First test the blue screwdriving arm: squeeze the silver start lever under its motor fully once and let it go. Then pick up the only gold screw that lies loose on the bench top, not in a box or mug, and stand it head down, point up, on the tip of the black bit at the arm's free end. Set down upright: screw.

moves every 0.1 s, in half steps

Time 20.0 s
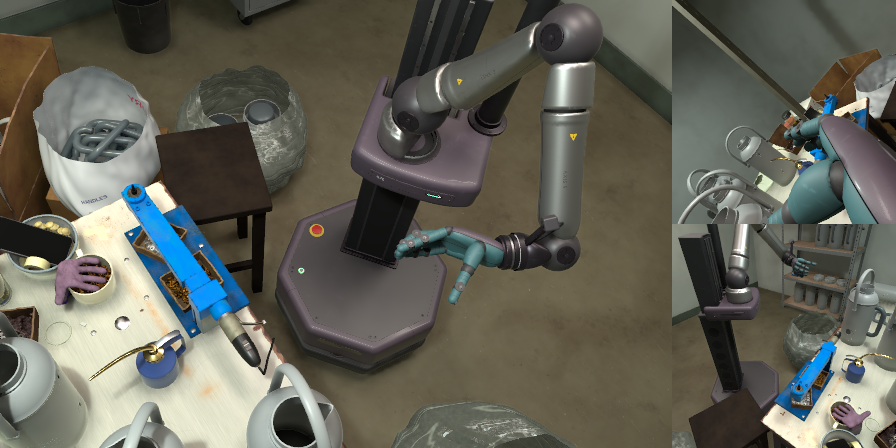C557 R568721378427509432432500574096t515488623i521606624m504606625r487607622l472604602e614656451

R499498503
Rt507504501i500503499m500501500
Rt537527501i501509496m500509499r500504499
Rt558557487i503525486m500522495r499513495l497504497
Rt551582467i505530479m500539482r497528485l494509493
Rt511588453i505530475m500536479r496531480l490516486
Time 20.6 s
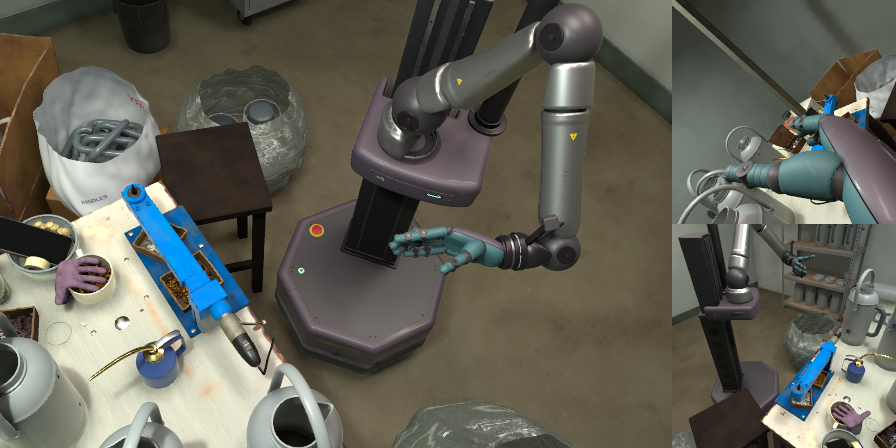C557 R568720378427509433432500574082t564524620i523621617m504622623r487615619l471605602e614656452

Rt486563463i503516485r496522484l491516485
Ri501505495m501508493r498509492l494508492
Rt488510495i499499501m501499500
Rt495494506i493475519m500477515r500491508l499499500
Rt492479512i491443526m499425517r502445520l502477512
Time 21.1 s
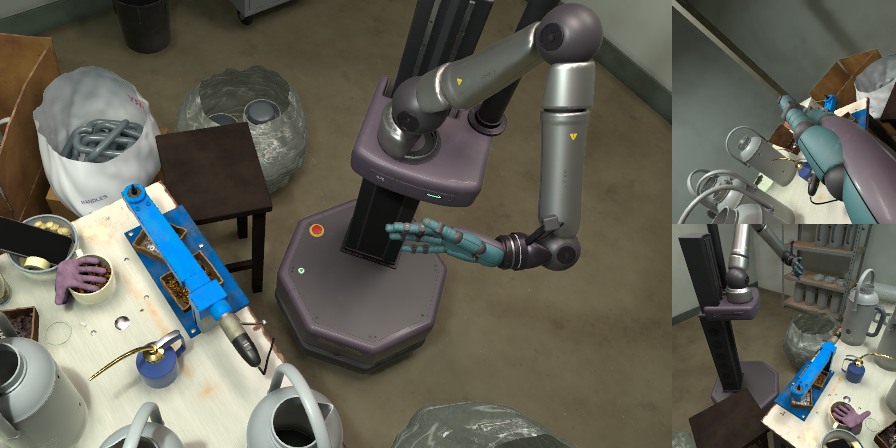C557 R568720378427509433432500574028t559601577i526638604m505650605r483642601l462617592e614656451

Rt483465511i493421519m501400482r506407496l510439505
Rt471456501i497438506m502421455r507414461l515425476
Rt472463493m503465455r504453447l512448456
Rt481477493i500491498
Ri500494498m500499494l503498487
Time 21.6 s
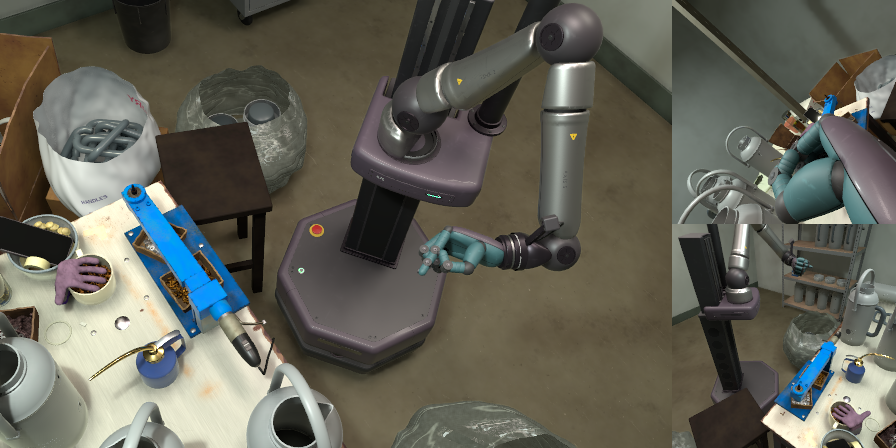C557 R568720378427509433432500574000t526548583i517554626m506544576r490540570l477538564e614656451

Rt497497498i501494498m500500498r500500496l501500495
R496502501t498498499
R491506503499502496500
R482514502497504491500i499502501
R469526502492508484500t499500500i499502501
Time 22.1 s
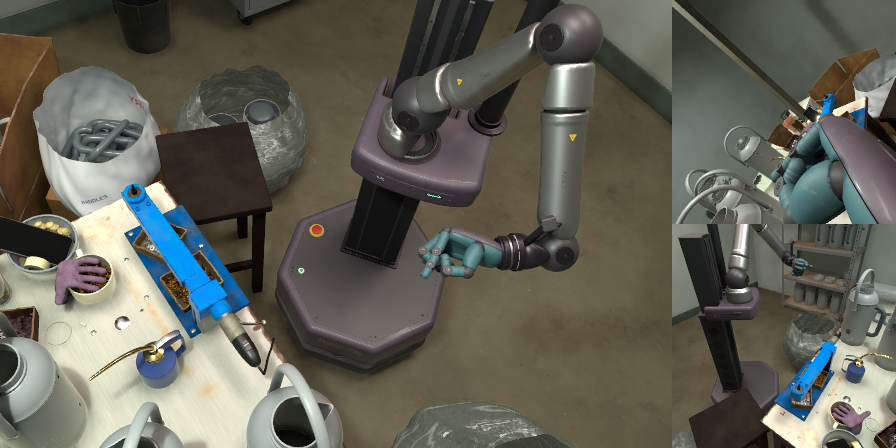C557 R567721378426510433433501574000t522544581i518546624m506544575r490540566l478538560e614656451

R455538505487512475500t499500500
R442552505482518466500
R433564508478522459500
R425574510471528453500
R422584514465534446500
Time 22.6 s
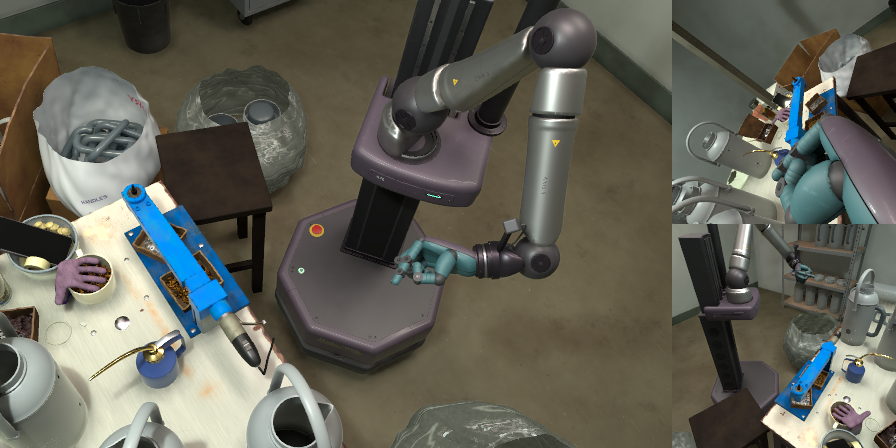C557 R556732379422519440445524580000t521544581i517548625m506544575r490540566l478538560e610655447

R419590517455540441500
R419596517447548438500
R419598517436556435500
R422596512427564434500e429488471
R422588507419574435500e422488476
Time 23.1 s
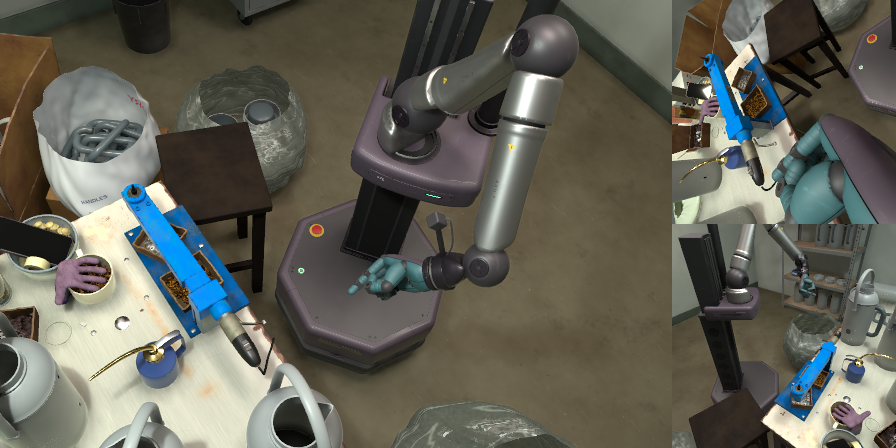C557 R542749382416532455484563576000t521544581i517548625m506544575r490540566l478538560e600654441

R419578498409582438500e419486479
R414562489402590442500e417488486
R403546482396598449500e417488492
R389526478390604455500e415488499
R378508482385610461500e416486507
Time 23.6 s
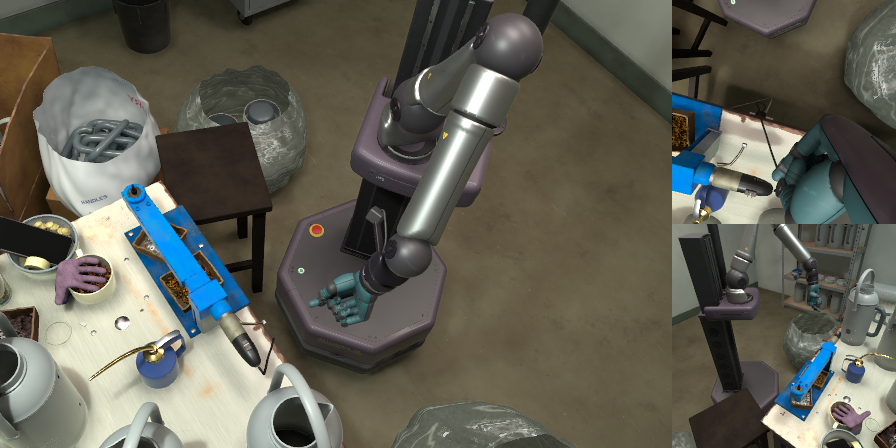C557 R523765381413547485547588504000t521544581i517548625m506544575r490540566l478538560e584652437

R375494494385616465500e417484517
R393490509391616465500e423484528
R420488519401610464500e434482537
R449490524411600462500
R469488521417590461500
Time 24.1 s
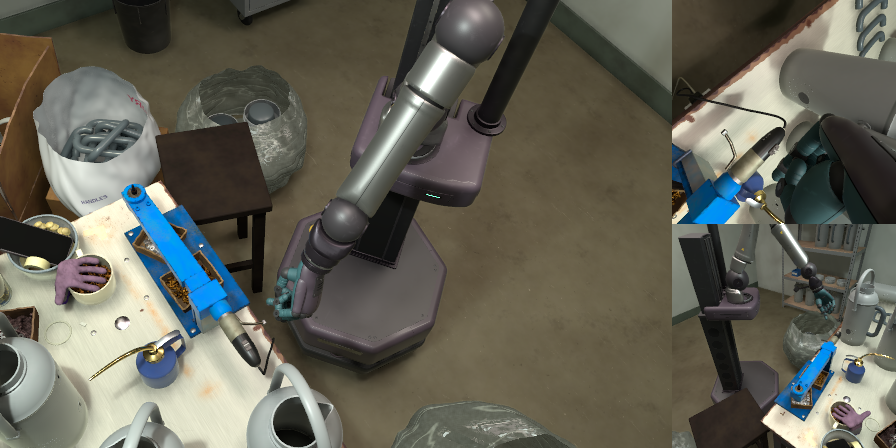C557 R505765382425566509531547418000t521544581i517548625m506544575r490540566l478538560e570649442

R481488519421580461500e462486544
R487482517426574462500e469486544
R492478513428568461500e478488541
R493474511432562460500e479488539
R493470511435556463500
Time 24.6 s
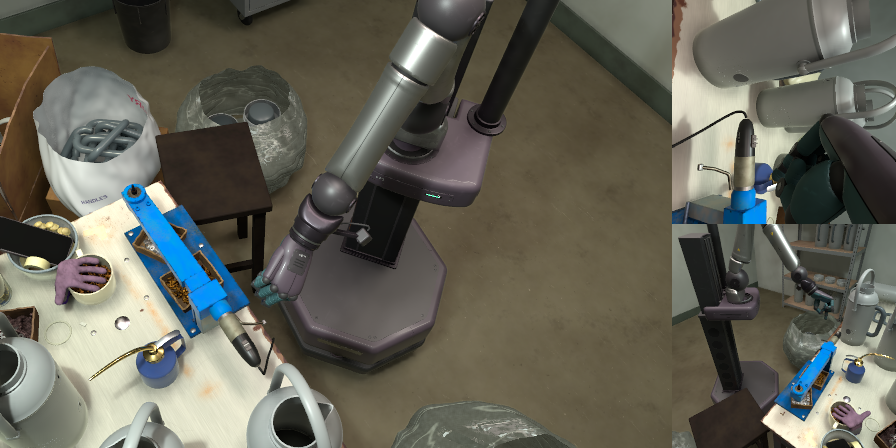C557 R503762385450586503488496401000t521544581i517548625m506544575r490540566l478538560e564646451

R492468509439550464500
R494466508442546467500
R494468508448540471500
R494470508453534474500
R496472508461528477500
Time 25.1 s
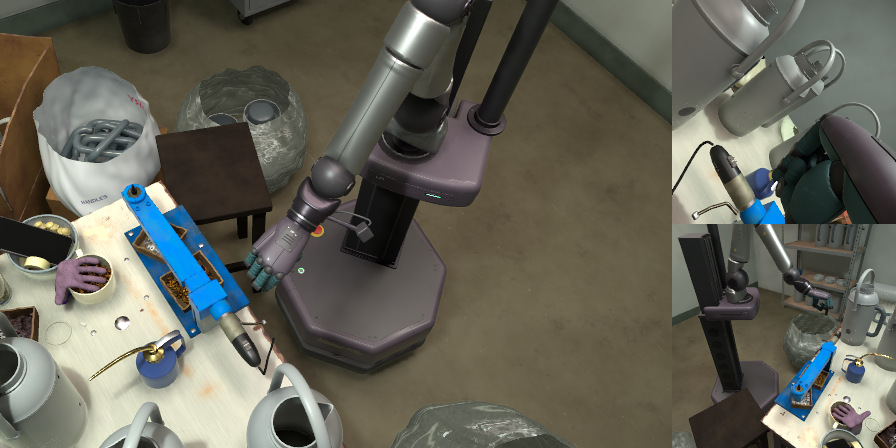C557 R502756385467592481456467417000t521544581i517548625m506544575r490540566l478538560e562645457

R496476508466522482500
R498480507474516486500
R498484507482512489500
hold
R499494503493504498500
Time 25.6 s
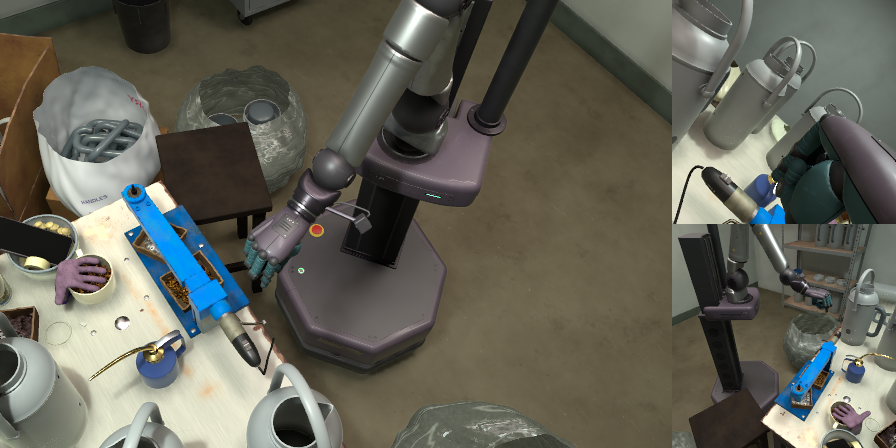C557 R502752386473591468443459429000t521544581i517548625m506544575r490540566l478538560e562644460

hold
hold
R499500503500500500500
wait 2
R501502502
R501510502e503512501
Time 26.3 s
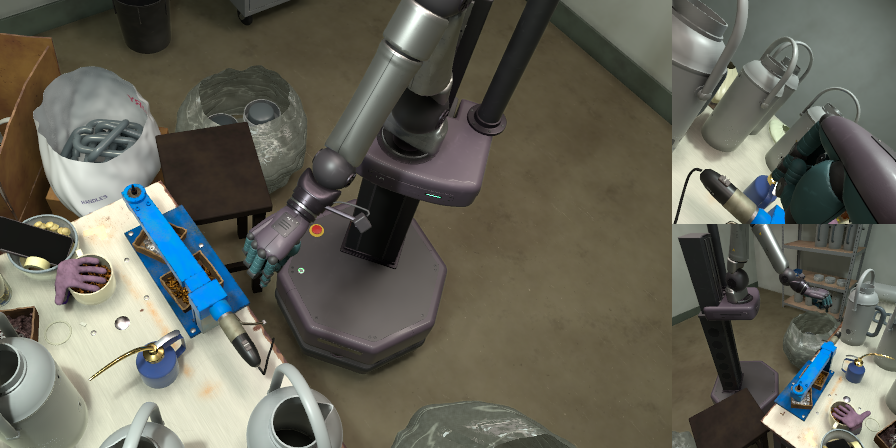C557 R502752386473591467442458430000t521544581i517548625m506544575r490540566l478538560e562644460

R501526502e503526501
R501542502e502544499
R501558502e496554493
R501566502e492558490
R501566502e493560492
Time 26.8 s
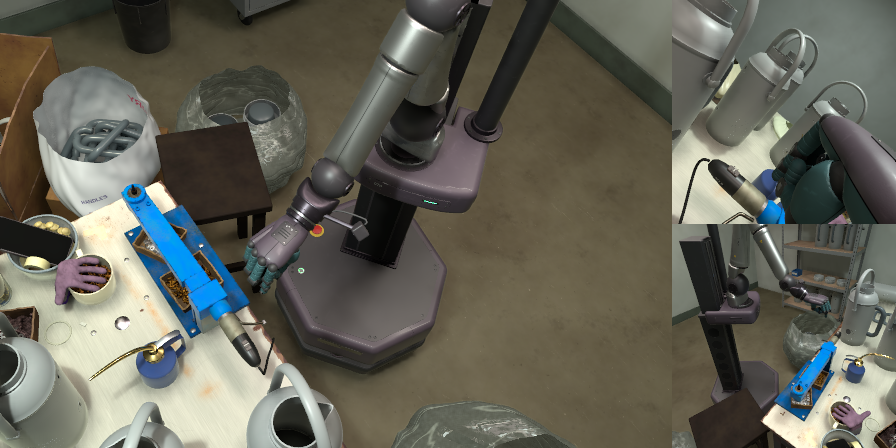C557 R502761386473591467442458430000t521544581i517548625m506544575r490540566l478538560e561652459

R501560502e497558497
R501556502e500556500
R499552503e503556501
R499554503e501556502
R498556501e501556502
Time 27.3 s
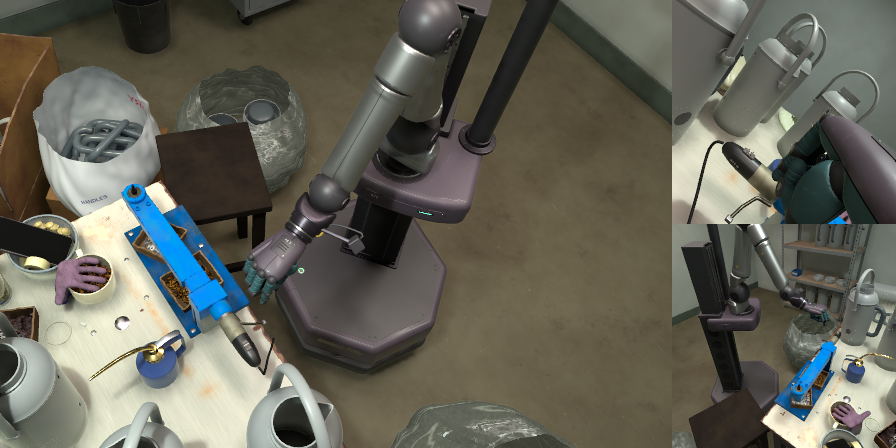C557 R502772386473591467442458430000t521544581i517548625m506544575r490540566l478538560e561663459

R500558500e500558500
R500552500e504558505
R501542502e509552514
Re508534512
hold
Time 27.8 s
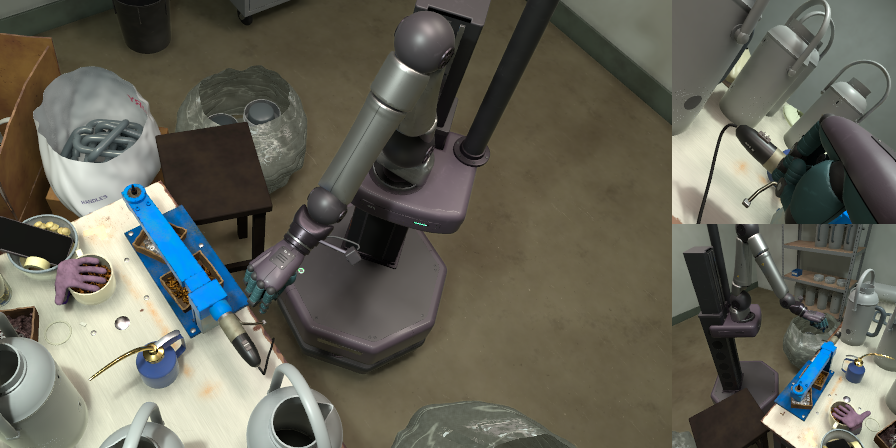C557 R502782386473591467442458430000t521544581i517548625m506544575r490540566l478538560e562674460

hold
hold
hold
R501516502
R503532501
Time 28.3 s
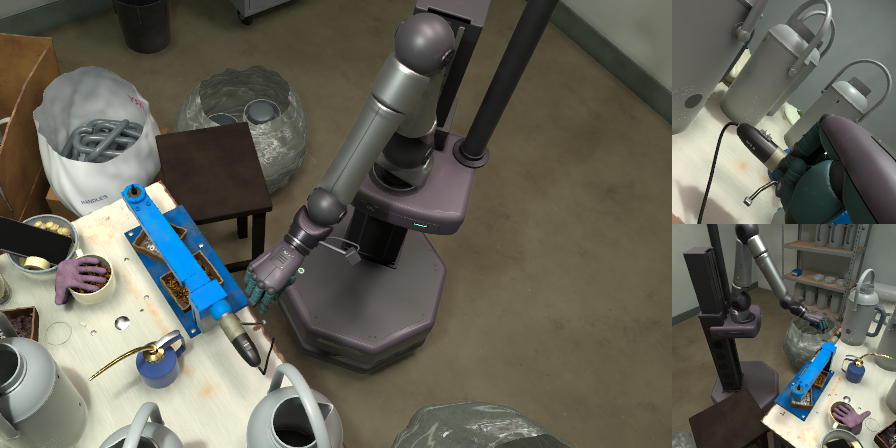C557 R502783386473591467442458430000t521544581i517548625m506544575r490540566l478538560e562674460

R504548501
R504556501
R503554501
R500548500
R497536499
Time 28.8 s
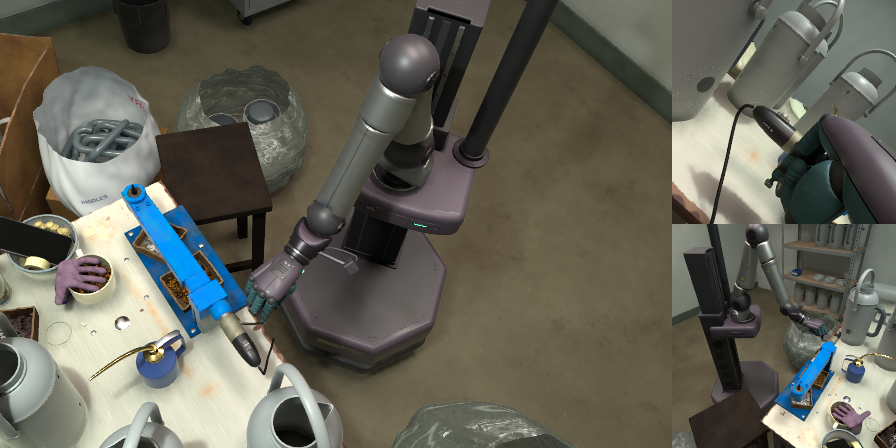C557 R502793386473591467442458430000t521544581i517548625m506544575r490540566l478538560e555678451

R497528499
R496524499i500499500
R496526499
R495526497
R497524499
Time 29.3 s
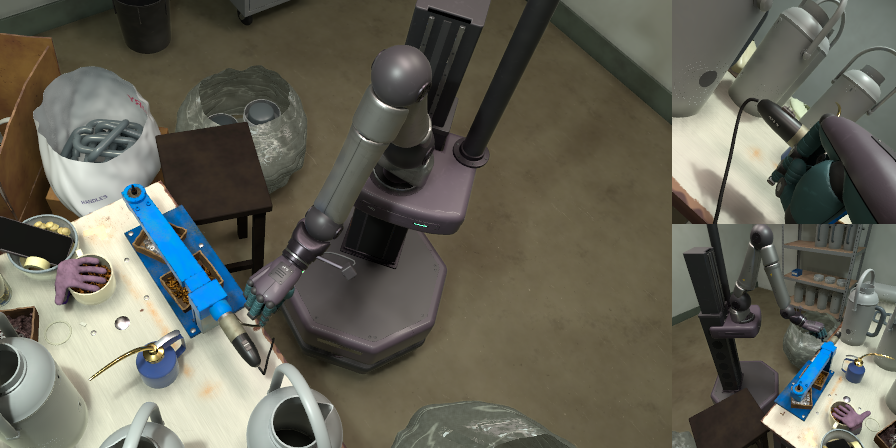C557 R502796385473590467443457430000t521544580i517547624m506544575r490540566l478538560e552680446

R497520499
hold
hold
Ri500502501
hold
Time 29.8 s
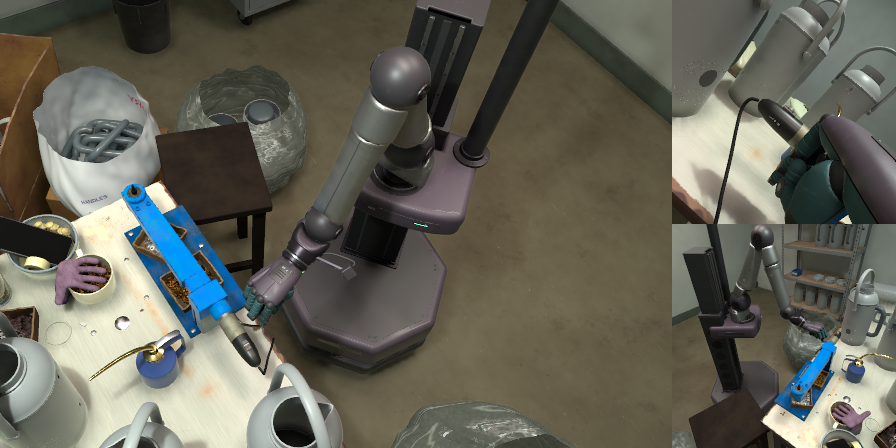C557 R502796385472590466443456431000t521544580i518546624m506544575r490540566l478538560e552680446

Ri499503501
Ri499504501
hold
Ri499505502
Ri499505502
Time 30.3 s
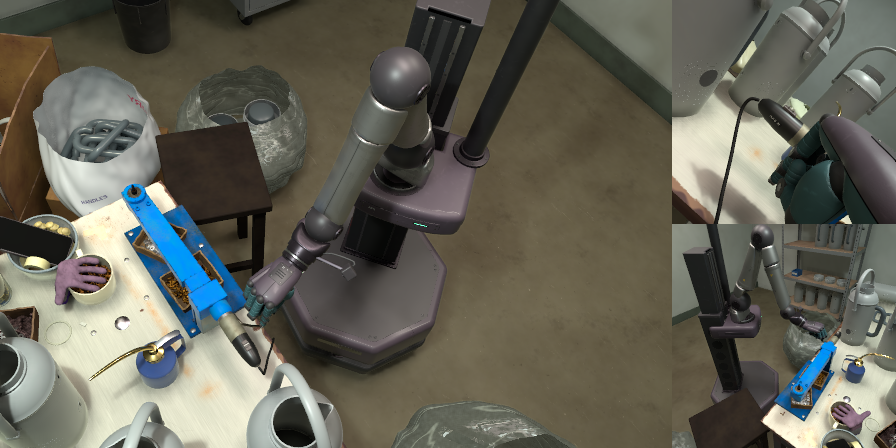C557 R502796385472590466443456430000t521544580i518546624m506544575r490540566l478538560e552681445

R498516501
Ri499506502
hold
Ri499506502
Ri499507502
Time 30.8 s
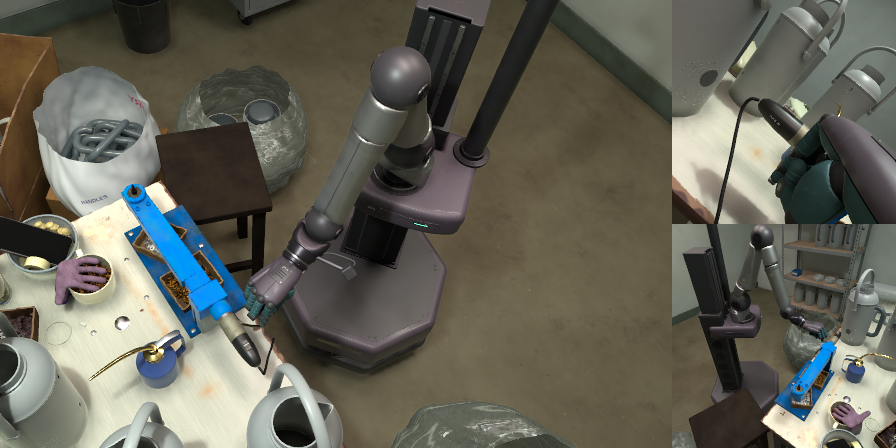C557 R502796385472590466443456430000t521544580i517546624m506544575r490540566l478538560e552680446

hold
Ri499507502
hold
Ri499508502
hold
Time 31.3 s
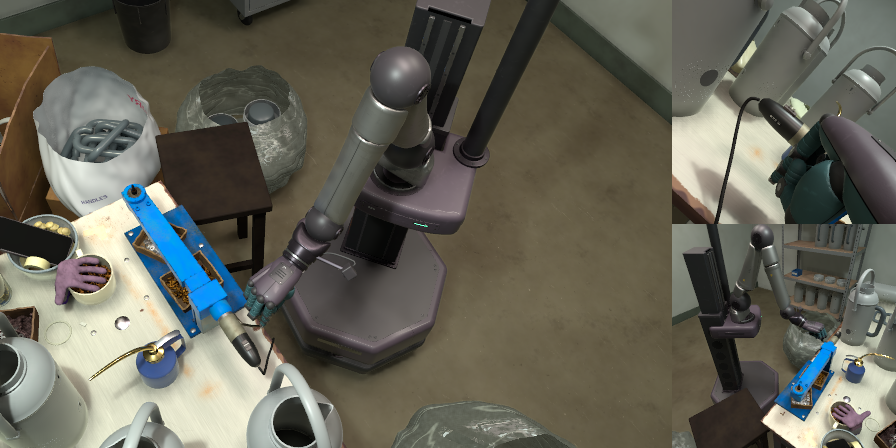C557 R502797385472590466443457430000t521544580i518546624m506544575r490540566l478538560e552681446

hold
Ri498509503
hold
hold
hold
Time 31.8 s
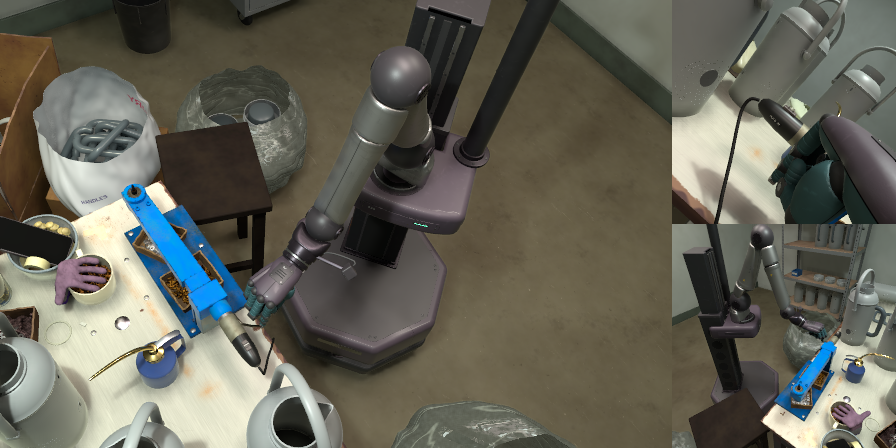C557 R502796385472590466443456430000t521544580i517547624m506544575r490540566l478538560e552680446

Ri498509503
hold
hold
hold
hold
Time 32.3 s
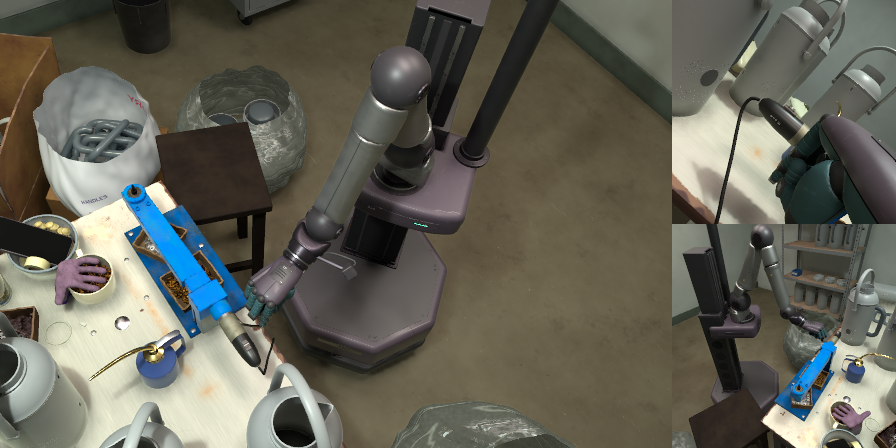C557 R502797385473590466443457430000t521544580i517547624m506544575r490540566l478538560e552680446

hold
hold
hold
Ri498510503
hold
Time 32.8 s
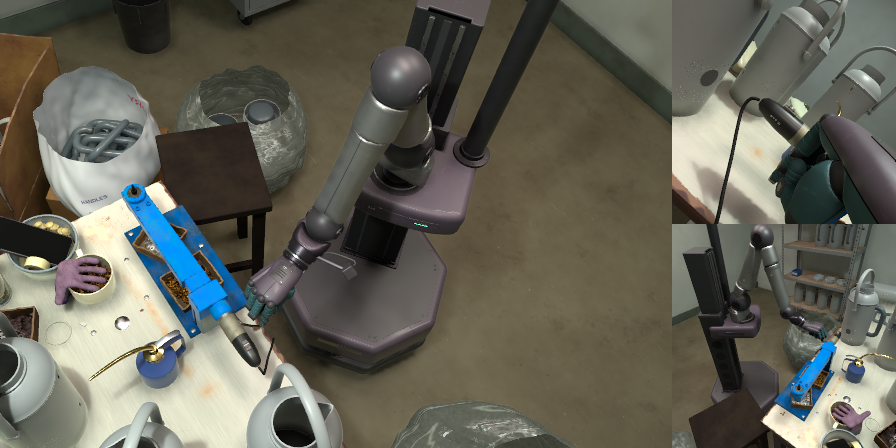C557 R502797385473590466443457430000t521544580i517547624m506544575r490540566l478538560e552680446

hold
R498502501i499508502
R499482503
R502458512504496499500i499509502
R505436528503492501500
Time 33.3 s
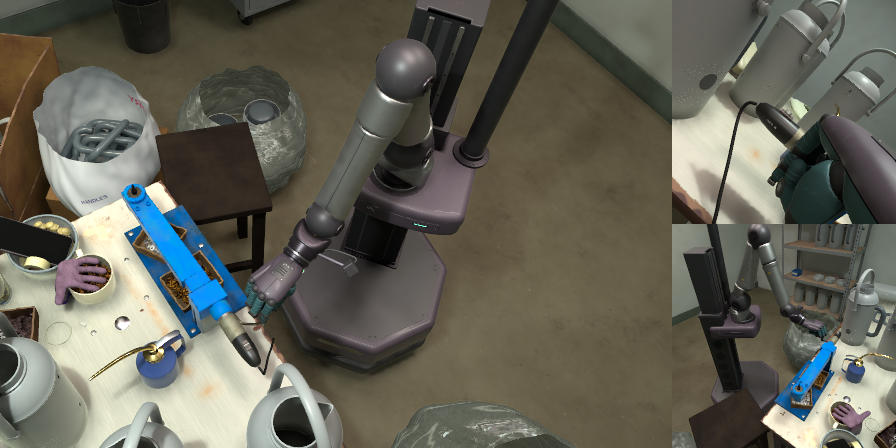C557 R502793386473591467443458429000t521544580i517551625m506544575r490540566l478538560e554679449

R507432559504482507500i498510503
R512436591506472513500i500497500
R513450607510470516500i501494499
R511464602509470514500i501495499
R509478571i501495499
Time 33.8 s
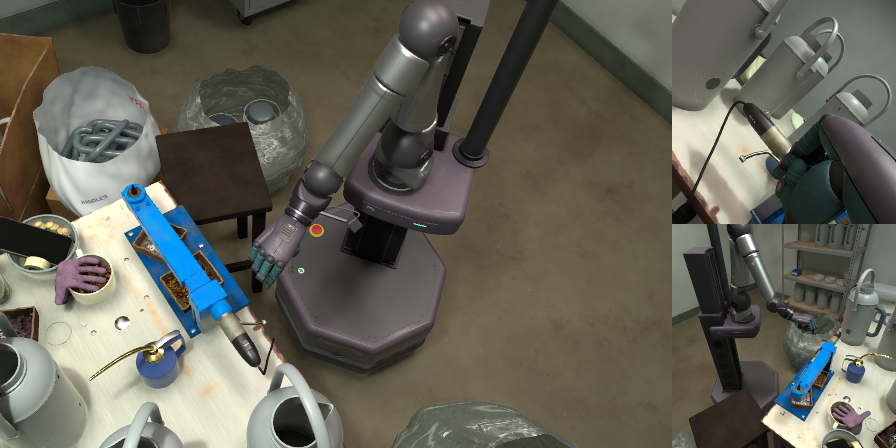C557 R504782402471590466460457419000t521544580i517551626m506544574r490540566l478538560e564673468

R505490540504488505500
R503498516503494501500
hold
hold
hold
hold
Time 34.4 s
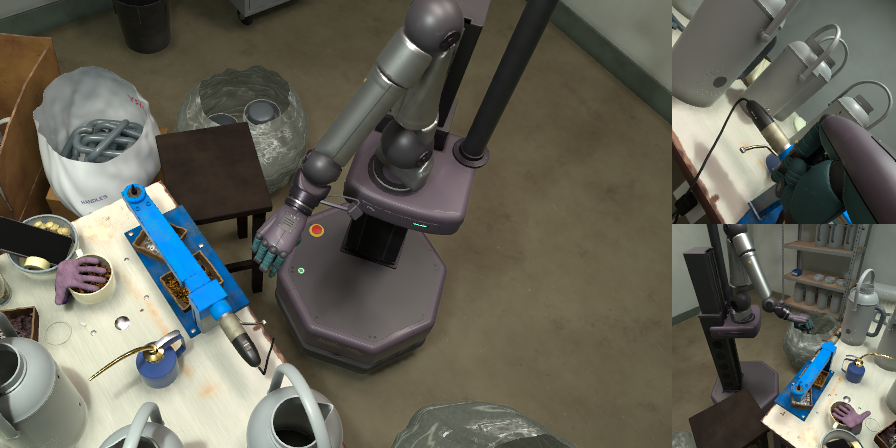C557 R505782406472590467463458417000t521544580i518547624m506544575r490540566l478538560e566672471

Rt500501505i499507502
Rt498495524i497524505
Rt496474541i497543503
Rt495450537i499550498
Rt496450519i500538495l501501500
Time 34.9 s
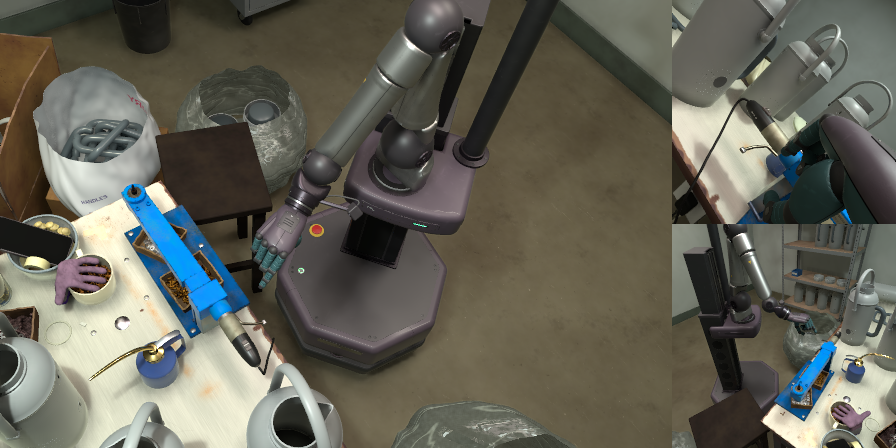C557 R505782405472590467463458417027t517522621i515584629m506544575r490540566l478538560e566672471

Rt498469503
Rt499486498
hold
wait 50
R480506522501490504500t500504501i500498500
R460514545504480507500t500515501i500488501
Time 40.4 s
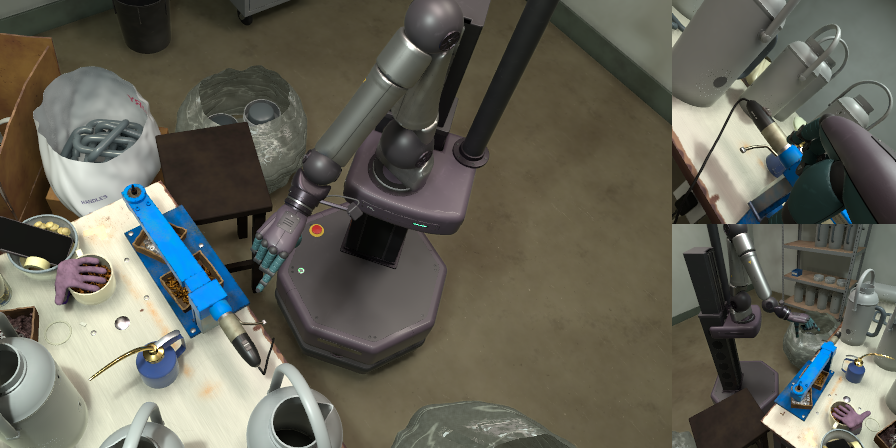C557 R504782406472590466464458417069t515489623i515601625m506544575r490540566l479539560e566672471

R439524569508470510500t500515500i500489500
R427530584510464509500t500512497
R423534590512460511500t500509492i500493490
R420536595512460511500t501512483i501489482
R421536596512458511500i501490484
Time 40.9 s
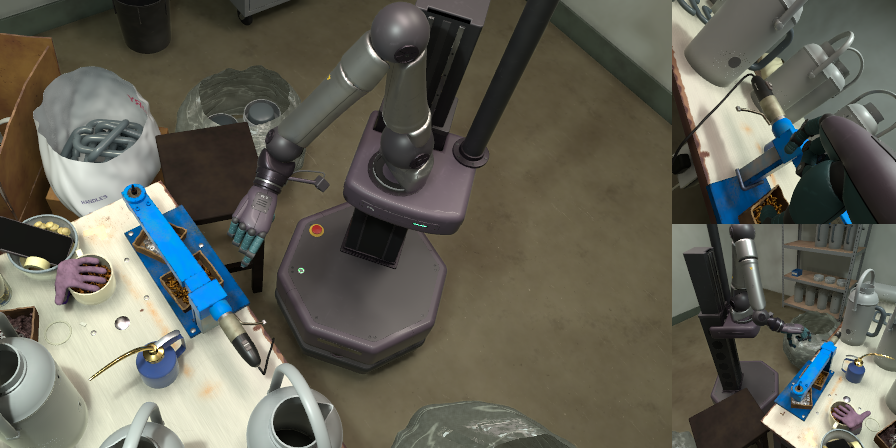C557 R492786419473590465484460409041t515508619i515585621m506544574r490540566l479539560e550676466

R419536597512458511500t501511490i501491491
R419536597512458511500t500510497i501490498
R420534595512458511500t501512499i501489499
R419534593512460511500t501509500i502488500
R421534590513460513500t501506500i501495500
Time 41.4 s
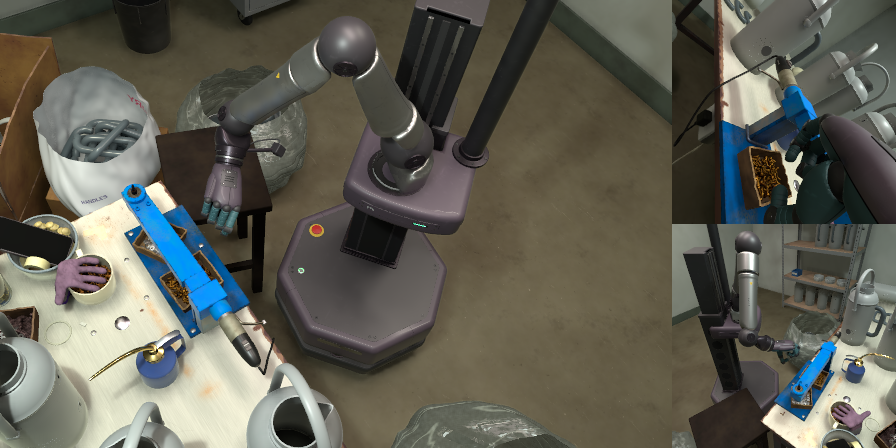C557 R475794439476591465516468407013t517527607i517566608m506544574r490540566l479539560e529685465

R422534588510462511500t500503500i500495500
R423534583510462511500i500499500
R423534579510464509500t500499498i501493497m500500499r500500499l500500499
R426534574510466509500t500499500i500499500m499500500r500500501l501500500
R426534569510470509500t500503498i500496498m500500499r500500499
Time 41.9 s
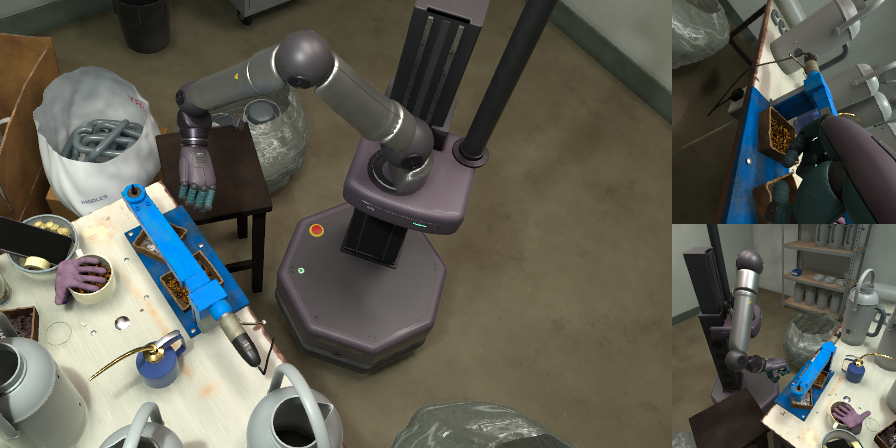C557 R460801455478591466542477412007t518529606i518559607m506544574r490540566l479539559e512698468

R429534566508472510500t501512496i502491496m500500497r500500498l500500498
R430534562508474510500t500502500i500499500m501500500r500500499l500499500
R431534559507474508500t500499502i499504502m500500501r500500501l500500501
R441530550507478508500
R452524539504482507500
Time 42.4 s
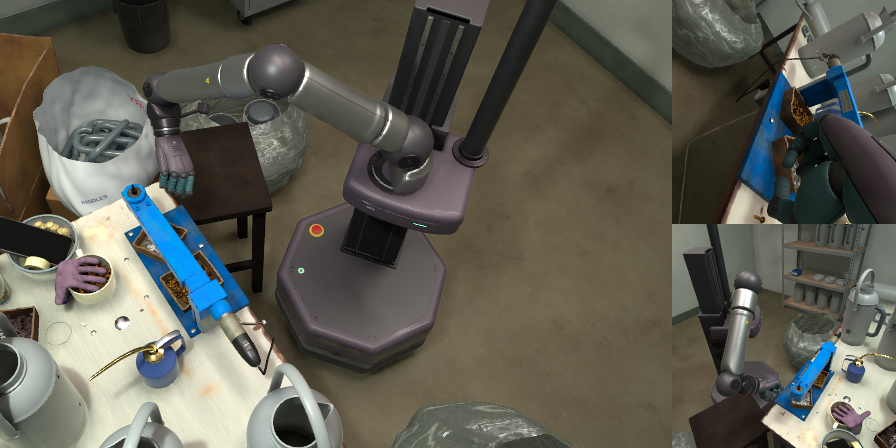C557 R446807467479592466558484420004t518533606i518560607m506544574r490540566l479539560e500711473

R470514525504488505500
R484508514
hold
hold
hold
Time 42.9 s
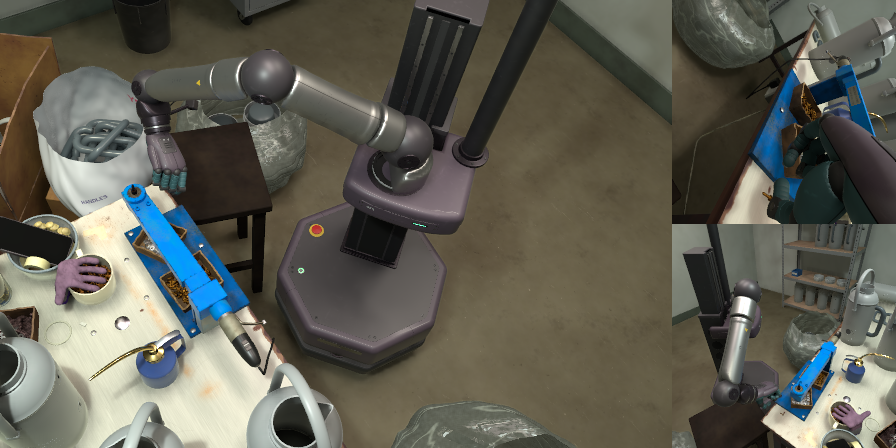C557 R442810470479592467563486423005t518532607i518561608m506544574r490540566l479539560e497716475

R503498501
hold
hold
hold
R504496501
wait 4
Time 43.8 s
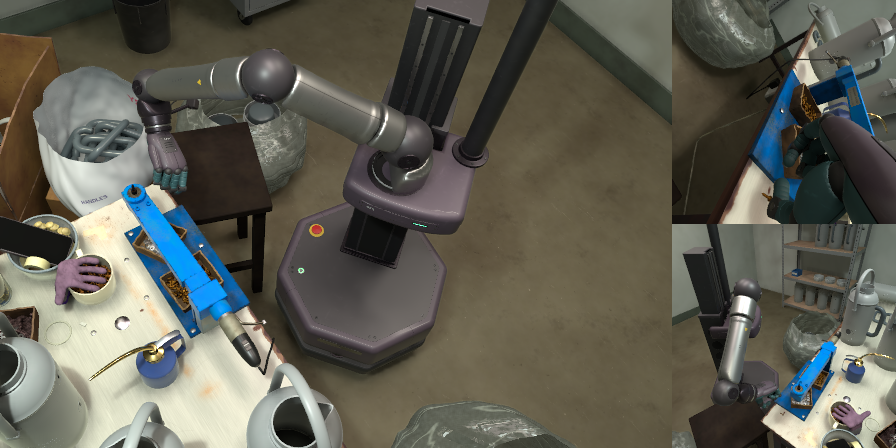C557 R442809471479592467563486423005t518532607i518561608m506544574r490540566l479539560e498716475

R491508492503500495500
R482518485508498491500
R471530476512496485500
R467536471515496482500
R467540471515496482500
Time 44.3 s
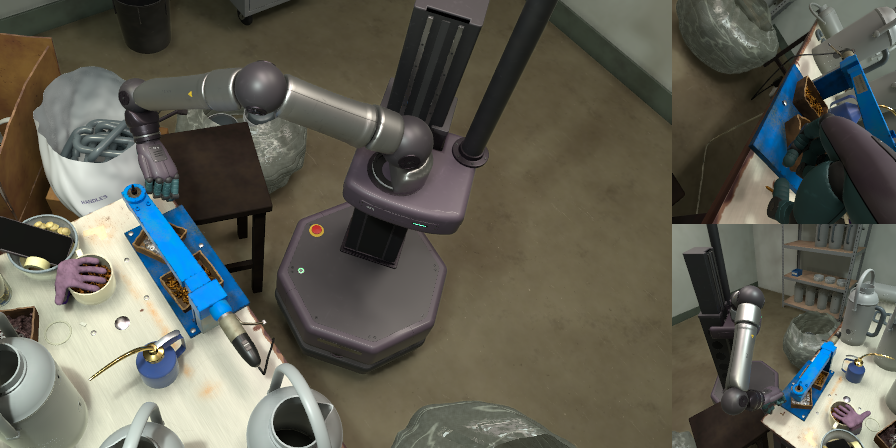C557 R438814467487595472563486424005t518532607i518561608m506544574r490540566l479539560e495722473

R468540473514496485500
R474536479511496488500
R482532485
R490526491
R496522495
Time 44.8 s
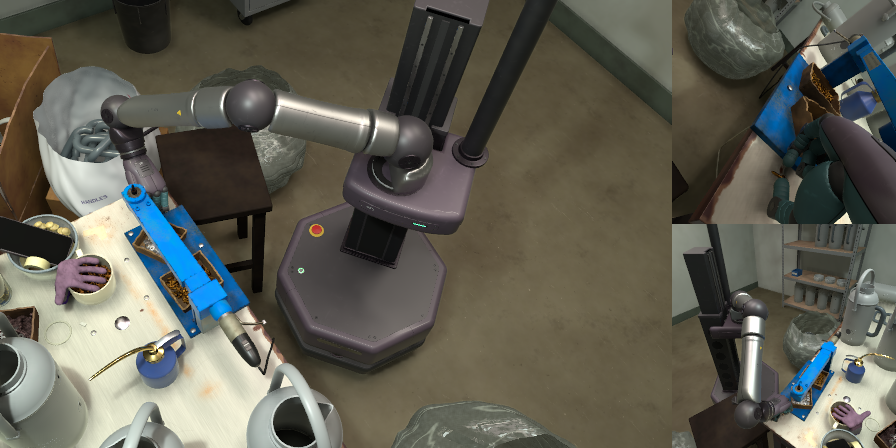C557 R434821464494597477564486424005t518532607i518561608m506544574r490540566l479539560e490733471

R499516498
R500514500
hold
hold
R500502500
hold
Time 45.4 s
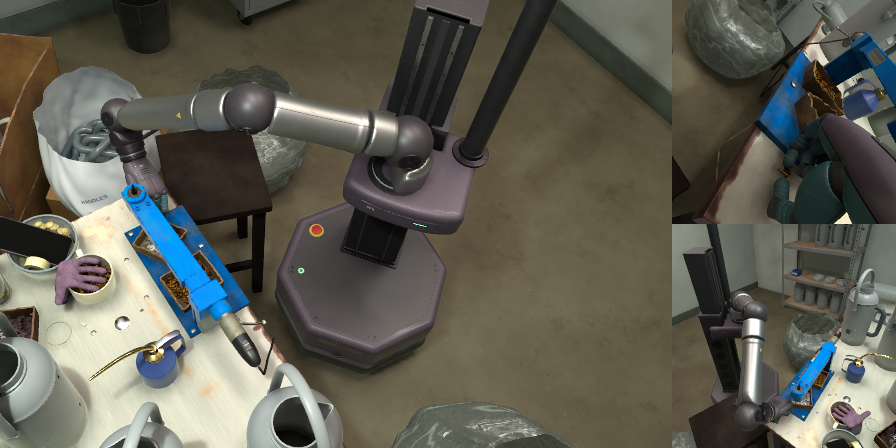C557 R433823464494597477564486424005t518532607i518561607m506544574r490540566l479539560e490735472

hold
hold
Rt500505500i501496501
hold
Ri501495500
Ri500494500
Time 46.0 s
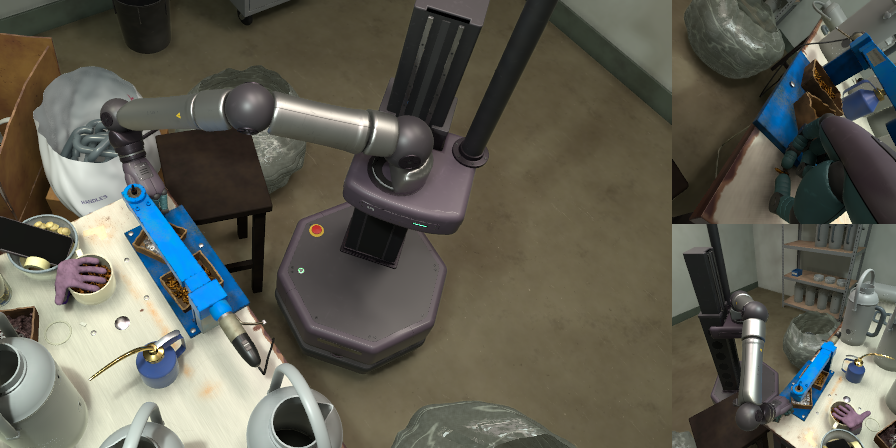C557 R433822464494597477564486424000t518537607i519559609m506544574r490540566l479539560e490735472

Ri500494499
Rt500496500i501494499
R503504501t500497499i500499499
Rt500501499i500498499m500500499r500500499l500500499
Rt500504498i500497498m500500497r500500497l500500497
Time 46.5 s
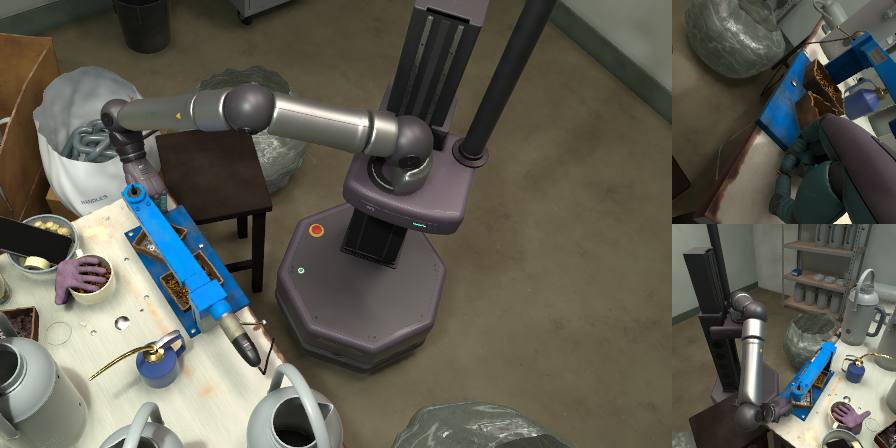C557 R433823464494597477564486424000t518536606i519553607m506543573r490540566l479539559e490735472

Rt500504499l501500497
Rm500500497r500500497
Rt500503499m500500497r500500497l501501498
Ri500497499m500500497l500500498
Rm500500497r500500497l500500498
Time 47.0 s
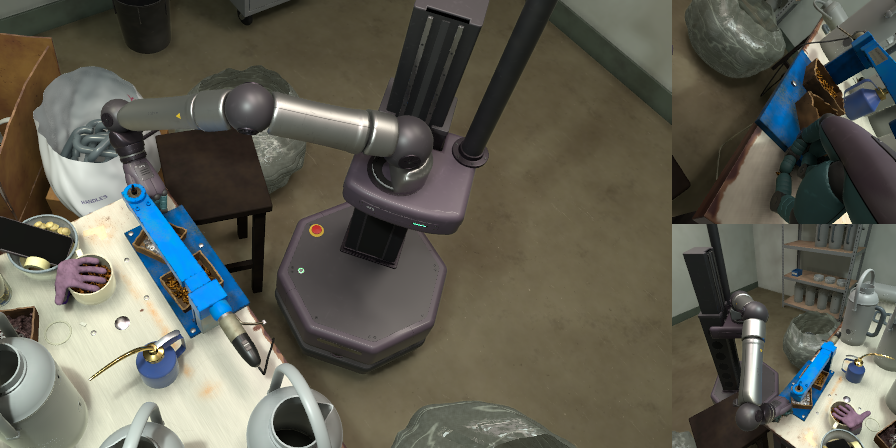C557 R433823464494597477564486424000t517538606i519552607m506544569r490540561l479540556e490735472

Rm500500497r500500497l500500498
Rt501504499m500500497l500501498
Rm500501498r500501498
Rl500501499
hold
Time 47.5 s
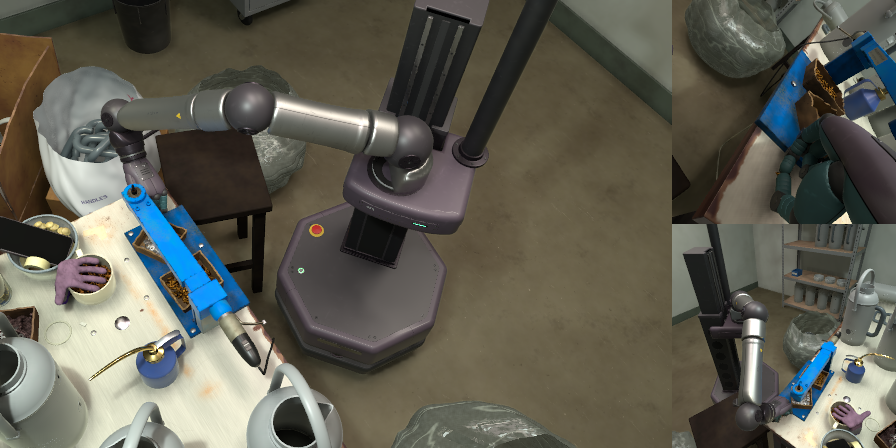C557 R433823464494597477564486424000t518538606i519552608m507544565r490541558l478541553e490735472

R502494499r500501499l500501499
R502488499
R502480499e504486507
R503474501
R501472502
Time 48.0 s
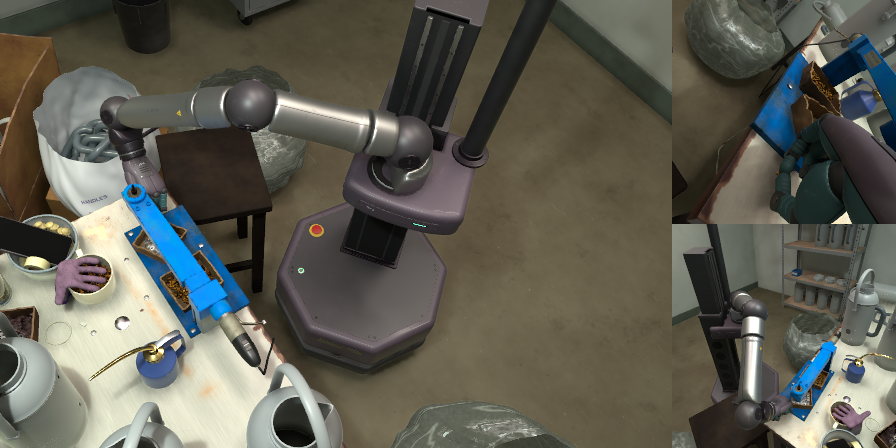C557 R433820464494597477564486424000t518538606i519552608m507545565r490542557l478542552e490733472

R503472501
R502478499
hold
hold
hold
hold
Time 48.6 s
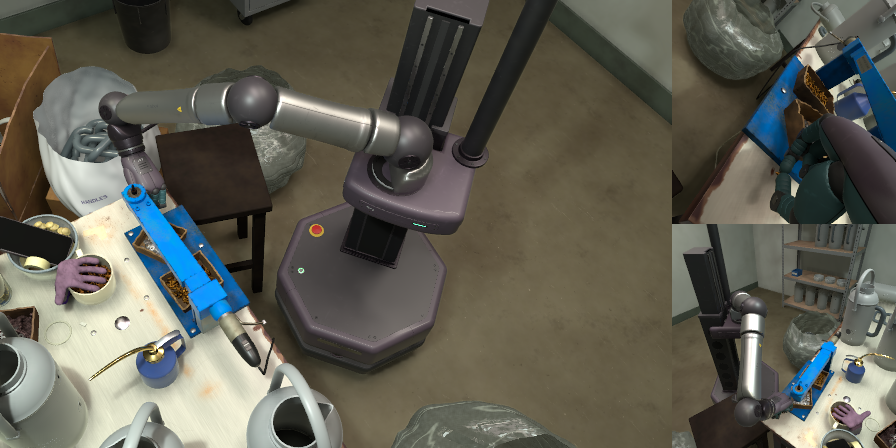C557 R433817464494597477564486424000t518538606i519552608m507545565r490542557l478542552e491731472

R501492504494508496500
R503486508487516492500
R504478511479526488500
R504474513474532486500
R504470511471536484500
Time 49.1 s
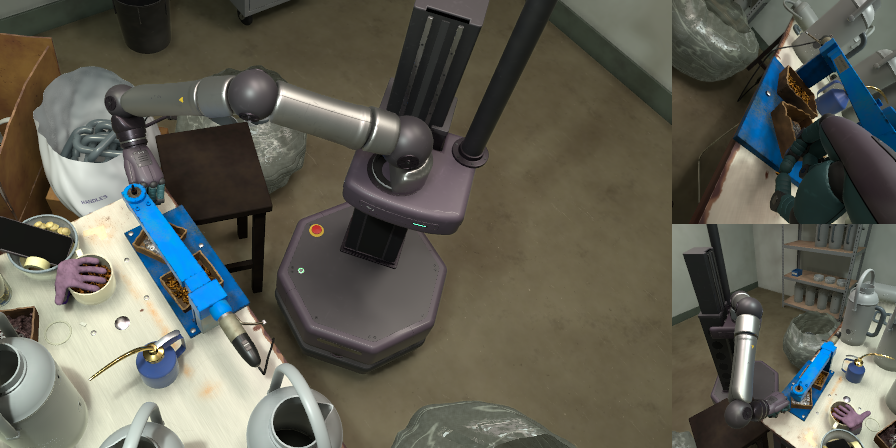C557 R434814465497595468552474418000t518538606i519552608m507545565r490542557l478542552e491731476

R504470513471536482500
R506470513471536482500
R506470511469536483500
R506470511469536483500
R506470511467536484500
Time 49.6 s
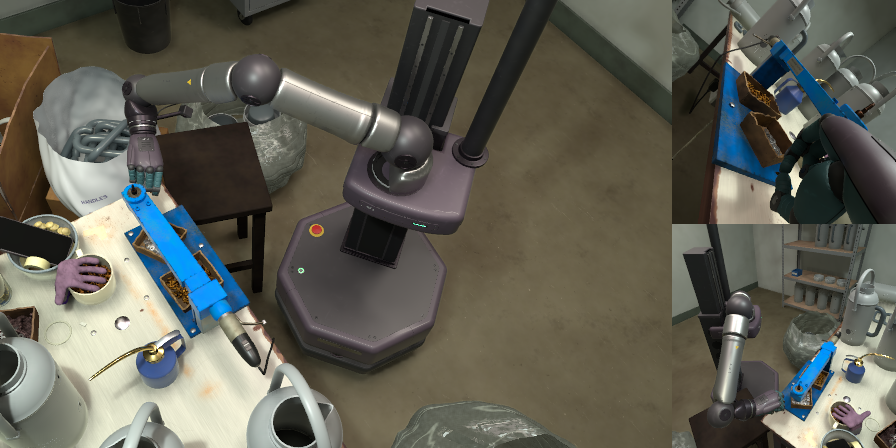C557 R434808466497587450527453416000t518538606i519552608m507545565r490542557l478542552e492729485

R506470511467536484500
R506472511467536484500t500504497r499501500
R507472508467536484500
R507472508469534483500
R506470506466534482500
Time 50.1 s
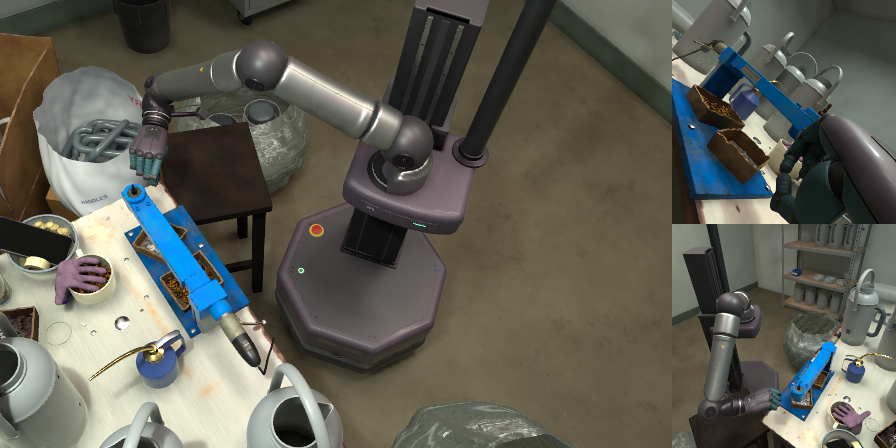C557 R435802467492574434501433425000t517538606i519552608m507545565r490542557l478542552e494726492

R506470506466534482500
R508472504466534482500
R508472506467534484500
R508472504467534484500
R508474504466534482500
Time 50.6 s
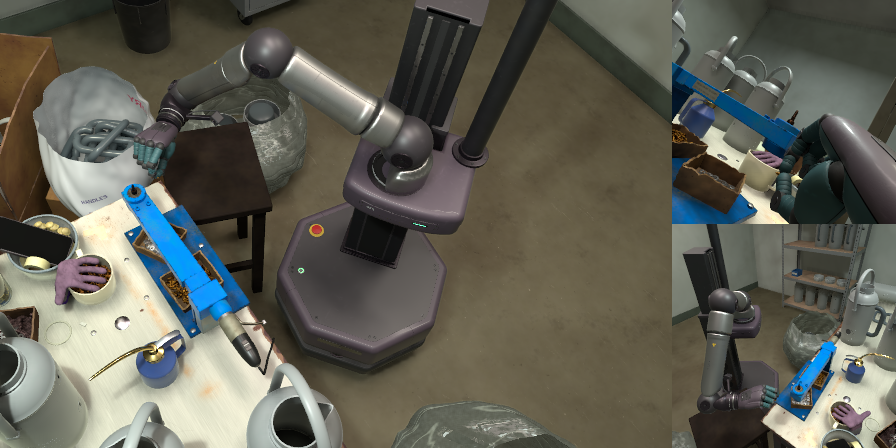C557 R436797468484561422479421443000t517538606i519552608m507545565r490542557l478542552e497722497

R507474502465534482500e517482530
R507474502465532482500
R508474499465532482500
R508474499466532482500
R508474497466532482500
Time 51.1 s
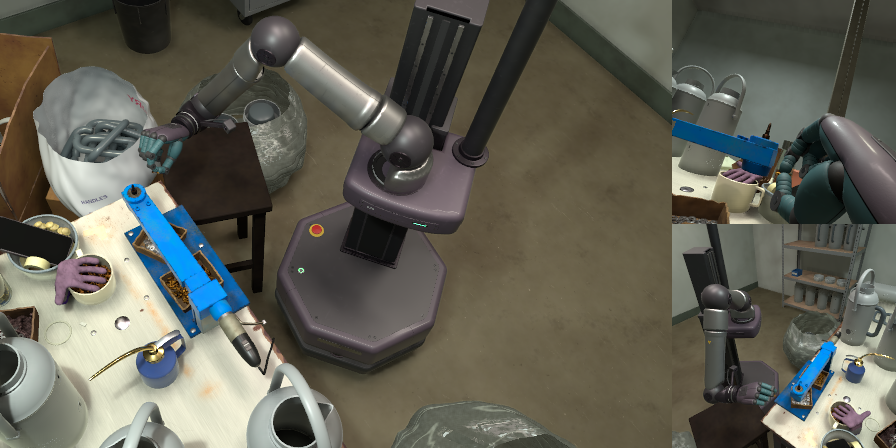C557 R436791468471542414457414472000t517538606i519552608m507545565r490542557l478542552e500719502

R508474497466532482500
R508476497465532482500
R507476496464532481500
R507476496464532481500
R506476494466532480500
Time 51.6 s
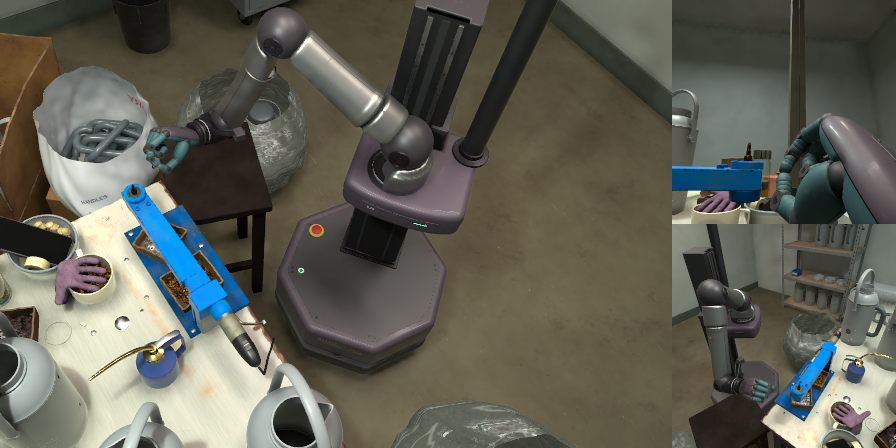C557 R437786467458528414445417500000t517538606i519553608m507545565r490542557l478542552e503715505

R508478493466532480500
R508476491466532480500
R508476491466532480500
R507478489466532480500
R507480489466532480500
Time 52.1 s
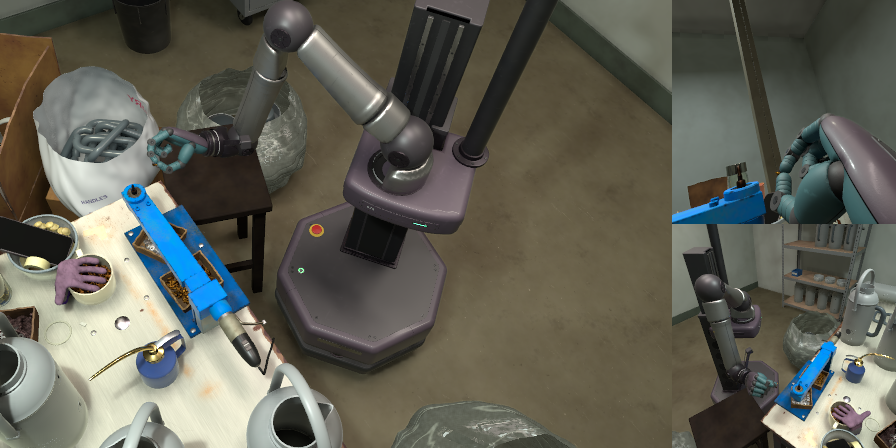C557 R437781466443515420437429532000t517538606i519553608m507545565r490542557l478542552e506712506

R506480487464532481500
R506480487463532479500
R506480487465530478500
R506480485465530478500
R506480485465530478500
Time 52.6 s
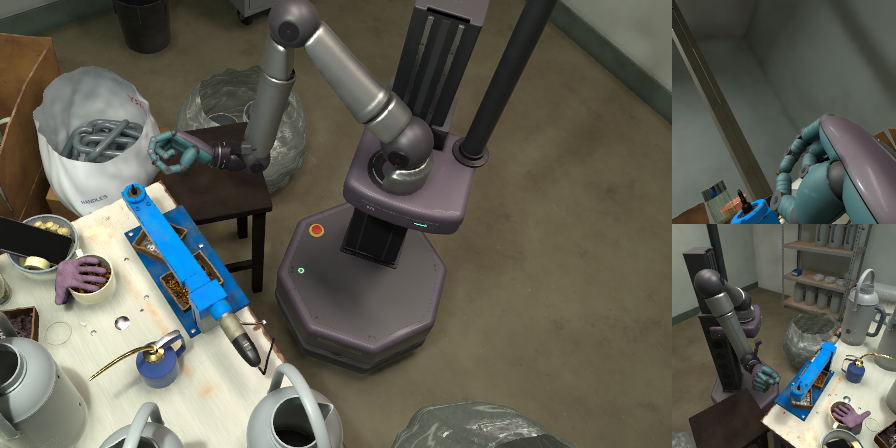C557 R437776464427505432439451562000t517538606i519553608m507545565r490542557l478542552e508708505

R505482484464530476500
R502482482464530476500
R504482482464530476500
R502484482466532475500
R504484480466532475500e514480491
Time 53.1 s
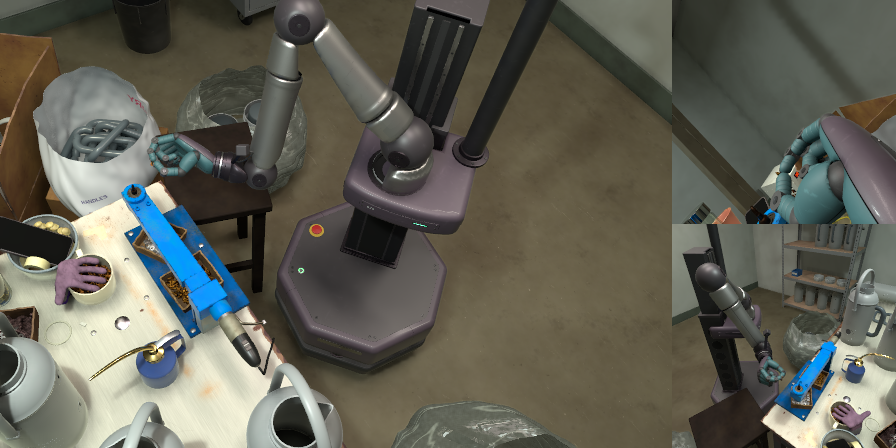C557 R437773461415504448448478583000t517538606i519553608m507545565r490542557l478542552e511704503

R502486480466530475500
R502488482470526479500
R502490487475522481500
R503492491
hold
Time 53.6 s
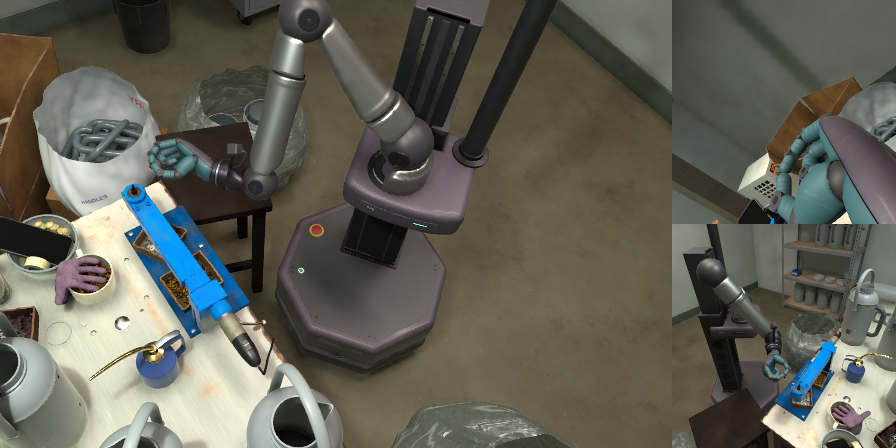C557 R437771459408507461461499592000t517538606i519553608m507545565r489542557l478542552e513701502

R501498497
hold
hold
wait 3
R495498491497500499500
R488498483492500496500
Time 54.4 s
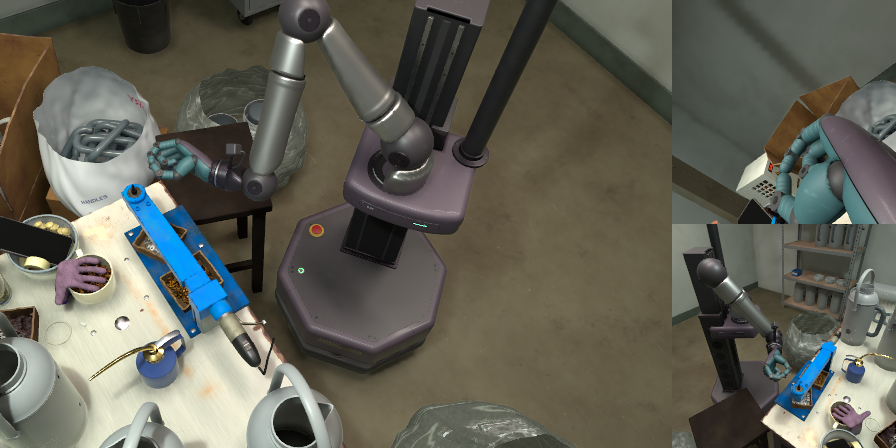C557 R437771458408507461461500592000t517538606i519553608m507545565r490542557l478542552e513701501

R478498474490500495500
R475500468488500496500
R473502465488500496500
R473502465488500496500
R477502470490502495500
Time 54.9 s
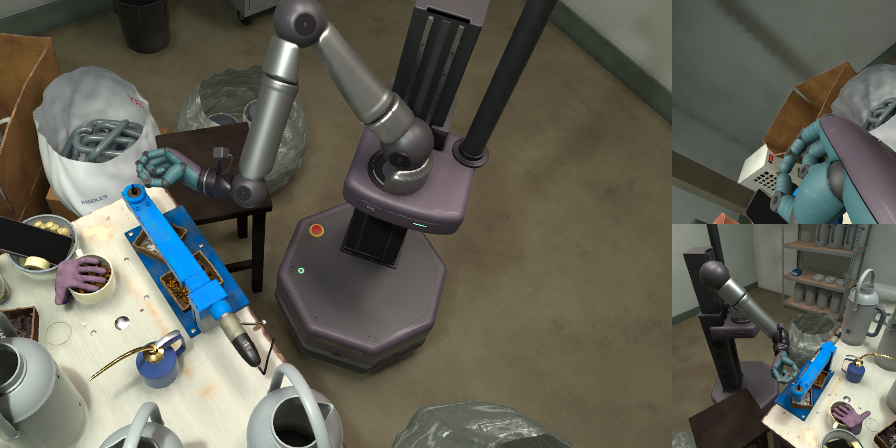C557 R431772452408507461461509592000t517538606i519553608m507545565r490542557l478542552e511703500

R482504477
R488504483
R492504490
hold
R499500498
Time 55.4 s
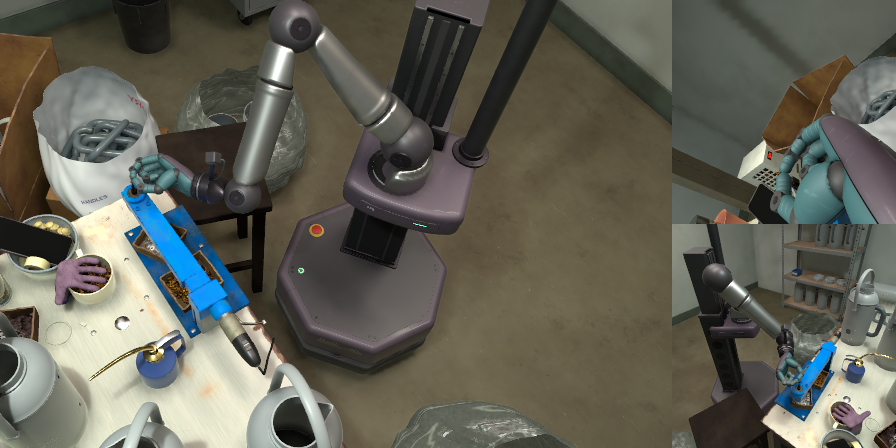C557 R429772449408507461462511592000t517538606i519553608m507545565r489542557l478542552e509704498

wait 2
R502502499496500499500
R503502497492500496500
R504506499
R502506499
R502506499
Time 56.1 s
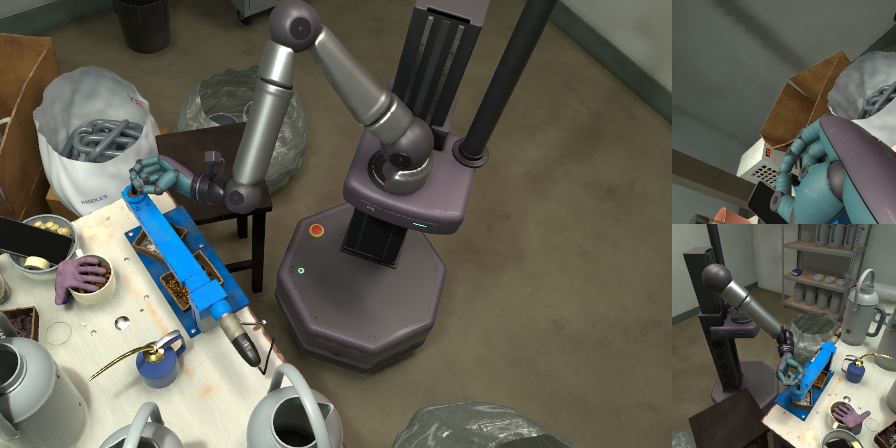C557 R429773449408507461462514592000t517538606i519553608m507545565r489542557l478542552e508705498

R502506499
hold
hold
Rt501503499i501495498
hold
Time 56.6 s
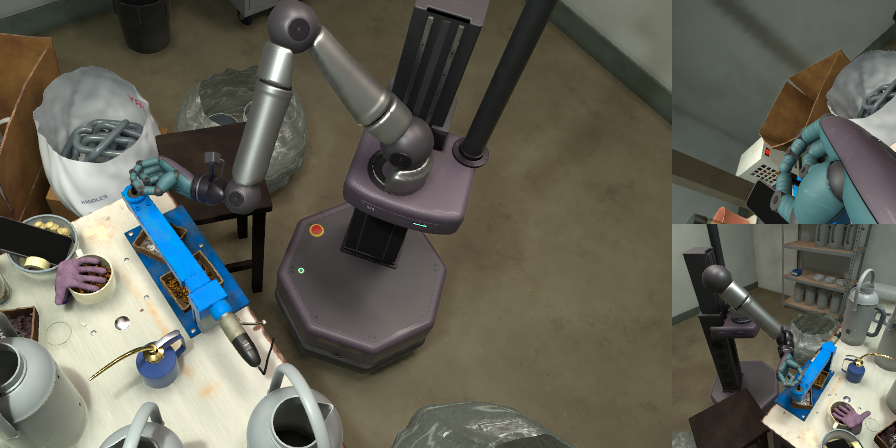C557 R429774449408508461462515592000t517538606i519553608m507545565r489542557l478542552e508705498

hold
R502500499501500497500
R502502499505500496500
hold
hold
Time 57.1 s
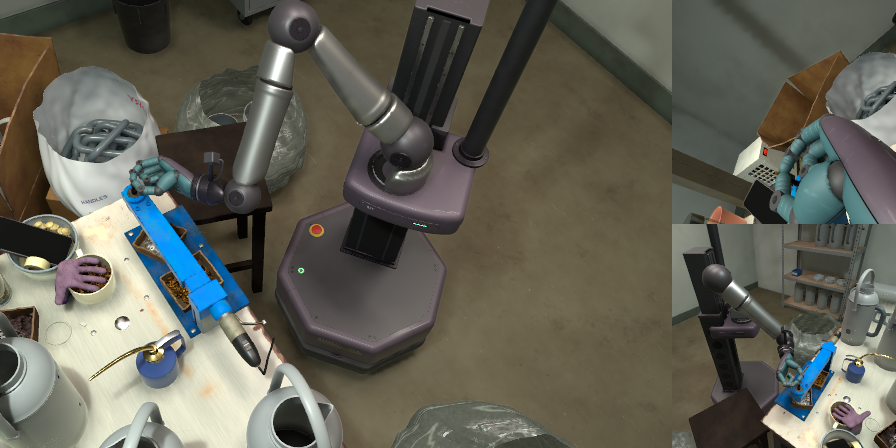C557 R429774449408510461463514592000t518538606i519552608m507545565r489542557l478542552e508705498

hold
hold
R502498499
R502496499
Re501500504
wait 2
R503498501500500500500
hold
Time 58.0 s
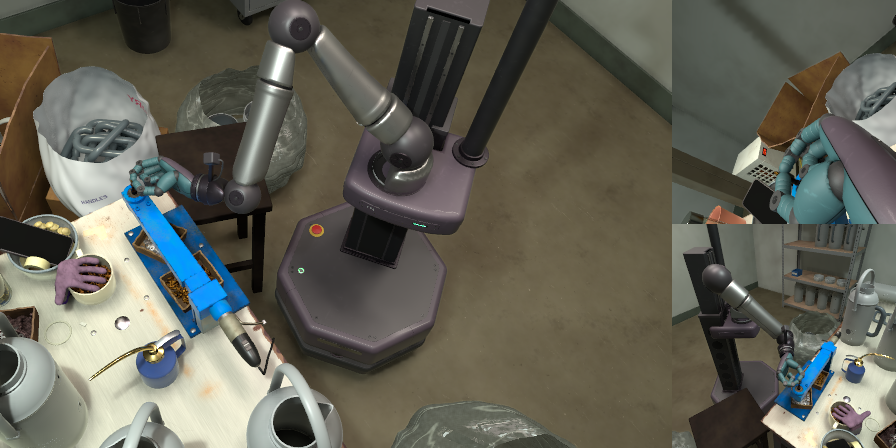C557 R429774449408510461463514592000t518538606i519552608m507545565r490542557l478542552e508705498

hold
R503492501504500499500
R503490501508500497500
R503490501
hold
R503500501
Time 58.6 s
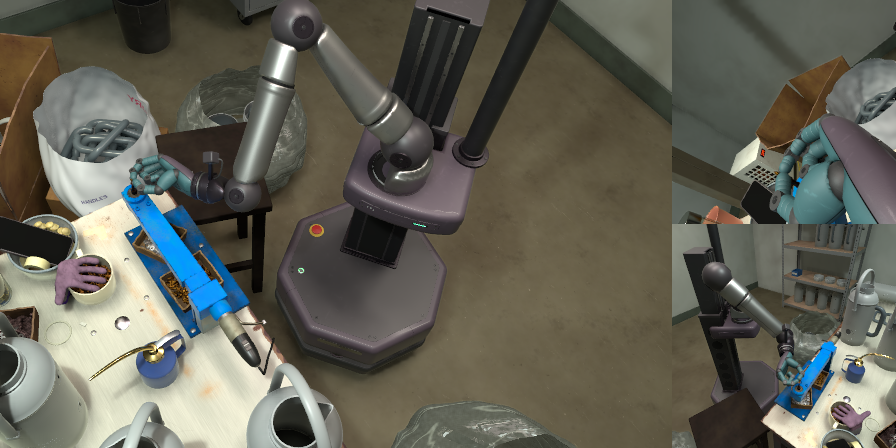C557 R429773449409513461463511592000t518538606i519552608m507545565r489542557l478542552e510703498

R502504499
R502508499
R502508499
hold
hold
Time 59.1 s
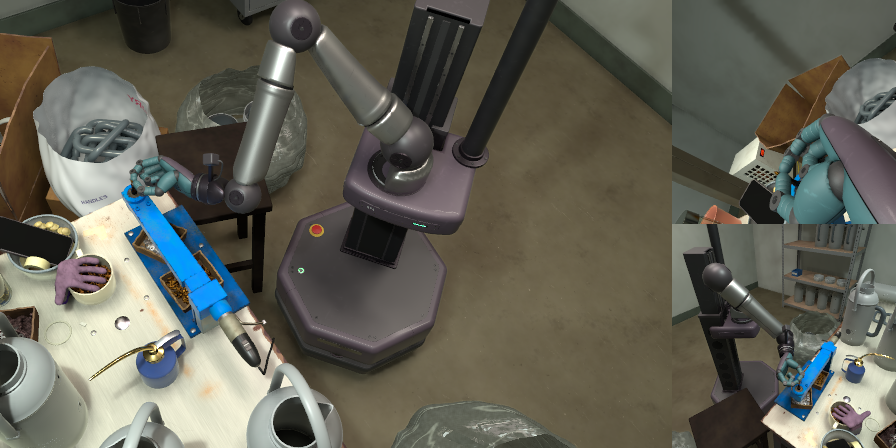C557 R429775449409513462463511592000t518538606i519552609m507545565r489542557l478542552e509704498

Ri501495496
hold
hold
R503502501
R503504501
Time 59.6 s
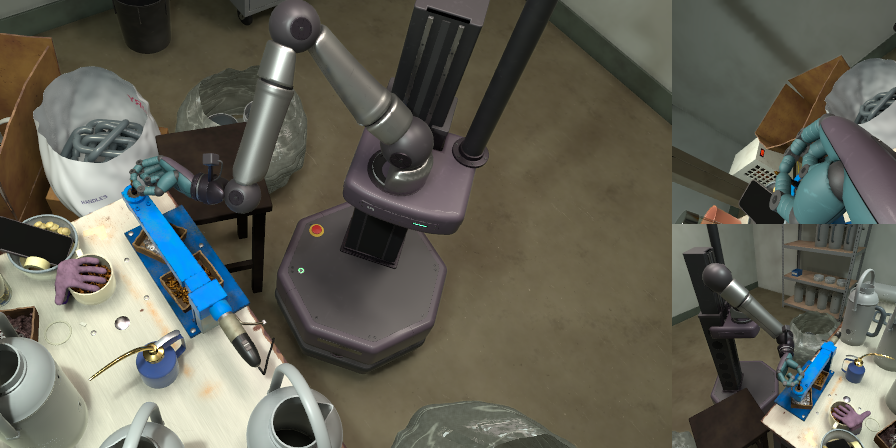C557 R429775449409513461463511592000t518538606i519552608m507545565r489542557l478542552e509704498

hold
R502504499
Ri500498500
Ri500499500r500500501l501499501
Rm500500501
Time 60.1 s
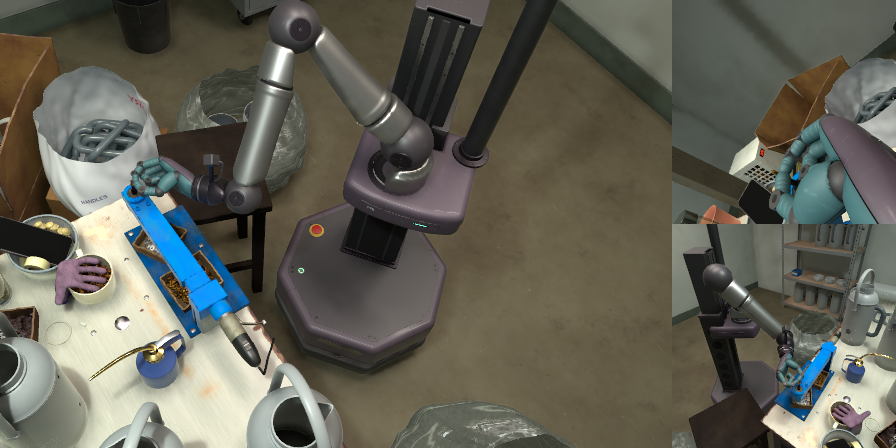C557 R429775449409513462463511592000t519539606i520550606m507545565r490542558l478541552e508705498

Rt499504499i500498500
Rt499503499
R503500501t498497502i499505501m500500502r500499501l500500501
R505500503t498487502i498518502m500499505r500498503l501498503
R510500505t497479501i497522501m500501505r500499503l501499506
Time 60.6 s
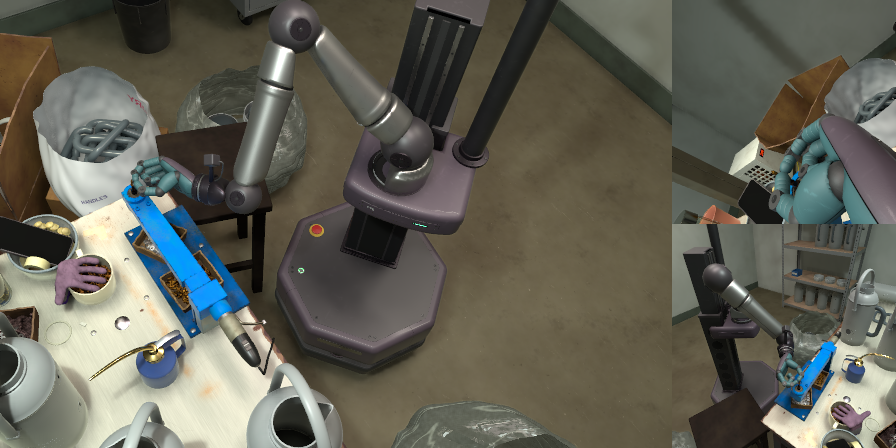C557 R430775449409513462463511592000t518536607i519556608m507544568r490541560l478540554e508704498

R517498507t497480501i497522500m500499506r501497504l500499505
R530490513501500502500m500500505r500498503
R544486517t499495499r500499503l500500502e522480514
R559478524t500499499e534470518
R569472529r500501501e545462521
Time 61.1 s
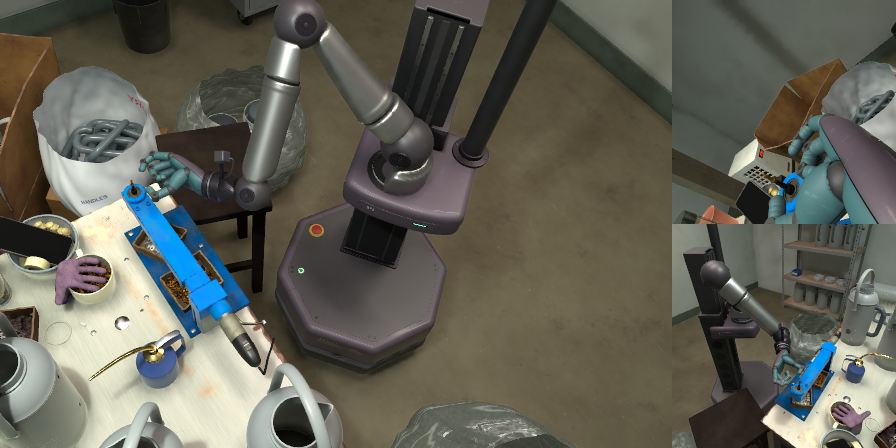C557 R435774451409513461463511592030t515516607i516578608m507544574r490539565l478539560e511702499

R574466532r500501501
R574464532r500501501e566440501
R564468527e566438484
R551474521e557448481
R532484514
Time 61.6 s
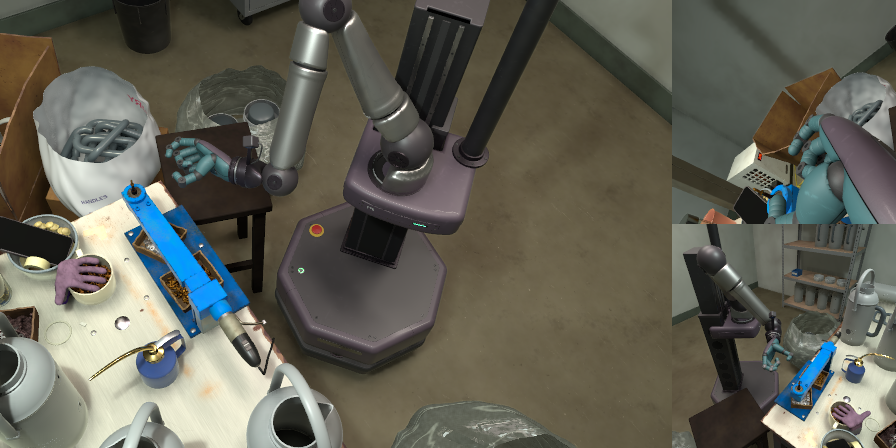C557 R449768457409512461462510592029t516517607i516578608m507544575r490540566l479539560e523691499

hold
hold
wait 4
R499500498
hold
hold
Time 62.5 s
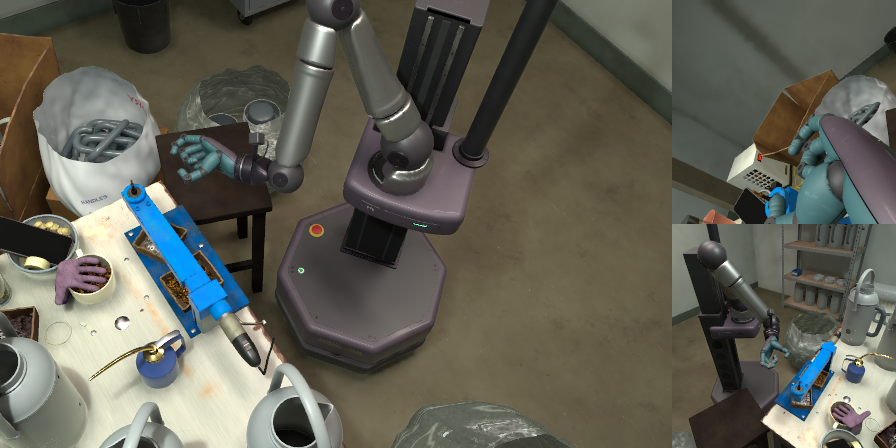C557 R450767458409512461463510592029t516517607i516578608m507544575r490540566l479539560e525689499

R500500500
hold
hold
hold
hold
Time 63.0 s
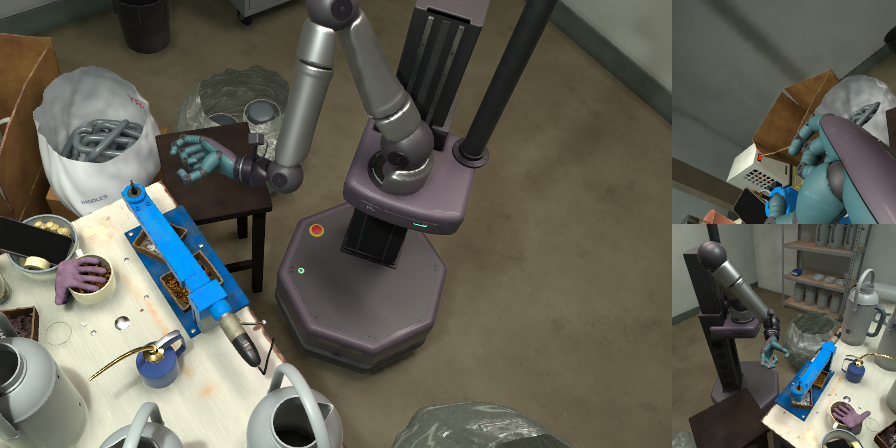C557 R450767458409512461463510592029t516517607i516578608m507544575r490540566l479539560e525690499

hold
hold
hold
hold
hold
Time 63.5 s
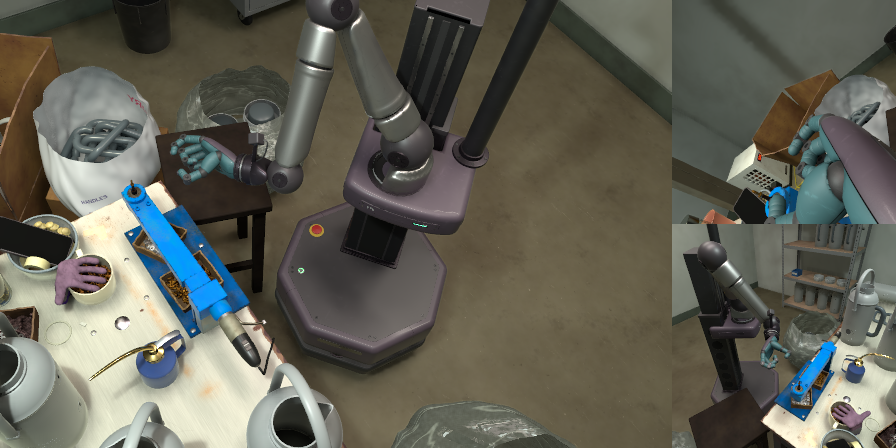C557 R450767458409512461463510592029t516517607i516578608m507544575r490540566l479539560e525690499

done
